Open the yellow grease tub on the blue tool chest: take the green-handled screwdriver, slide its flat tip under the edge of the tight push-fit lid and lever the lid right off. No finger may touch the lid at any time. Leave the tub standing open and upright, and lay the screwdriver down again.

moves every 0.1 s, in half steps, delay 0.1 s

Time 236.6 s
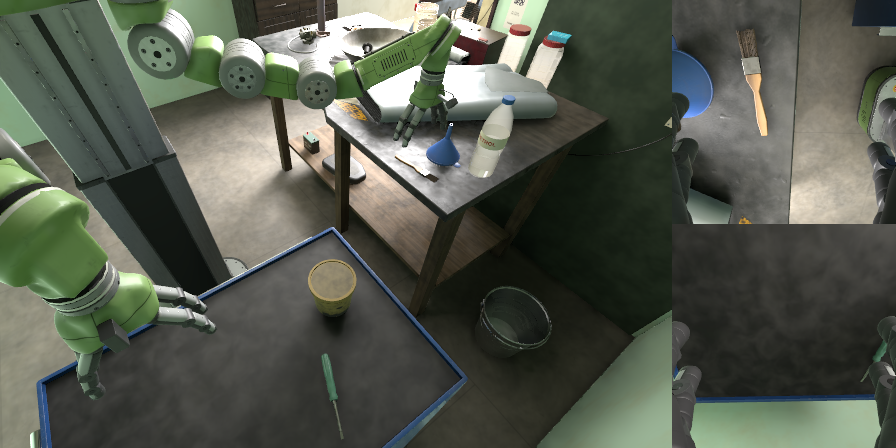C549 R438613292500600500582500557126t518426647i518574647m482574647r482426647e380575338 L560641459500600500418500443126t518574647i518426647m482426647r482574647e486599450

R496498501 L494496500
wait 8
R494500502499498498500 L495498497499502498500t500499500i500501500m500501500r500499500
R493502506495488497500 L497496476501514496500t500494500i500506500m500506500r500494500
R494506508491476496500 L498492449501528496500t500488500i500512500m500512500r500488500
R494510510488466495500 L500488425502542493500t500489500i500512500m500512500r500488500
R493512512486458494500 L503486408504552491500t500491500i500511500m500511500r500489500
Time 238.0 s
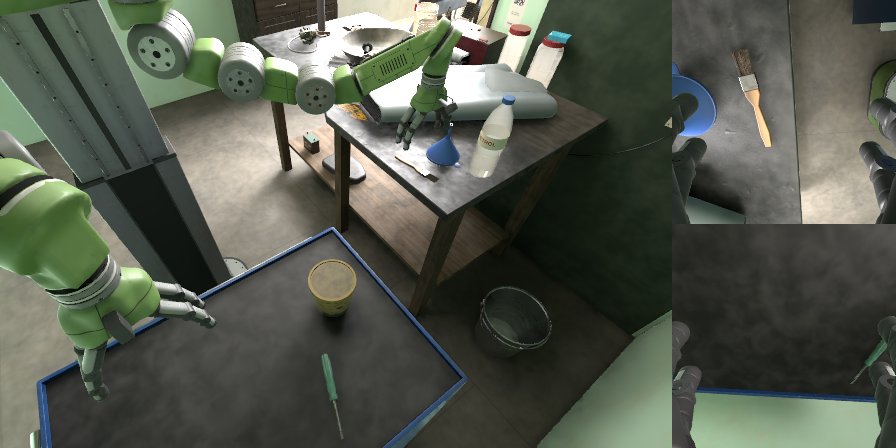C549 R438615293504600493569502572126t518426647i518574647m482574647r482426647e378579341 L561640446505600501406504465108t518562647i518438647m482438647r482562647e485602444

R491514513484452494500 L502488398503556489500t500494500i500511500m500511500r500489500
R492514515483450492500 L500488396501558489500t500495500i500511500m500511500r500489500
R492514517481450493500 L496488397502558491500t500495500i500511500m500511500r500489500
R492514517481448493500 L491488396504556491500t500493500i500511498m500511498r500489498
R494514514480450495500 L487488398503556489500t500492500i500511494m500511494r500489494
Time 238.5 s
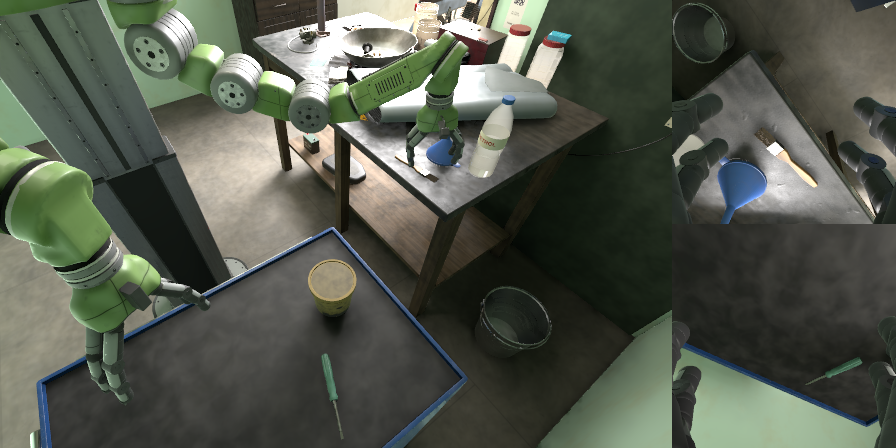C549 R437619297517597481528514595126t518426647i518574647m482574647r482426647e371592349 L562637417514599499403514519083t518553647i518454646m482454646r482545646e483606430

R493516512479452498500 L485490396503556489500t500492500i500512489m500512489r500488489
R492516515477452500500 L483488395503558489500t500491498i500513486m500513486r500487486
R494516514475452501500 L479490396505558488500t500491494i500511489m500511489r500489489
R494516514473452501500e478546525 L475490397505558488500t500491491i500510494m500510494r500490494e492504471
R492516515471454502500e479556523 L470490396506556490500t500491488i500508498m500508498r500492498e480504452
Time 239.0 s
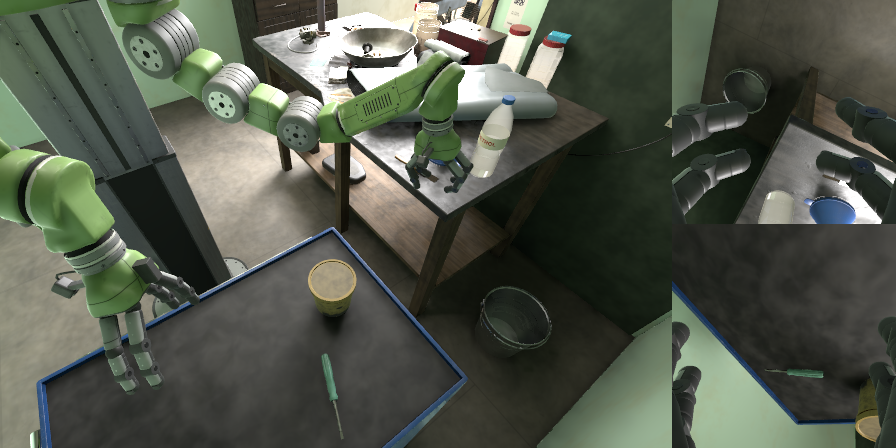C549 R436623300529591469483537591126t518426647i518574647m482574647r482426647e363604357 L557635388522597493430521568050t518538640i518472631m482472631r482528631e478608416

R492514515471454502500 L465492398506556490500t500489489i500504500m500504500r500496500
R494516514472454504500 L462492396505556488500t500490493i500503500m500503500r500497500
R494516514470456504500 L458492397505556488500t500492497
R494516514470456504500e473542522 L454492399505558488500t500503501i500502499m500502499r500498499e487500475
R494514514469458507500 L449494400505556488500t500496497i500510496m500510496r500490496
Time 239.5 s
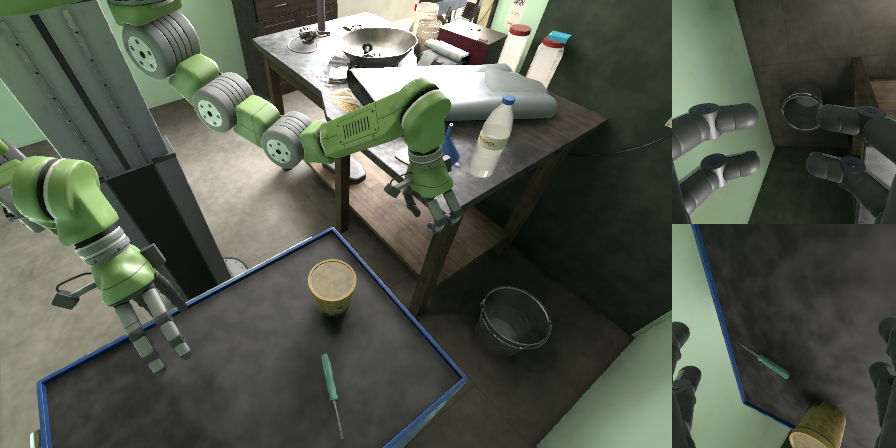C549 R436627303540583460450556566126t518426647i518574647m482574647r482426647e355616364 L548633362526596486472521594035t518527632i518476631m482476631r482524631e472610404

R494516514465460510500 L443496402507556488500t500497499i500501500m500501500r500499500
R492518515463462510500 L439496403507556488500t500493498i500504499m500504499r500496499
R492516515463462510500 L435498404505554488500t500497501i500495502m500495502r500505502
R494516514462462511500 L432500409505550488500
R494516514462462511500 L428504415504548491500
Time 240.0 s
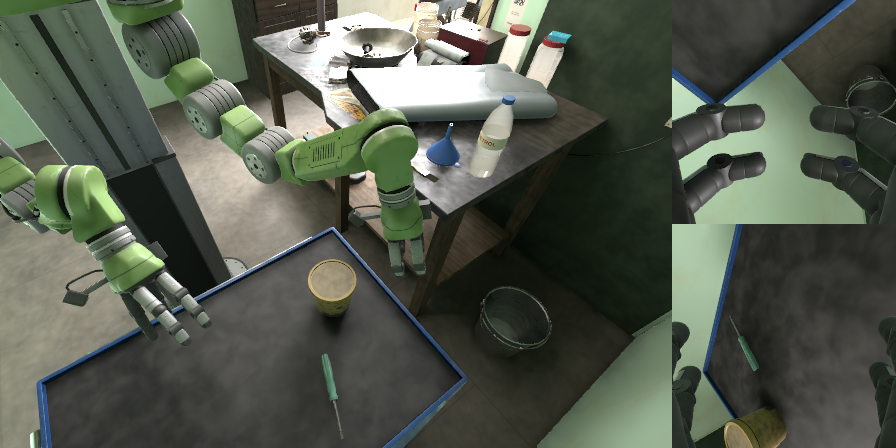C549 R435631307549571450427565520126t518426647i518574647m482574647r482426647e345625371 L532633335527594478524515596029t518523631i518478630m482478630r482522630e463612392

R494516514462464511500 L421510419504544491500
R494516514460466513500 L416514424502542491500
R494516514458468514500 L413514427502540491500
R496516514459470516500 L415514429501540489500
R496516514457472516500 L419522436502536491500
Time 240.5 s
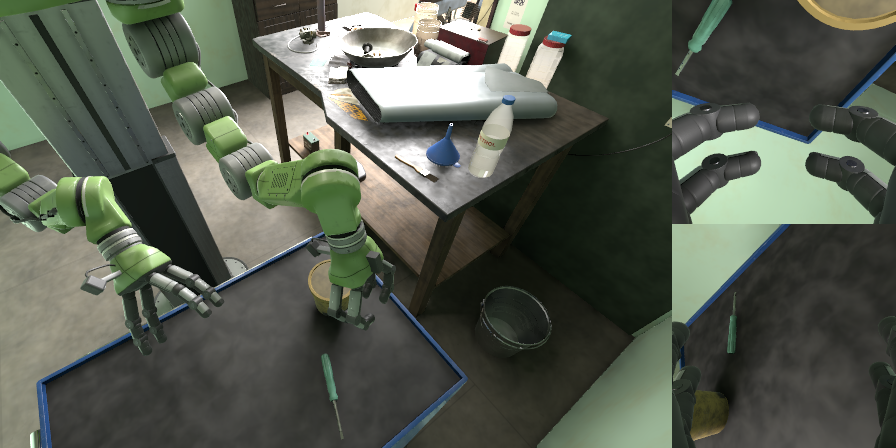C549 R434636310558556441420550467126t518426647i518574647m482574647r482426647e335631378 L508638311525592469564508576030t518523631i518477631m482477631r482523631e451616384

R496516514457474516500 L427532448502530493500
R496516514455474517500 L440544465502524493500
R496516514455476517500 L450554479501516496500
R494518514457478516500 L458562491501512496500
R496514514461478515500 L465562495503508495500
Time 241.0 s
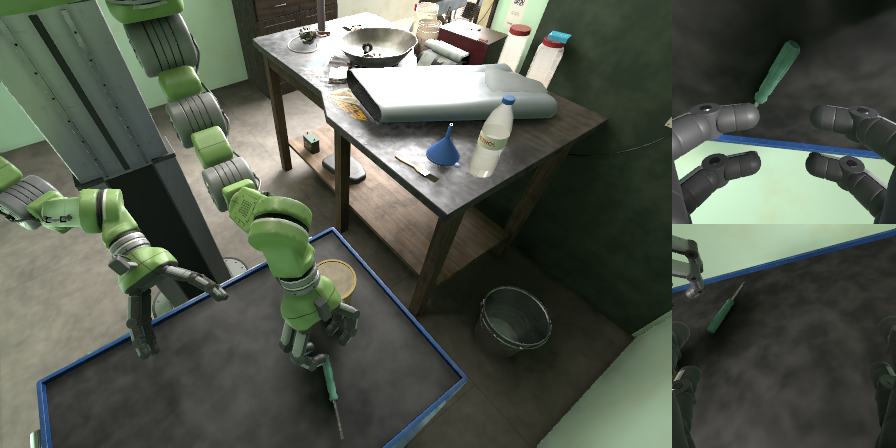C549 R433640314565540435426515435126t518426647i518574647m482574647r482426647e325635383 L493652304525591467577502563030t518523631i518477631m482477631r482523631e441624384

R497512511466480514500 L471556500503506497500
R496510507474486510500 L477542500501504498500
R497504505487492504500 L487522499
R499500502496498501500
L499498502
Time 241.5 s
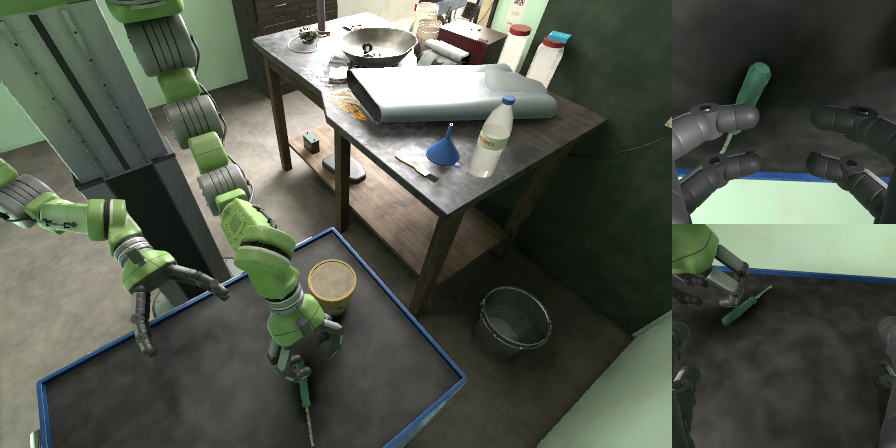C549 R433642315568534436431500427126t518426647i518574647m482574647r482426647e321636384 L489660303525591468579500562030t518523631i518477631m482477631r482523631e437629386

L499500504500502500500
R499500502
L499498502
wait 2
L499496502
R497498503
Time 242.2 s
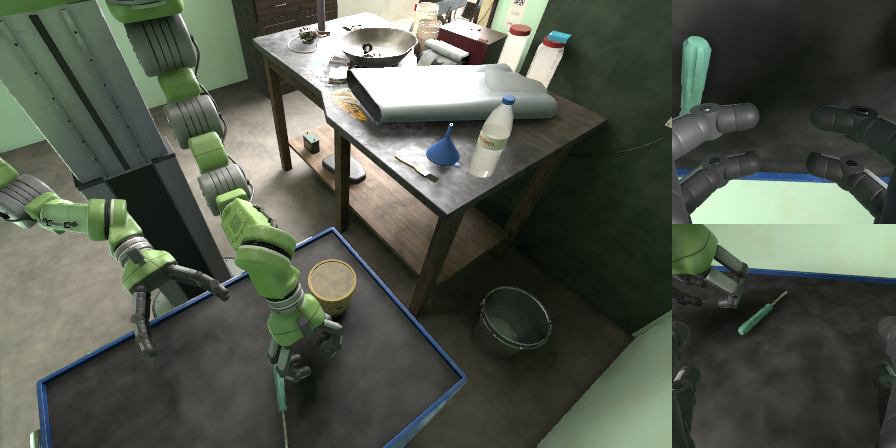C549 R433642315568534435431500427126t518426647i518574647m482574647r482426647e321637384 L489660303525591468579500561030t518523631i518477631m482477631r482523631e437629386

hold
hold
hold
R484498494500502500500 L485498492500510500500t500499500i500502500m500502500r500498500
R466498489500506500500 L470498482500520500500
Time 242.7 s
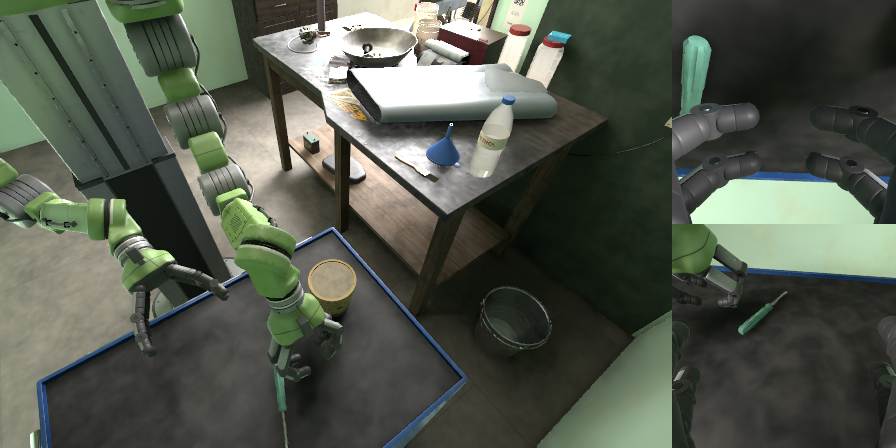C549 R432642314568535435431500428126t518426647i518574647m482574647r482426647e320636385 L488660303524591467581500559030t518523631i518477631m482477631r482523631e437629386

R452498487500510500500 L459498474500528500500
R448498484500512500500 L453498468500534500500
R451498483500510500500 L453498468500536500500
R461498486500508500500 L458502468498534501500
R477498494 L466512476498526501500
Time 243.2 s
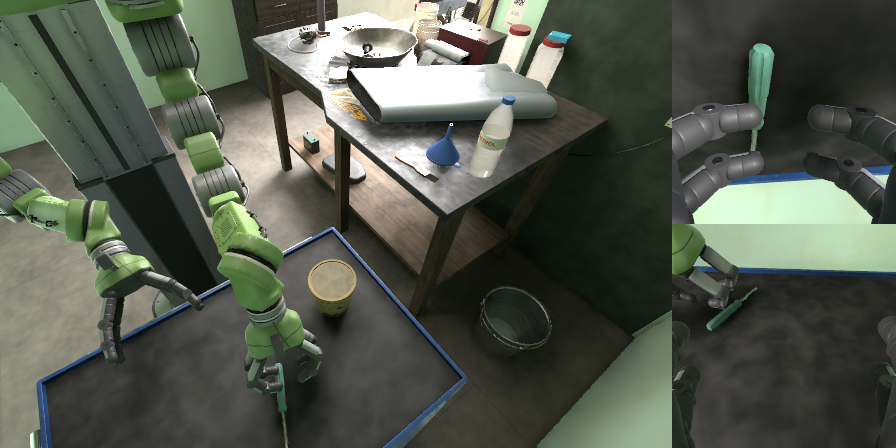C549 R419641310562535430425500434126t518426647i518574647m482574647r482426647e313635389 L476660294513591462595500532028t518522631i518479631m482479631r482521631e435627383

R494500500498502501500 L480518487500518500500
L490522494
L496524499
L499524502
L499520504
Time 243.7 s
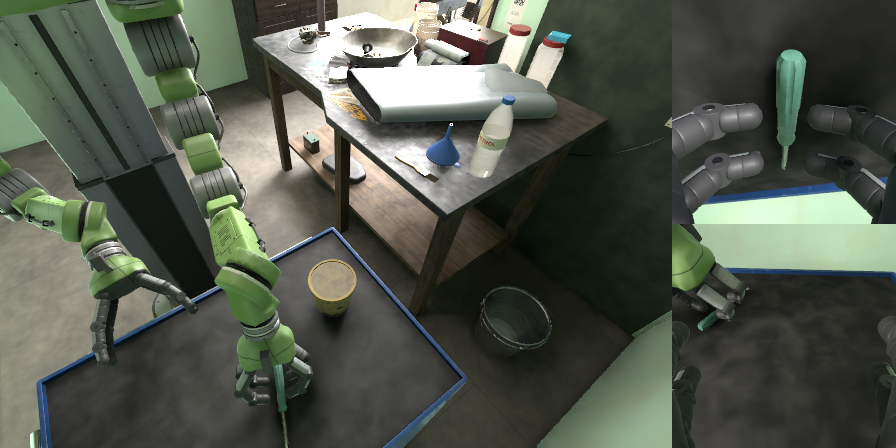C549 R419641309561534429424500435126t518426647i518574647m482574647r482426647e313636389 L474667291510592461597500524028t518522631i518479631m482479631r482521631e434628383

L499514502
L499512502
hold
hold
Lt500498500i500503500m500503500r500497500
Lt500496500i500505500m500505500r500495500
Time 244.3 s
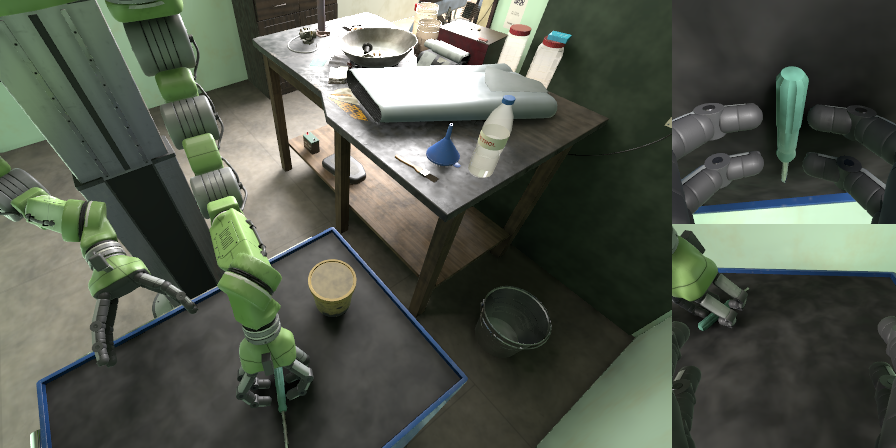C549 R418641310561534429424500435126t518426647i518574647m482574647r482426647e313636389 L474669291510591461597500524027t518522631i518479630m482479631r482521631e434629383

Lm500505500r500495500
Lt500496500i500504500m500505500r500495500
L499502502i500504500m500505500r500495500
Lt500497501i500504501m500505500r500495500
Lt500497501i500504501m500505500r500495500
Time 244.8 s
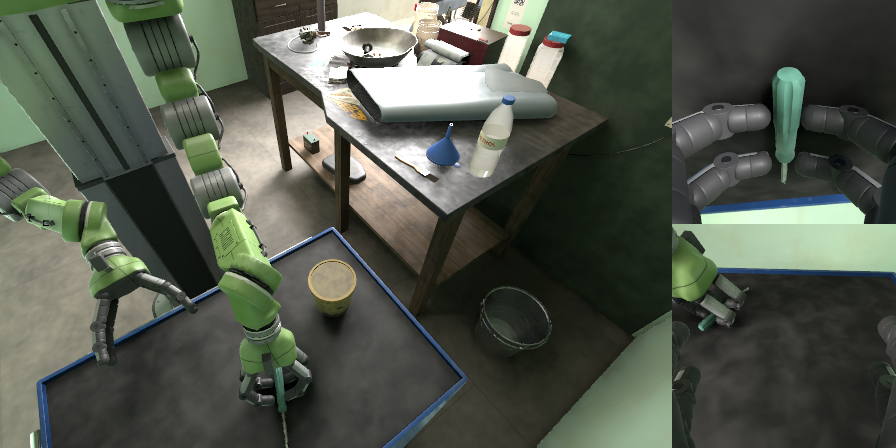C549 R418641310561534429424500435126t518426647i518574647m482574647r482426647e313636389 L474669291510591461597500524016t518517630i518485630m482486631r482514631e434629383

Lt500497501i500504501m500505500r500495500
Lt500502500i500499500m500505500r500495500
Lm500505500r500495500
Lm500505500r500495500
Lt500497500i500503500m500502499r500498499
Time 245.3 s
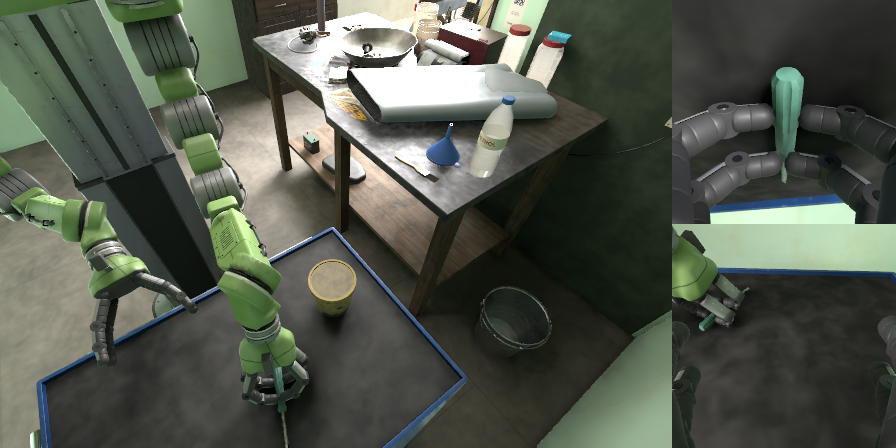C549 R418641309561534429424500435126t518426647i518574647m482574647r482426647e313636389 L474669291510592461597500524015t518516630i518486630m482493631r482507631e434629383

Lt500495499i500507498m500504497r500496497
Lt500493498i500510496m500506495r500494495
L499502502500502500500
L494500508500506500500t500493498i500510496m500507496r500493496
L488496516500510500500
L484496523500514500500
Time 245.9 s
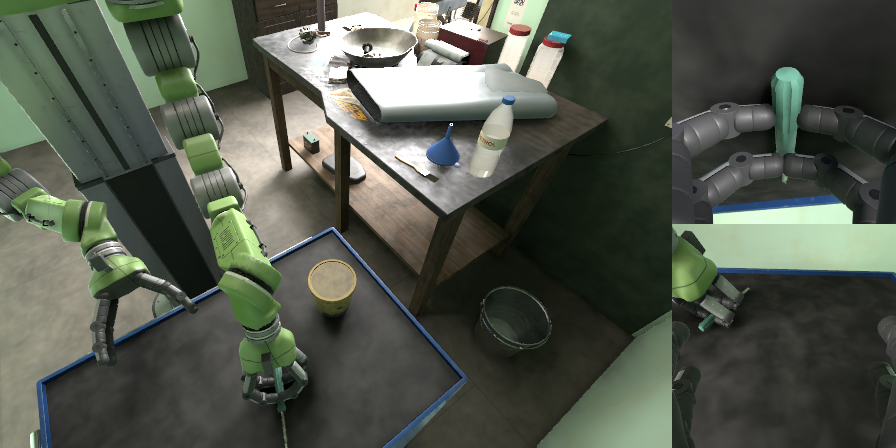C549 R418641309561534429424500435126t518426647i518574647m482574647r482426647e313636389 L473669292509592461598500521011t518514630i518487630m482494629r482506629e434630385

L480496526498518501500
L480496526498518501500t500496497i500507496m500504498r500496498
L483496521500514500500i500506497
L489498513500508500500t500497498i500505497m500502499r500498499
hold
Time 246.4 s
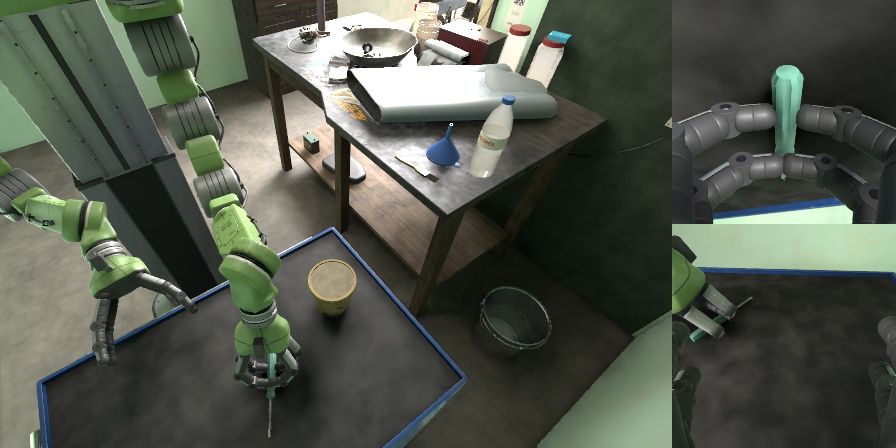C549 R418641310561534429424500435126t518426647i518574647m482574647r482426647e313636389 L468668298503591459600500507010t518514631i518488631m482494630r482506630e432634389

hold
Li500505498
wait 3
L501500502
hold
hold
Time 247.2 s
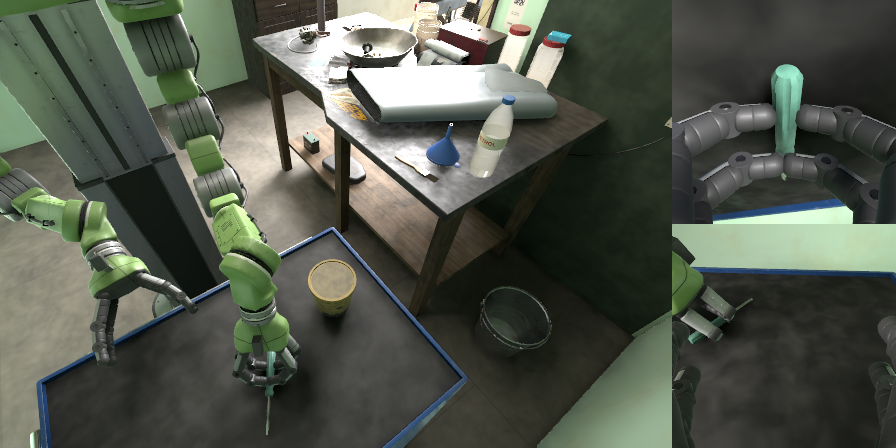C549 R418641309561534429424500435126t518426647i518574647m482574647r482426647e313636389 L468668298503591459600500507011t518514631i518487631m482493630r482507630e432634389

hold
Lt500499499i500502499m500501499r500499499
Lt500500501i500501500m500501500r500499500
Lt500501500i500499500m500499500r500501500
Lt500502500i500498500m500498500r500502500
Lt500503500i500497500m500497500r500503500
Lt500503500i500497500m500497500r500503500
Lt500506500i500493500m500490500r500510500
Lt500503500i500496500
Lt500501500m500492501r500508501
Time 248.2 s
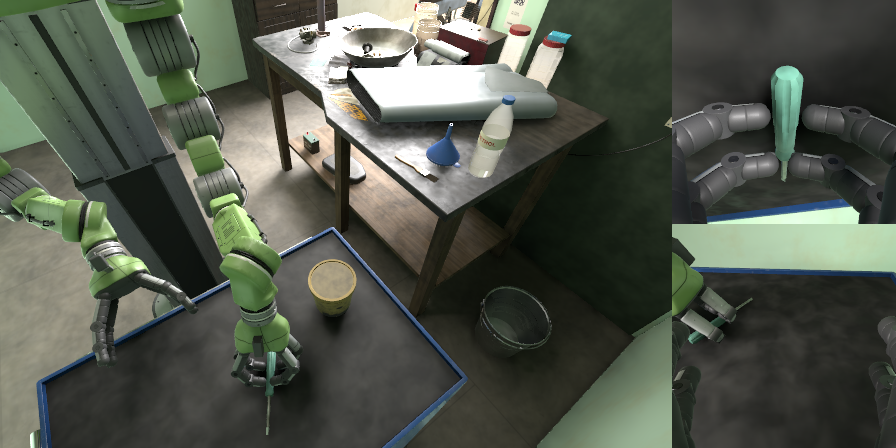C549 R419641309561534429424500435126t518426647i518574647m482574647r482426647e313636389 L468669298503591459600500507024t518520631i518481631m482484630r482516630e432634389

hold
hold
Lr500501500
L498502501508500500500i500499500m500499500r500502500
L500504500521500500500
L500506500532500501500m500499500r500501500
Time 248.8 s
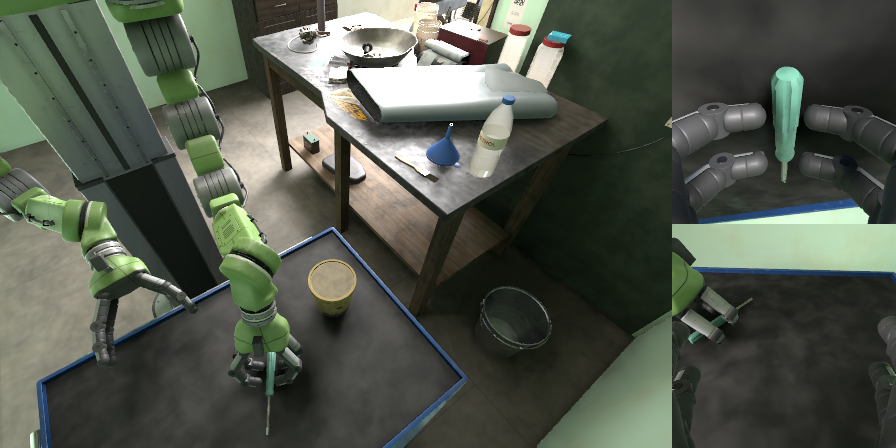C549 R418641310561534429424500435126t518426647i518574647m482574647r482426647e313636389 L468669298503593463600500507023t518519631i518481631m482481631r482519631e433631386

L500508500540498503500
L498510501542498503500t500501500
L498510501538500502500
L499508502526500503500t500495501i500504501m500505500r500495500
Lt500496501i500504501
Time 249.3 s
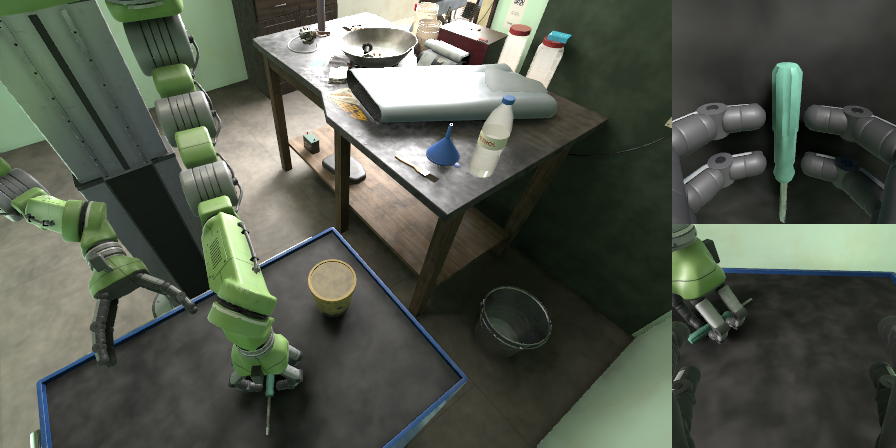C549 R418641309561534429424500435126t518426647i518574647m482574647r482426647e313636389 L468671298500600499600500507022t518519630i518481630m482481631r482519631e437610370

L498504507502500499500t500496500i500505500m500505500r500495500
Lt500497500i500505500m500505500r500495500
Li500505500m500505500r500495500
Lt500498498i500507497m500507497r500493497
Lt500488491i500520486m500521486r500479486
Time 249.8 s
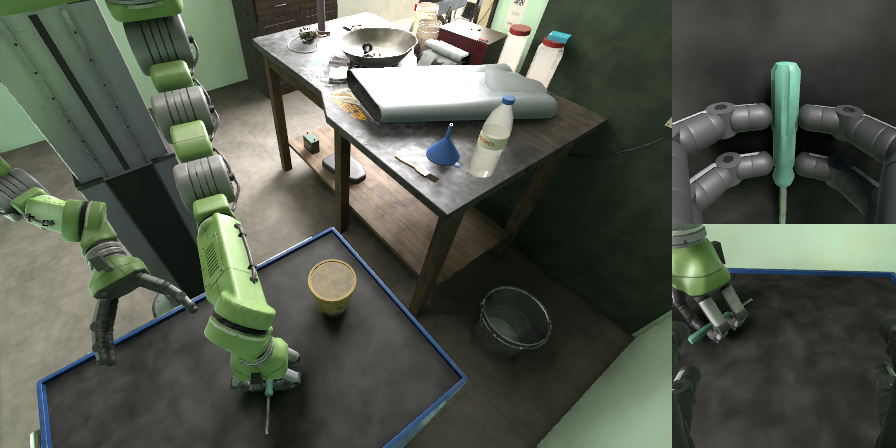C549 R418641310561534429424500435126t518426647i518574647m482574647r482426647e313636389 L468671299501600500600499507013t518515631i518486631m482486631r482515631e437609370

Lt500480483i500531473m500531473r500469473
L501502502t500478482i500532471m500533470r500467470
Lt500479484i500531475m500531474r500467473
Li500529478m500529478
hold
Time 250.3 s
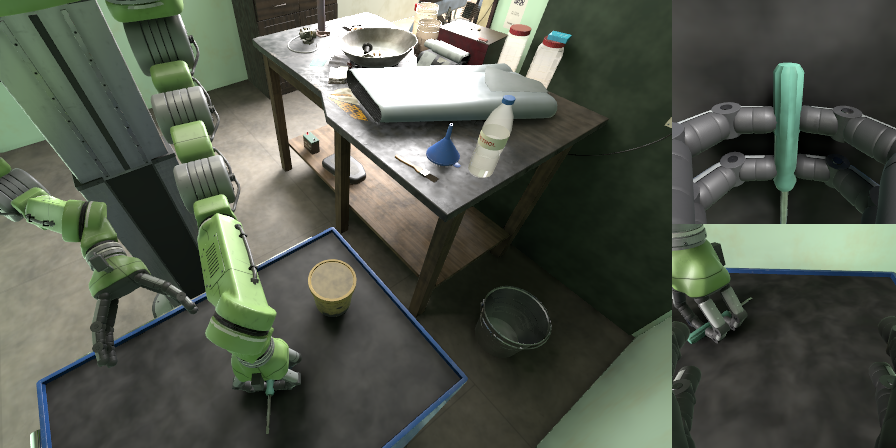C549 R418641310561534429424500435126t518426647i518574647m482574647r482426647e313636389 L468672299500600500600500507009t518513629i518489627m482489627r482513629e437610370

Lm500530478
L499492502
L499476504
L503454512498502501500
L510434522496504499500
L518420534493510498500
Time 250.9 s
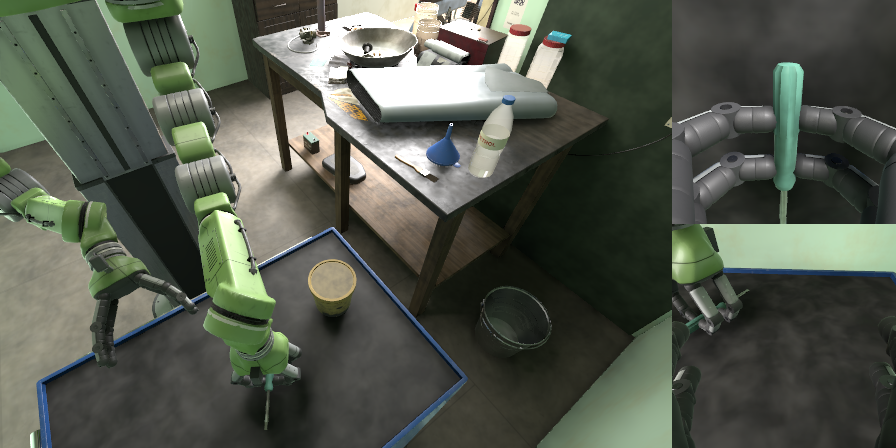C549 R418642309561534429424500435126t518426647i518574647m482574647r482426647e313636389 L469663301501600498600500506009t518513629i518489627m482489627r482513629e437611372

L525408545491514498500
L532406555489516499500
L539416564489518499500t500479483i500529479r500468472
R509502510499498498500 L546430574491518496500
R526506524499494498500 L553440583491520496500
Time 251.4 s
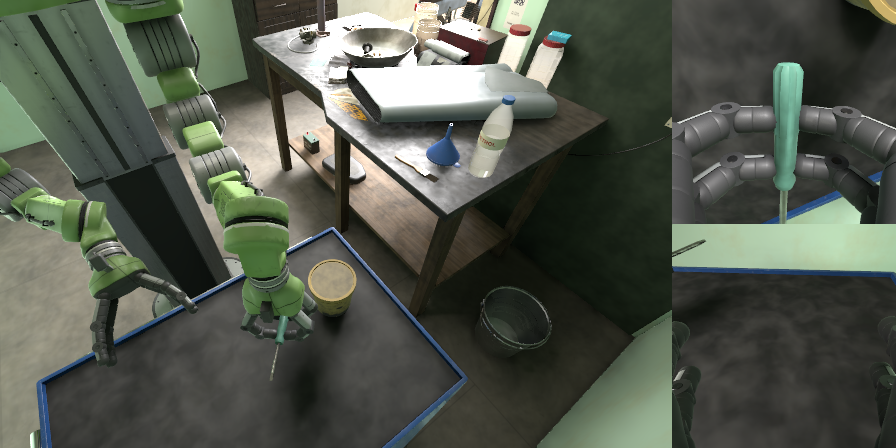C549 R419642310562534429425500434126t518426647i518574647m482574647r482426647e313636389 L479641316502599488600497491009t518513629i518489627m482489627r482513629e441612383

R544510537499490498500 L557452590491520496500
R557512546499486498500 L560464595493520498500
R565512552498484499500 L563478596496518499500
R567516554498484499500 L563490596498516499500
R567518554499482498500 L563498598499516498500
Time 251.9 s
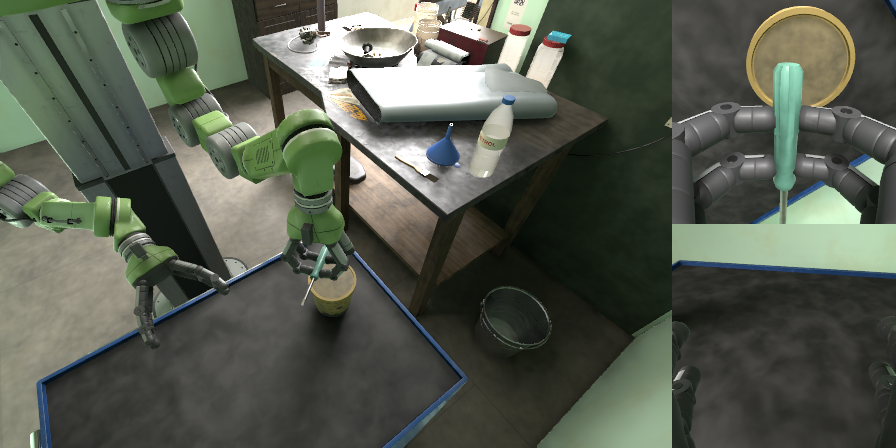C549 R437646324572532438435500424126t518426647i518574647m482574647r482426647e318638385 L497632343501598480596493473009t518513629i518489627m482489627r482513629e447610400

R567516554499482498500 L563500598500516500500
R565516552499482498500 L561504597499516502500
R565514552499482496500 L558514594499516502500
R565514552499482496500 L557528590501516502500t500479482m500530479r500468471
R564516550499484498500 L553538585501514504500
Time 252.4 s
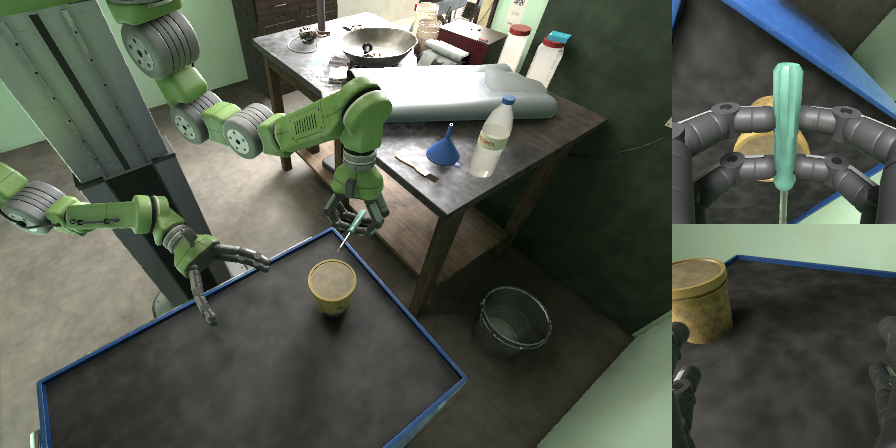C549 R455650337581530449446500416126t518426647i518574647m482574647r482426647e328640382 L513636366496598479591495459009t518513629i518489627m482489627r482513629e454608413

R561518545499484498500 L546550572502514506500
R558516537499486498500 L533564551500514506500
R553518526499488498500 L516572529499512504500
R551518519499490498500 L502570508499508502500
R543518513499492498500 L491556492501506502500
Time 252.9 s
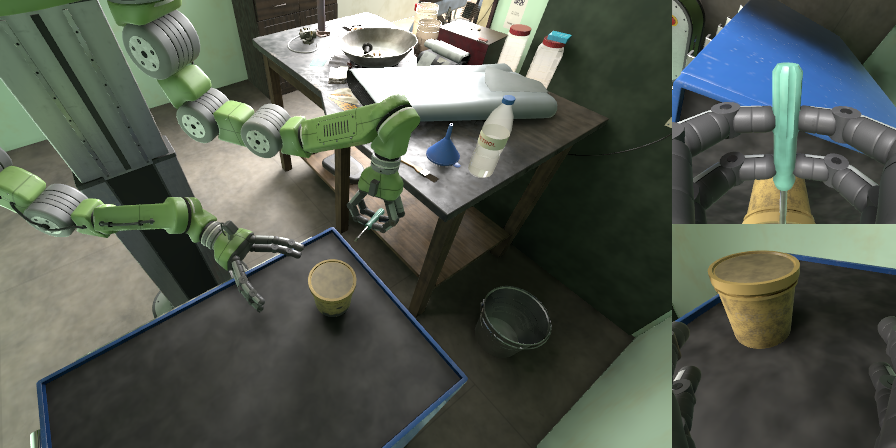C549 R473656347587528458457500410126t518426647i518574647m482574647r482426647e341641381 L521656378488597479586500448008t518513629i518488627m482489627r482513629e459615418

R536514510500494500500 L485538485
R523508506500496500500 L488518487
R507502504 L492506494
hold
Lt500479481i500529480m500530479r500468470
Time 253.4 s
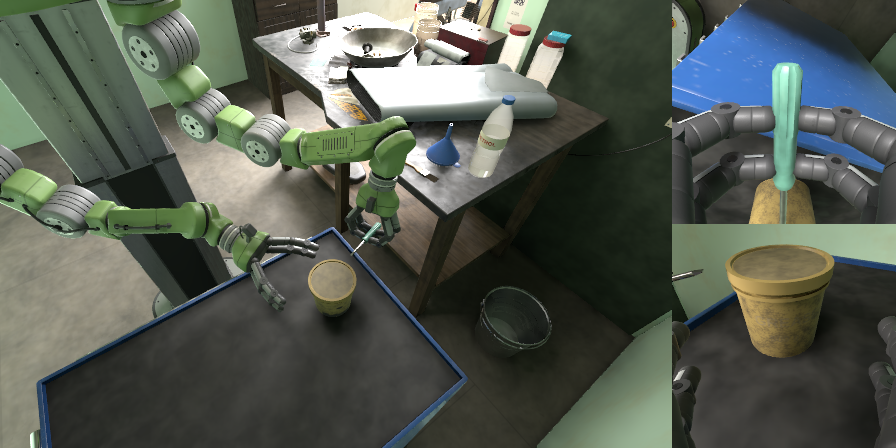C549 R478657348588528460459500409126t518426647i518574647m482574647r482426647e346641381 L519660376487597480585500448008t518513629i518488627m482489627r482513629e458619417

hold
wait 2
R496498499 L496496499
R496498499
hold
hold
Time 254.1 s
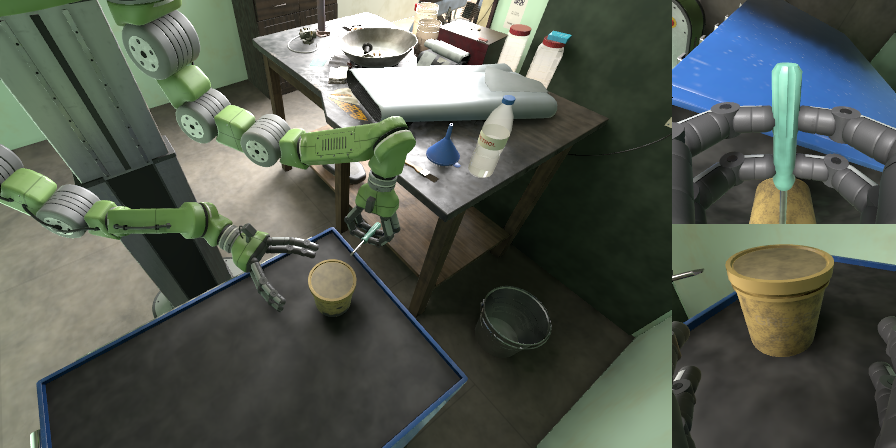C549 R478657348588528460459500409126t518426647i518574647m482574647r482426647e346641381 L519660375487597480585500448008t518512629i518488627m482488628r482513629e458619417

R509502495
R523506492t500503500i500497500m500497500r500503500
R534510488t500505500i500495500m500495500r500505500
R539510485
R539508485t500504500i500496500m500496500r500504500
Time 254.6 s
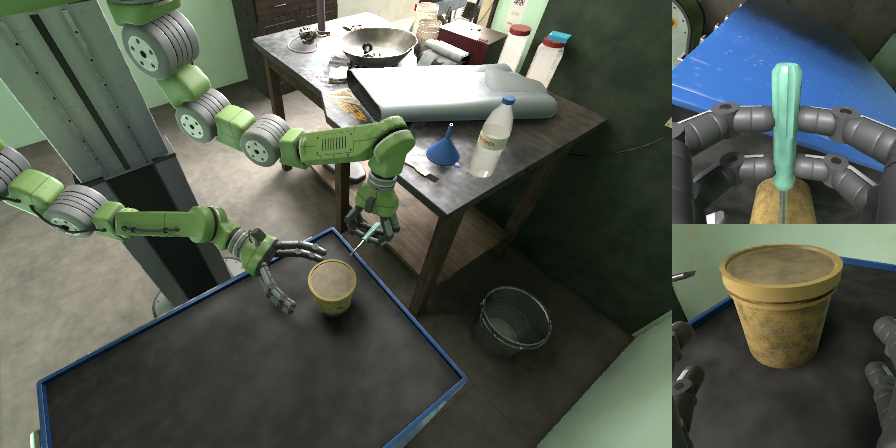C549 R486660345588528460459500409121t518431647i518569647m482569647r482431647e353640379 L519660375487597480585500448008t518512629i518488627m482488628r482513629e458619417

R535506486t500510503i500485504m500485504r500515504
R533502484t500500499i500499500m500499500r500501500
R531502485t500505501i500491502m500491502r500509502
R527502486t500515502i500476501m500476501r500524501
R522500490t500502501i500498500m500498500r500502500 Li500529481m500530480r500468469
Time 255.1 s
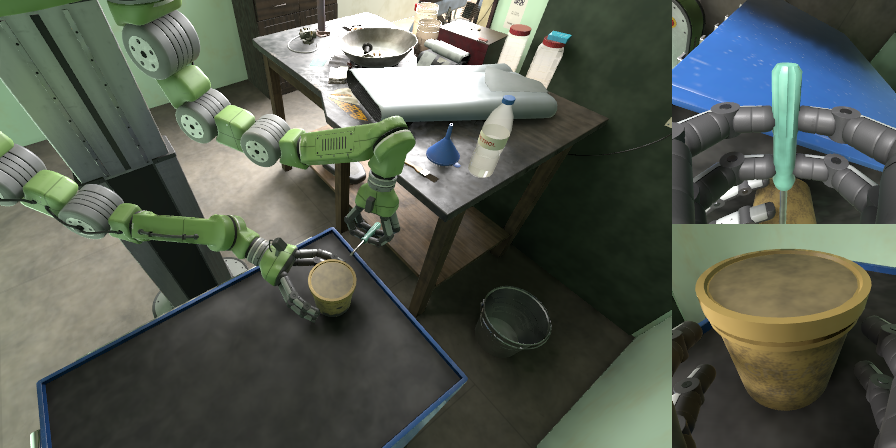C549 R495661341588528460459500409101t518439648i518556649m482556649r482444649e364637377 L519660375488597480585500448008t518512629i518488627m482488628r482513629e458619417

R511498495t500494498i500511497m500511497r500489497
Rt500488497i500520496
R496498501i500512497
Rt500505500i500500499m500500499r500500499
Rt500512500i500491500m500492500r500508500
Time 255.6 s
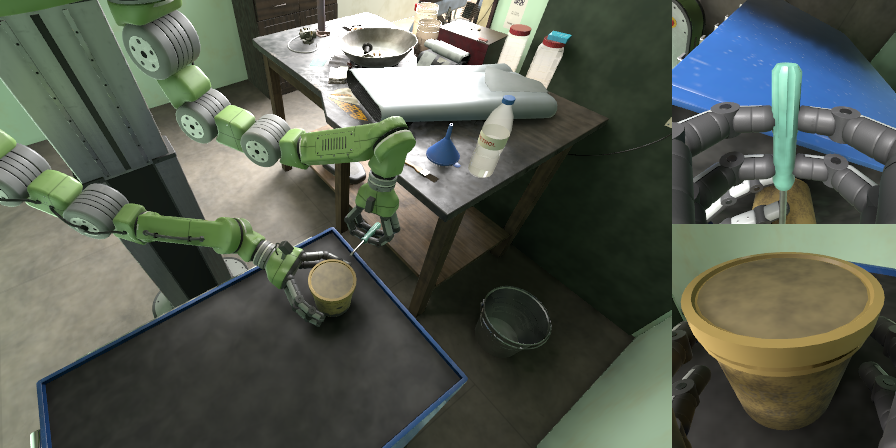C549 R497662340588528460459500409112t518437647i518565647m482565647r482435647e365637377 L519660376487597480585500448008t518512629i518488628m482488628r482513629e458619417

Rt500517500i500488500m500488500r500512500
Rt500511500i500488500m500489500r500511500
Rt500504500i500488500m500489500r500511500
Rt500501500i500488500m500489500r500511500
Rt500501500i500488500m500489500r500511500
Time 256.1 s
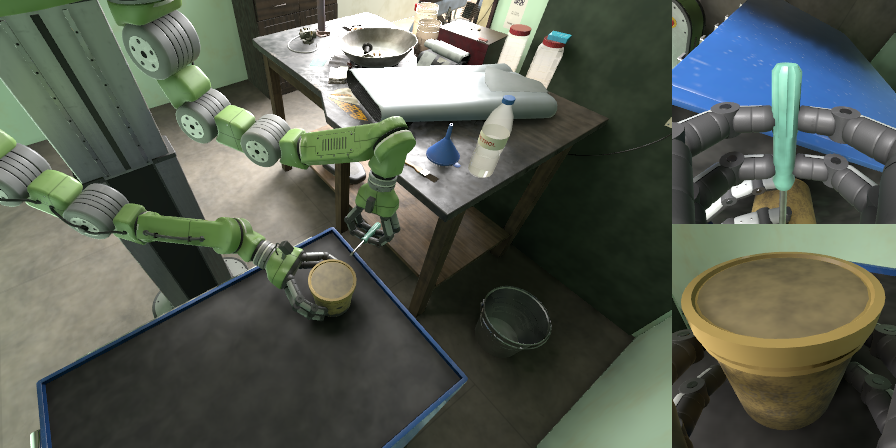C549 R497662340588528460459500409082t518450647i518548647m482548647r482452647e365637377 L519660375487597480585500448008t518512629i518488628m482488628r482513629e458619417

Rt500505500i500495500m500489500r500511500
Rt500507500i500502500m500495500r500500499
Rt500498500i500498500m500499500r500501500
Rt500515499i500470496m500473496r500527496
Rt500534493i500446482m500449482r500552483
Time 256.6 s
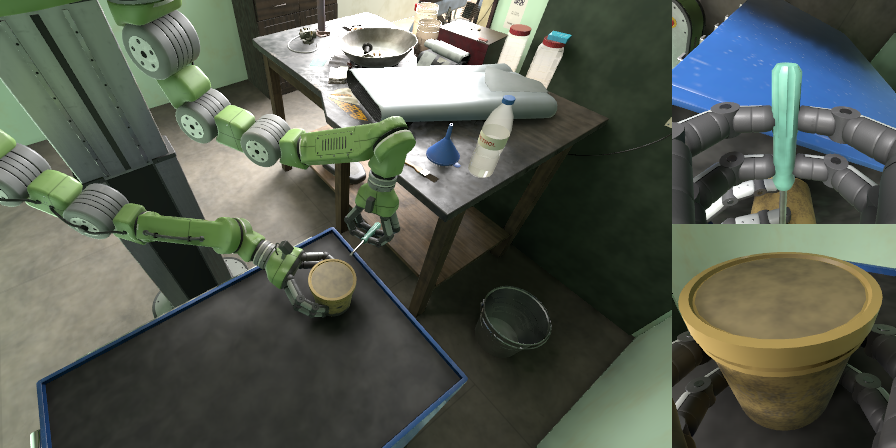C549 R497662340588528460459500409078t518451647i518545647m482543647r482455647e365637377 L519660376487597480585500448008t518512629i518488628m482488628r482513629e458619417

Rt500548485i500434468m500436467r500566468
Ri500436469m500438468 Lm500530481r500468468
Rm500438469r500565469
Rt500546486
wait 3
R496496501
hold
hold
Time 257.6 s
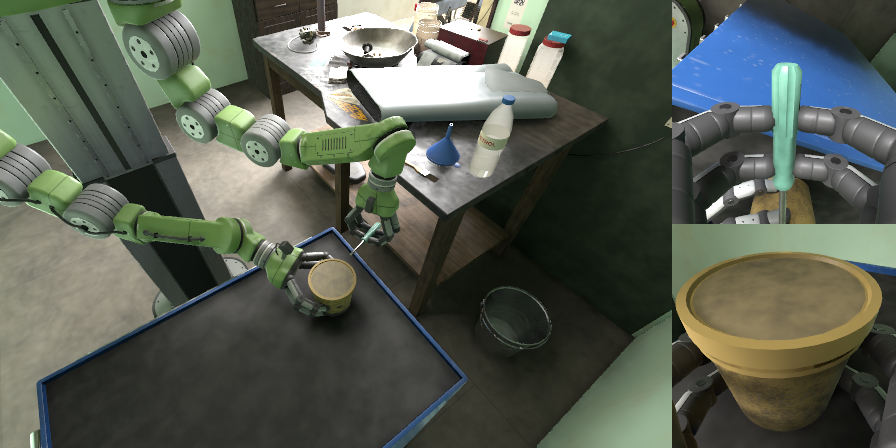C549 R497662340587528460459500409074t518453646i518544646m482541646r482456646e365637377 L519660375487597480585500448008t518512629i518488628m482488628r482512629e458619417

L492496494
L488496489
L485498484
L482498480
L482496480
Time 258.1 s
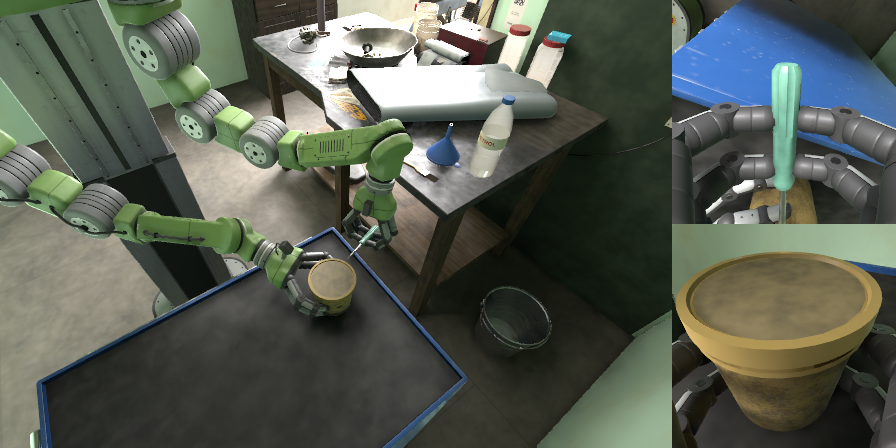C549 R497662340588528460459500409074t518453646i518544646m482541646r482456646e365637377 L516660371487597480585500448008t518512629i518488628m482488628r482512629e456619416

L484496482
L487496485498500501500
L488496489495500504500
L491494492491500505500
L491494492487500506500t500479480i500529482r500468467
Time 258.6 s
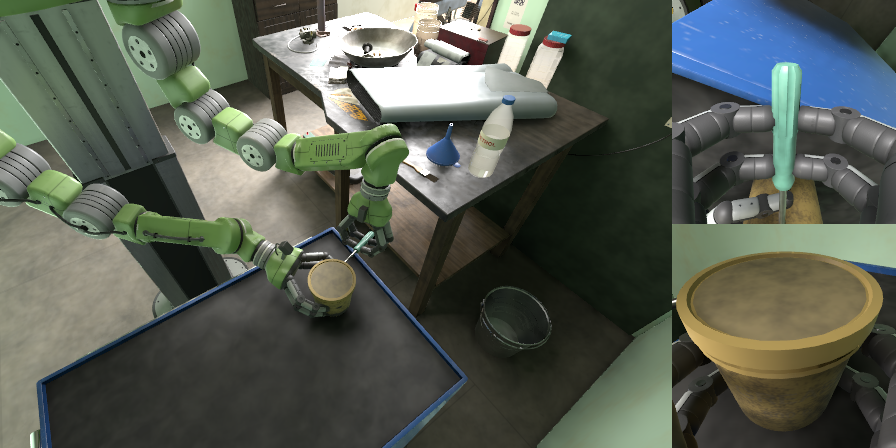C549 R497662340587528460459500409074t518454646i518544646m482542646r482456646e365637376 L514660368485596476585500448008t518512629i518488628m482488628r482512629e456620415

R497496505 L491494492488500508500
L491494492488500508500
L491492492489500505500
L491492492491500505500
L491490492493500504500
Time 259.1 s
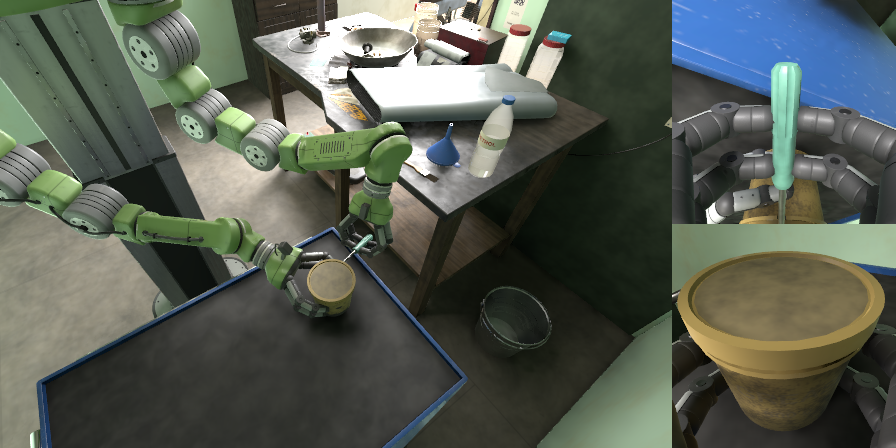C549 R497661340588527460458502409074t519454646i518545646m482542646r482457646e365637376 L513659366480592467585500448008t518512628i518488628m482488628r482512628e457621417

L491488492493500504500
L491488492493500504500
L491488492495500504500
L491486492494500502500t500480481m500531478
L491486490492500502500
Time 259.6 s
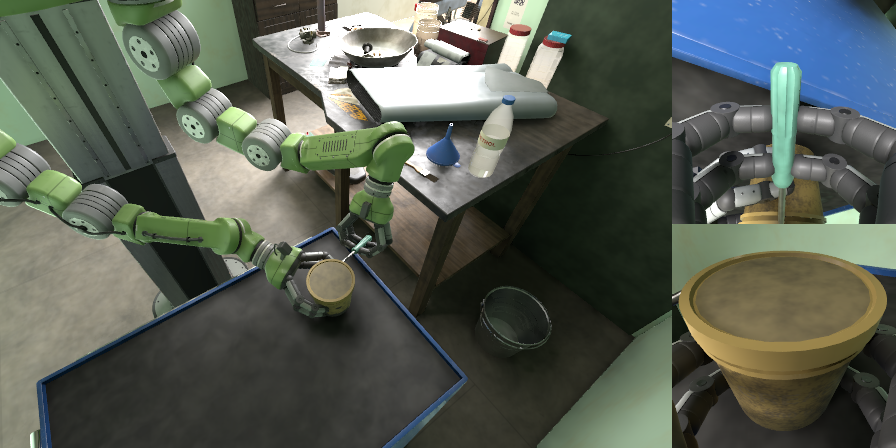C549 R497660339588527461458503409074t519455646i518545646m482542647r482457646e365637376 L513659366477590462585500448008t518512628i518488628m482488629r482511628e458622418

L491486490493500504500
L491484490
L491484490494502502500
Ri500434468m500437468r500563470 L494488493494500502500t500481485i500531474m500532473r500470474
hold
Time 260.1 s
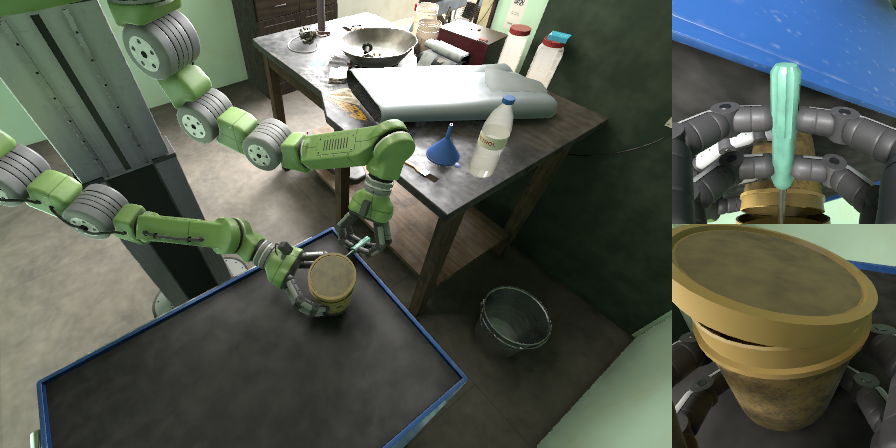C549 R497662340588528461459501409074t518454646i518545646m482542647r482457646e365637377 L512657364475588459585500448008t518512628i518488628m482488628r482511628e458622418

L496498501
Lt500480484i500530476m500531475r500469475
hold
hold
hold
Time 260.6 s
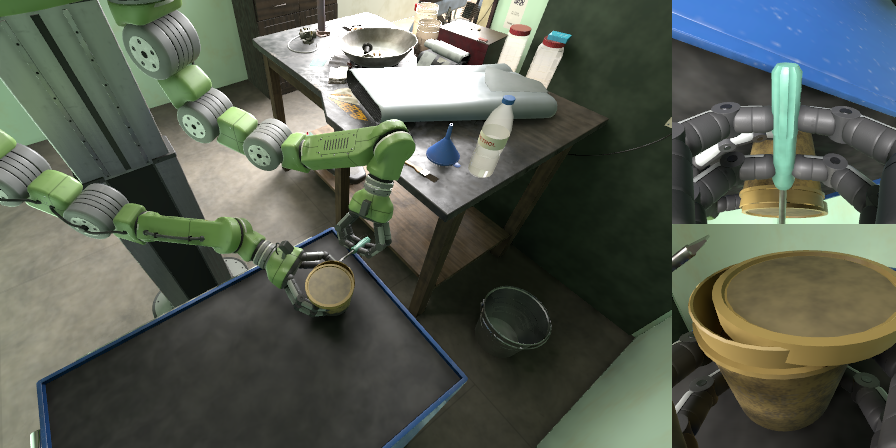C549 R497662340588528460459500409074t518454646i518545646m482542647r482457646e365637377 L512657364475587458585500448008t519512629i518489627m482489628r482512628e458622418

L497496503
L495496504
hold
Lt500480483m500530476r500469474
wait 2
Rt500524497i500462492m500463491r500536492 L498494501505500495500
Rt500499500i500500501m500500501r500500501 L499488502509500487500
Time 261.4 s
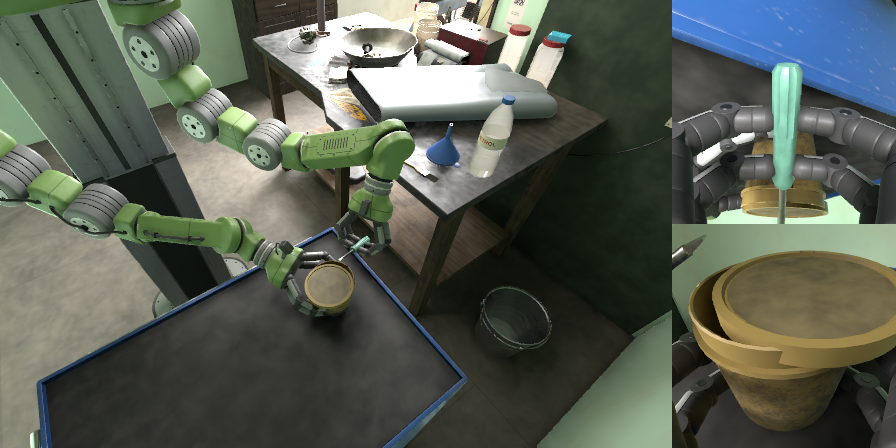C549 R497662340588528460459500409075t518454646i518545646m482542647r482457646e365637377 L512657364476588460585500448008t518512629i518489627m482488628r482512628e458622418

R494496502i500501500m500501500r500499500 L497484503512500484500
Rt500499500i500501500m500501500r500499500 L495482504513498482500
R490496503t500499500i500501500m500501500r500499500 L497480503517498479500
R485496506t500498500i500501500m500501500r500499500 L497480503518498476500
R463498517t500493500i500508500m500509500r500491500 L499478502518498476500
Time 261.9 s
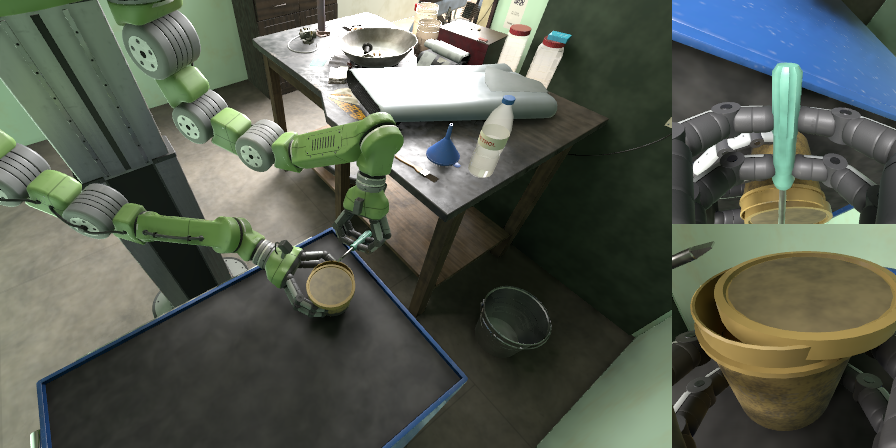C549 R496661341588528460459500409081t518451646i518548647m482546647r482454647e364637377 L512653365494596472585491449008t518512629i518489627m482488628r482512628e452621415

R437496526t500488500i500515499m500517499r500486500 L499478504518500476500t500480482i500530477m500530477
R419490531t500485500i500517499m500519499r500482500 L497476505518500476500
R415478530t500483501i500517500m500518500r500482500 L497478503518498476500
R423454516t500489500i500510500m500511500 L499478502518498476500
R435432500 L499480502518498476500
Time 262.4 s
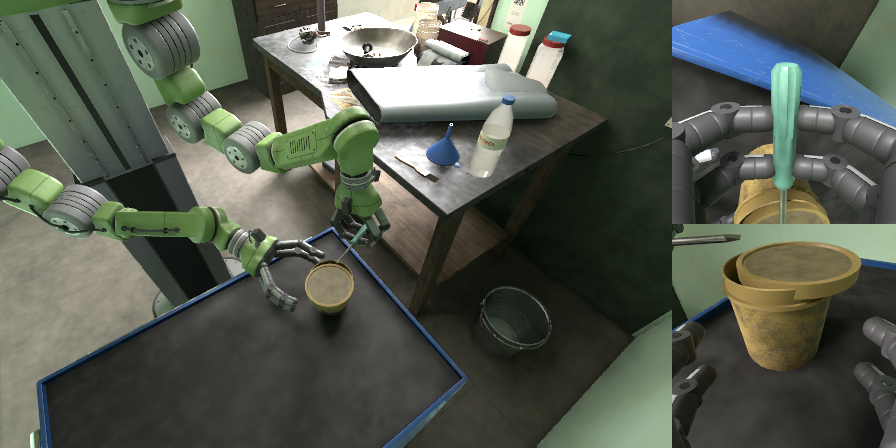C549 R476655348588528461459500409124t518430647i518570646m482570647r482431647e344640381 L513647367516598489583480447008t519512628i518489627m482489628r482512628e446620412

R443418489 L499484502516498477500
R444414487 L501486502515498479500
R449420490t500501500 L499486502512500484500
R457430489 L497488503511500487500
R473458493
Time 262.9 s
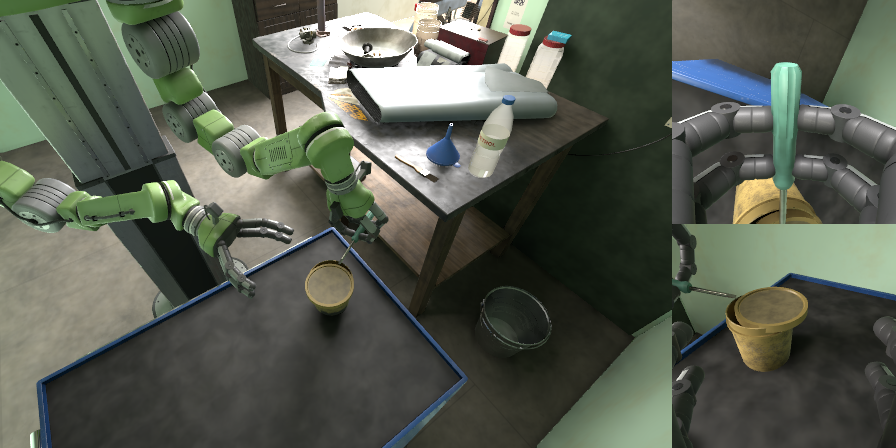C549 R463635345588528461459500409125t518430646i518571646m482571647r482429647e333635381 L514643368533594502579473445008t519512628i518489627m482489628r482512628e441621410

L498496501t499480481m500530478
hold
hold
hold
hold
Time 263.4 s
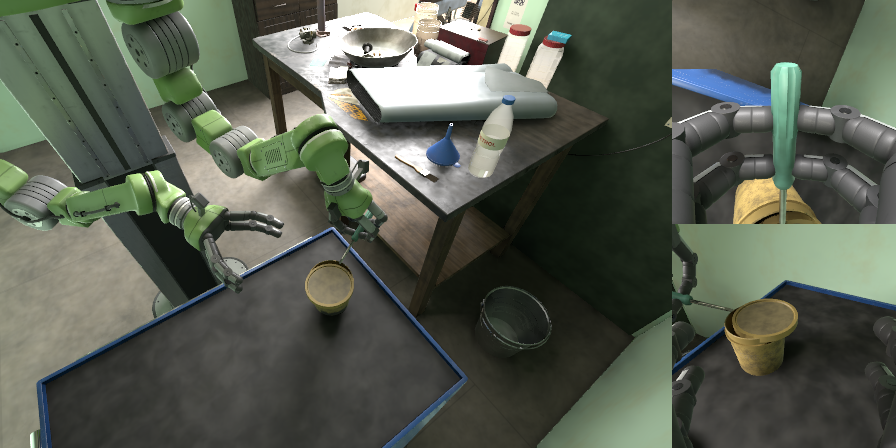C549 R462633344588528461459500409124t518430646i518571646m482571647r482429647e333635381 L515643367534594502579473445008t519512628i518488627m482488628r482512628e441621410

hold
hold
R498500501
hold
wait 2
L497500503503500497500
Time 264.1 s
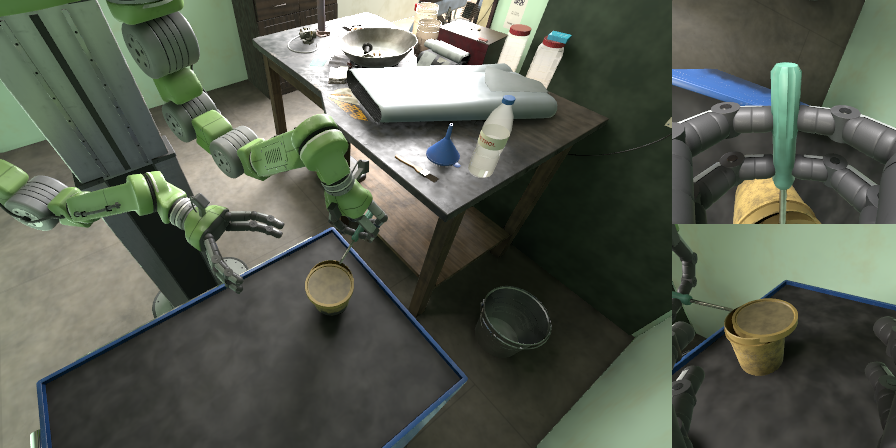C549 R462633344588528460459500409124t518430646i518571646m482571647r482429647e333635381 L514643367534594502579473445008t519512628i518488627m482488628r482512628e441621410

L497504505505500496500m500530479r500469473
L494504502507500496500
L493502498507500496500
L491502492505500496500
L488502489503500497500
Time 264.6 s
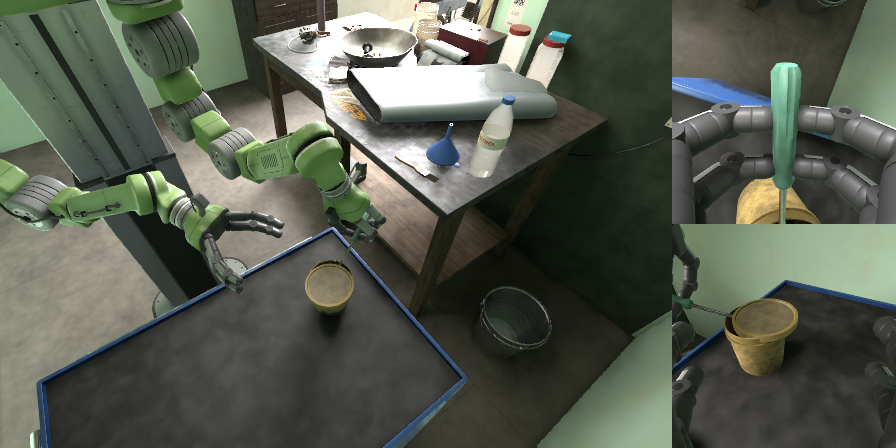C549 R462633344588528460459500409124t518430646i518571646m482571647r482429647e333635381 L514645367537593508578473443008t519512628i518488627m482488628r482512628e440622409

L487500483
L483500478
L480498473498500501500
L478496467
L478488467497500503500
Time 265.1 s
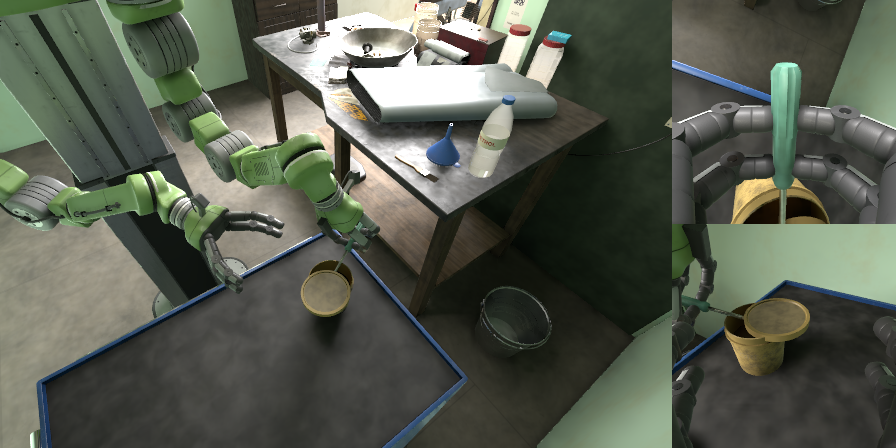C549 R462633344588528460459500409124t518430646i518571646m482571647r482429647e333635381 L510645360537592508578473443008t519512628i518488627m482488628r482512628e438621405

L478482467495500504500
L483476476494500502500
L485476484494500502500
R497498503 L492484494
L498492499t499480480i500530478m500530480
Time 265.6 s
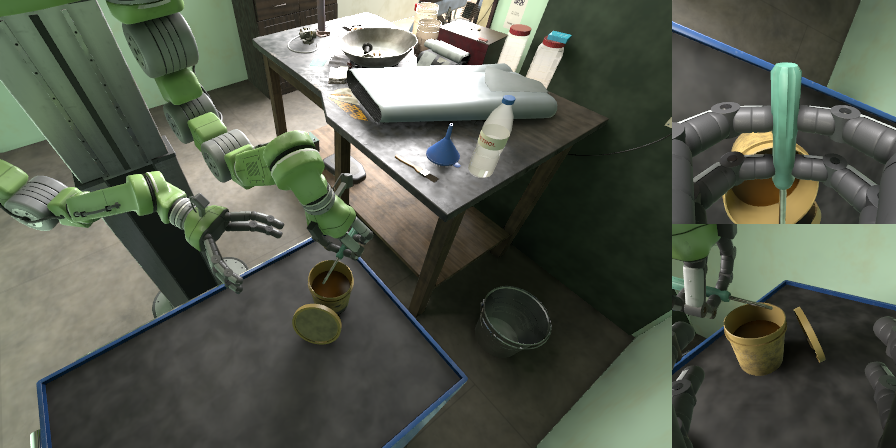C549 R462633345588528460459500409124t518430646i518571646m482571647r482429647e333635381 L506640354535593504578473444008t519512628i518488627m482488628r482512628e439618403

hold
hold
hold
hold
R475496484500506500500 L480494504501500502500
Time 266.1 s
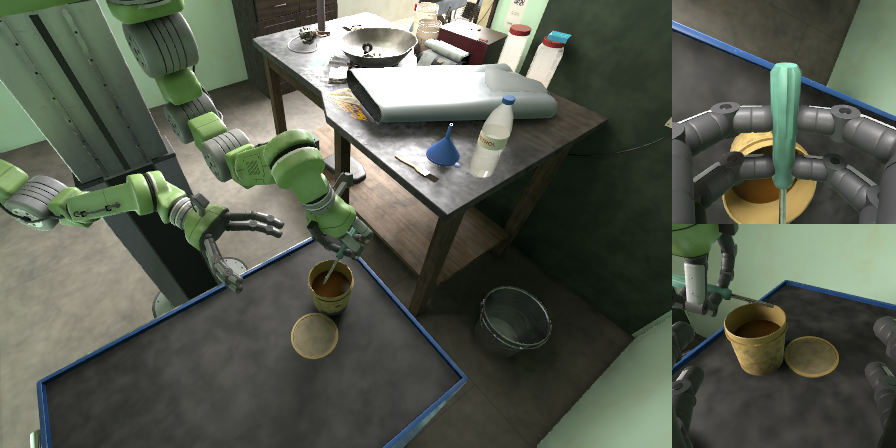C549 R461633344587528460458500409124t518430646i518570646m482571647r482429647e333635381 L506640354535594504579473445008t519512628i518488627m482488628r482512628e439618403

R448496465500512500500 L464490504500500506500
R428494450500518500500 L449486504498498509500
R417492443501522502500e476502505 L440484502498498509500e475474513
R412492438501524502500e482508503 L435490500499500511500e469468517
R411492436500524500500e481512505 L432496496499500511500e471474515
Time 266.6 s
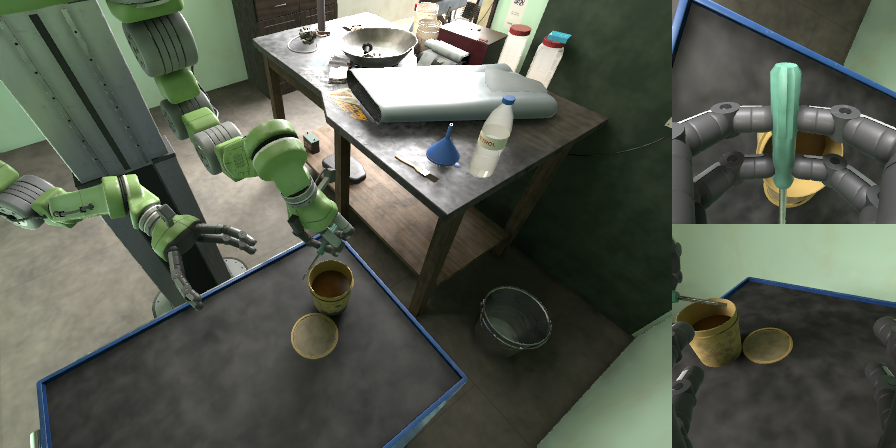C549 R441631329578529445443500418124t518430646i518571646m482571647r482429647e322636383 L491637355527596503581478445008t519512628i518488627m482488628r482512628e432613406

R416492439500522500500 L429508485499498513500
R418490438500522500500 L425518478500498515500
R420488438501522502500 L421524472498498515500
R423488441501522502500 L421528471498498515500
R432488451501520502500 L430536474498500515500
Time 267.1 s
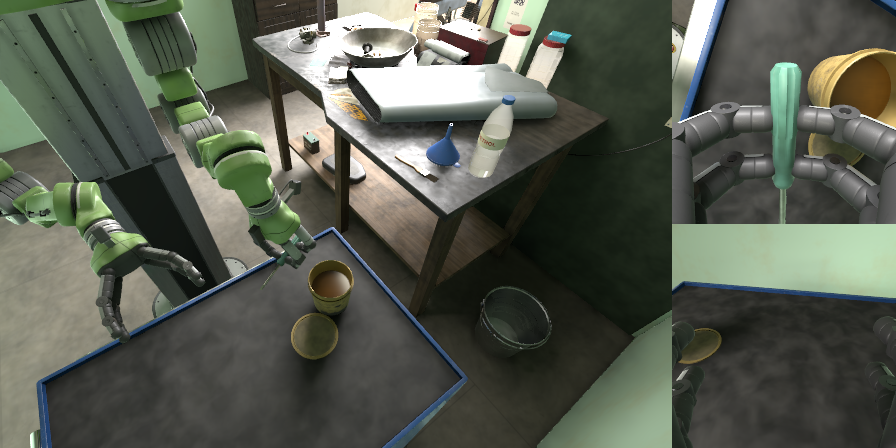C549 R421629313568530433429500429124t518430646i518571646m482571647r482429647e314636388 L472643348516599502584487447008t519512628i518488627m482488628r482512628e426613407

R445490461501516502500 L444546479498500515500e491520498
R471492479500510500500 L462558484498498515500e494524502
R492498494 L474570489498498513500e497526505
L485572490497500511500
L487568491496500509500
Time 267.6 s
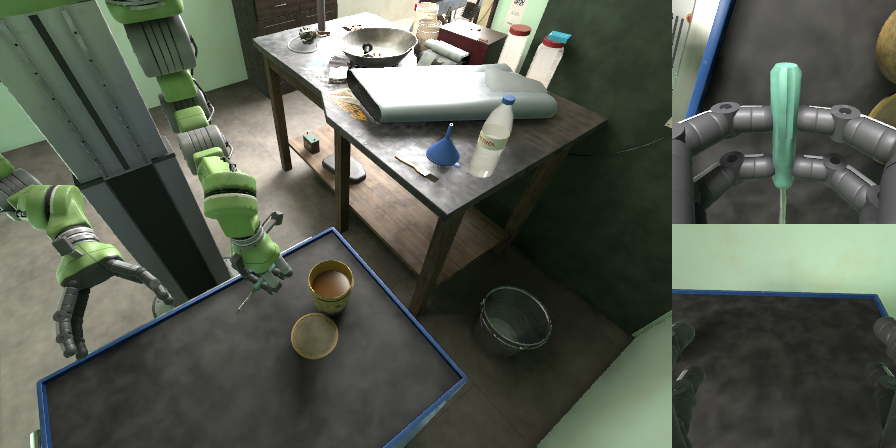C549 R413628308562531428424500435124t518430646i518571646m482571647r482429647e313637390 L462660343504600501585497448008t519512628i518488627m482488628r482512628e424620407

R499498502 L490554494498498507500
L494538500
L498524501498500501500
L499516502t499483486i501524485m501524486r501474480
L499508502t500494496i500510497m500510497r500489495
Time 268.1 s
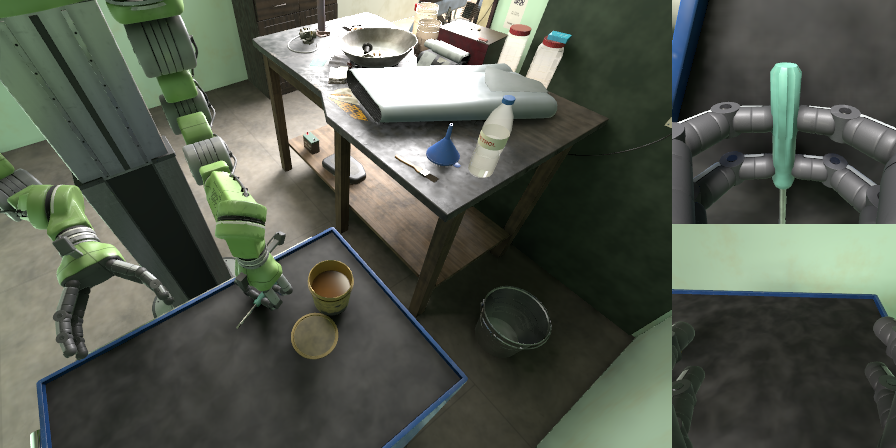C549 R413628308562531428424500435124t518430646i518571646m482571647r482429647e313637390 L460670342500600500586500448008t519512628i518488627m482488628r482512628e424626408

Lt500500499i500501500m500501500r500499500
Lt500501499i500500501m500499500r500500499
Lt499501498i500499499r500500498
Lt500501499i500499499m500499499r500500498
Lt500505500i500495500m500496500r500504499
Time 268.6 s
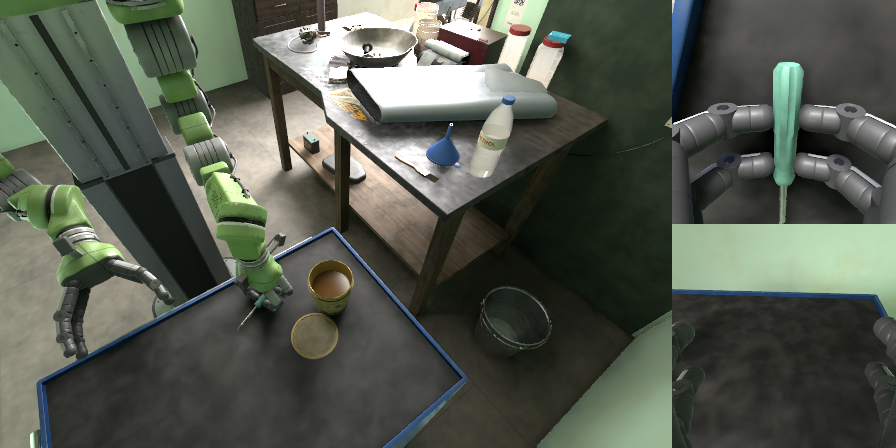C549 R413628308562531428424500435124t518430646i518571646m482571647r482429647e313637390 L460671342500600500586500448013t519515628i518486628m482486629r482515629e424627408

Lt500508501i500490501m500491500r500508500
Lt499507502i500491502m500491501r500509501
Lt499503502i500495502m500495501r500504502
Lr500501501
hold
hold
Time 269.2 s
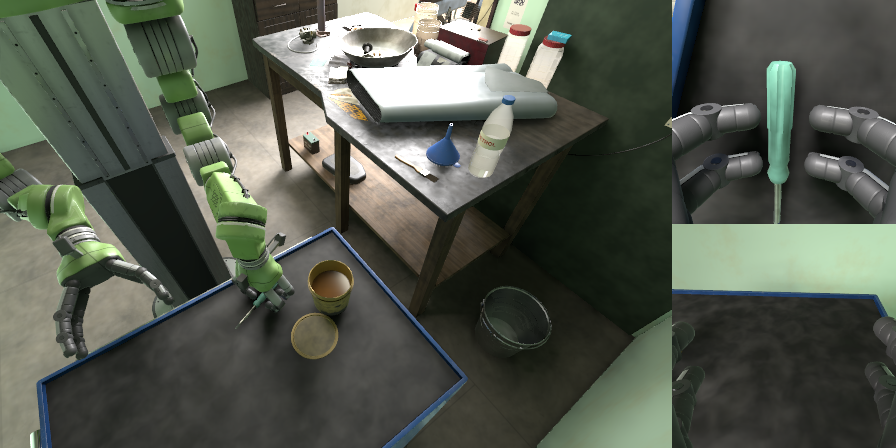C549 R413628308562531428424500435124t518430646i518571646m482571647r482429647e313637390 L460671342500600500586500448029t518522630i518478631m482478630r482522630e424627408

hold
hold
hold
L501500502
R501498502 L502500501
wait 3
L499482502t500505500i500495500m500495500r500505500
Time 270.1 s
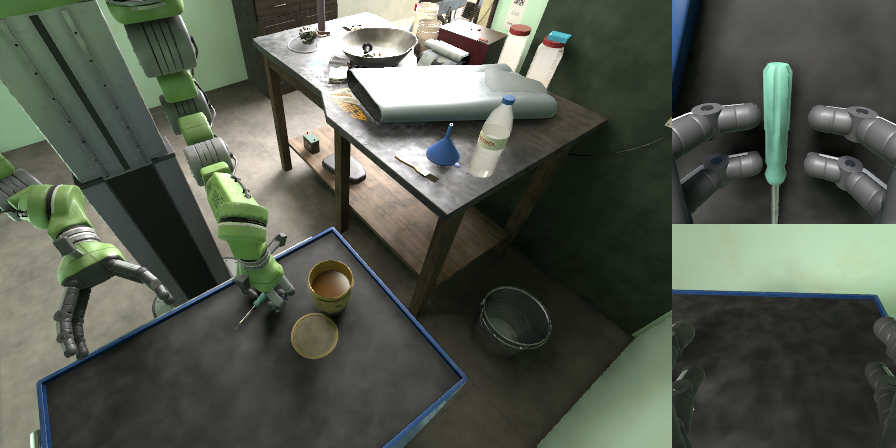C549 R414628308562531428424500435124t518430646i518571646m482571647r482429647e313637390 L461670342500600500586500448029t518522630i518478631m482478630r482522630e424627408

L497460505t500503500i500498500m500497500r500503500
L496440507498500499500t500507500i500493500m500492500r500508500
L493426510495500497500t500508502i500492502m500492502r500508502
L489416513493500496500i500492501
L486412516492500494500t500504501i500495501r500504501
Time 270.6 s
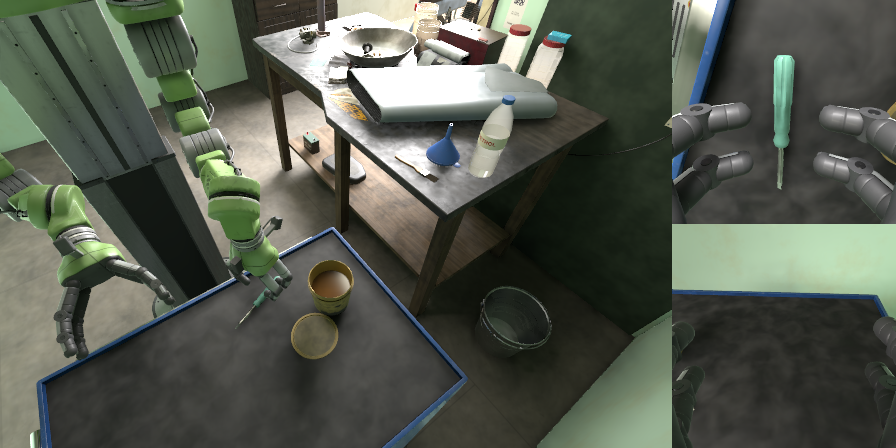C549 R414628308562531428424500435124t518430646i518571646m482571647r482429647e313637390 L460654344503600496586496448047t518532632i518469632m482469632r482531632e423619410

L488422516492500494500m500498500
L491438513495500495500
L494466508
L497490503
hold
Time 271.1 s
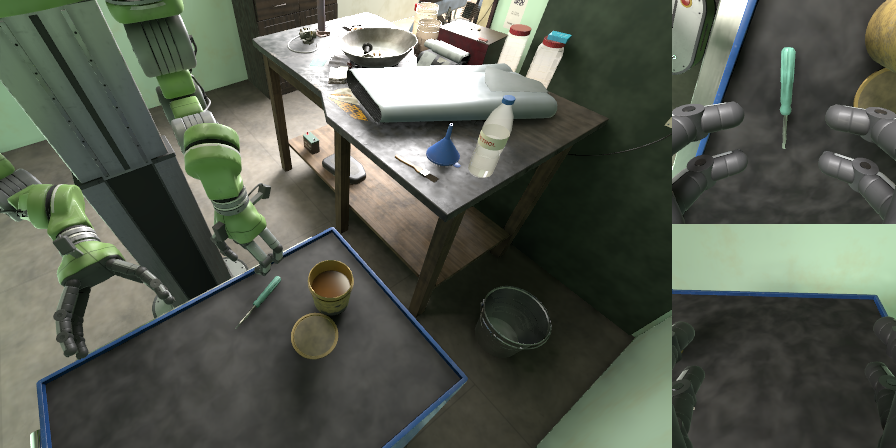C549 R414628308562531428424500435124t518430646i518571646m482571647r482429647e313637390 L458641346506599492585490449050t518533632i518467632m482467632r482533632e421612412

hold
hold
hold
L499498502
hold
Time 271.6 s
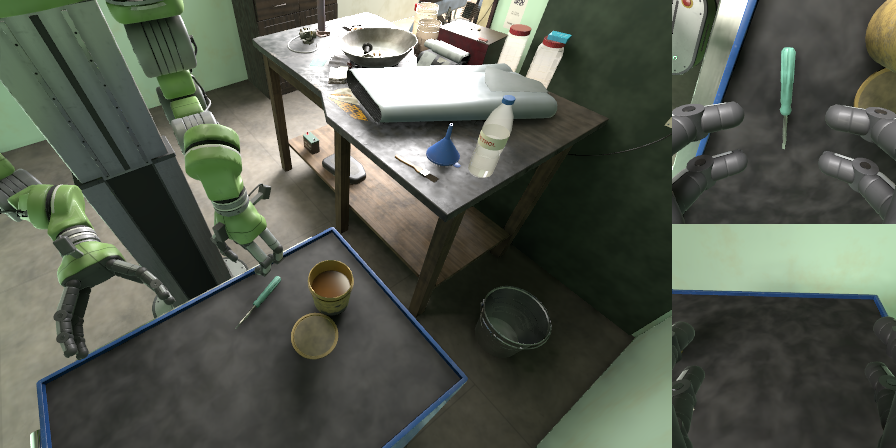C549 R414628308562531428424500435124t518430646i518571646m482571647r482429647e313637390 L458641346506599492585491449050t518533632i518467632m482467632r482533632e421612412

hold
hold
hold
hold
hold
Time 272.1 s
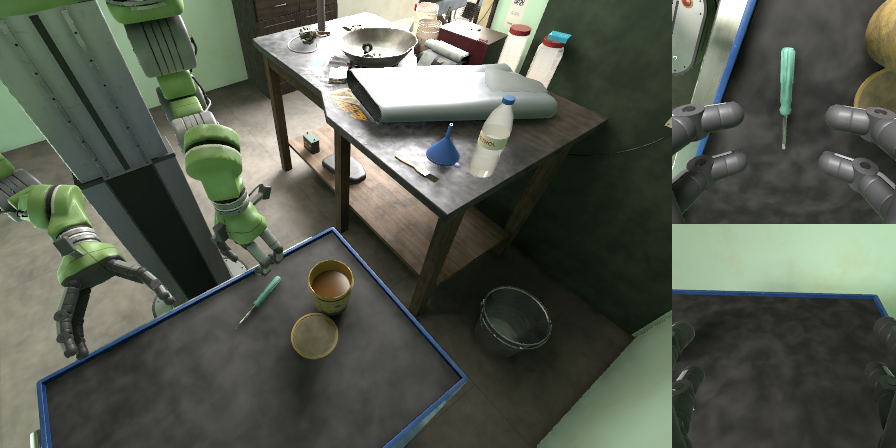C549 R414628308562531428424500435124t518430646i518571646m482571647r482429647e313637390 L458641346506599492585491449050t518533632i518467632m482467632r482533632e421612412

hold
hold
hold
hold
hold
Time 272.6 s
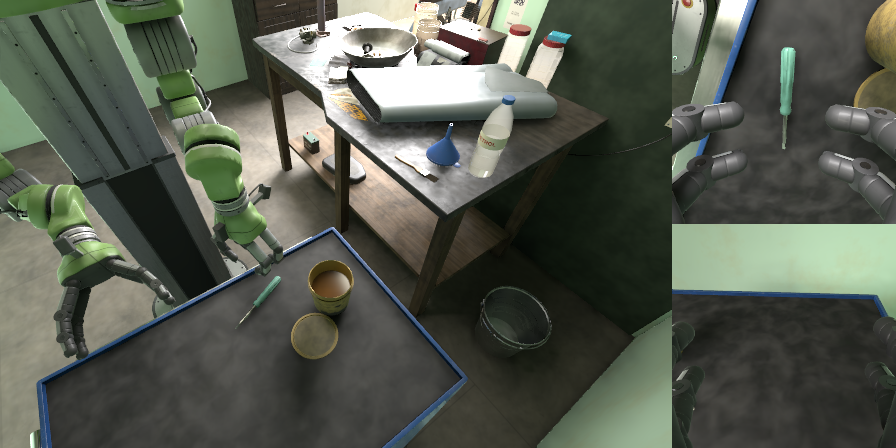C549 R414628308562531428424500435124t518430646i518571646m482571647r482429647e313637390 L458641346506599492585491449050t518533632i518467632m482467632r482533632e421612412

done
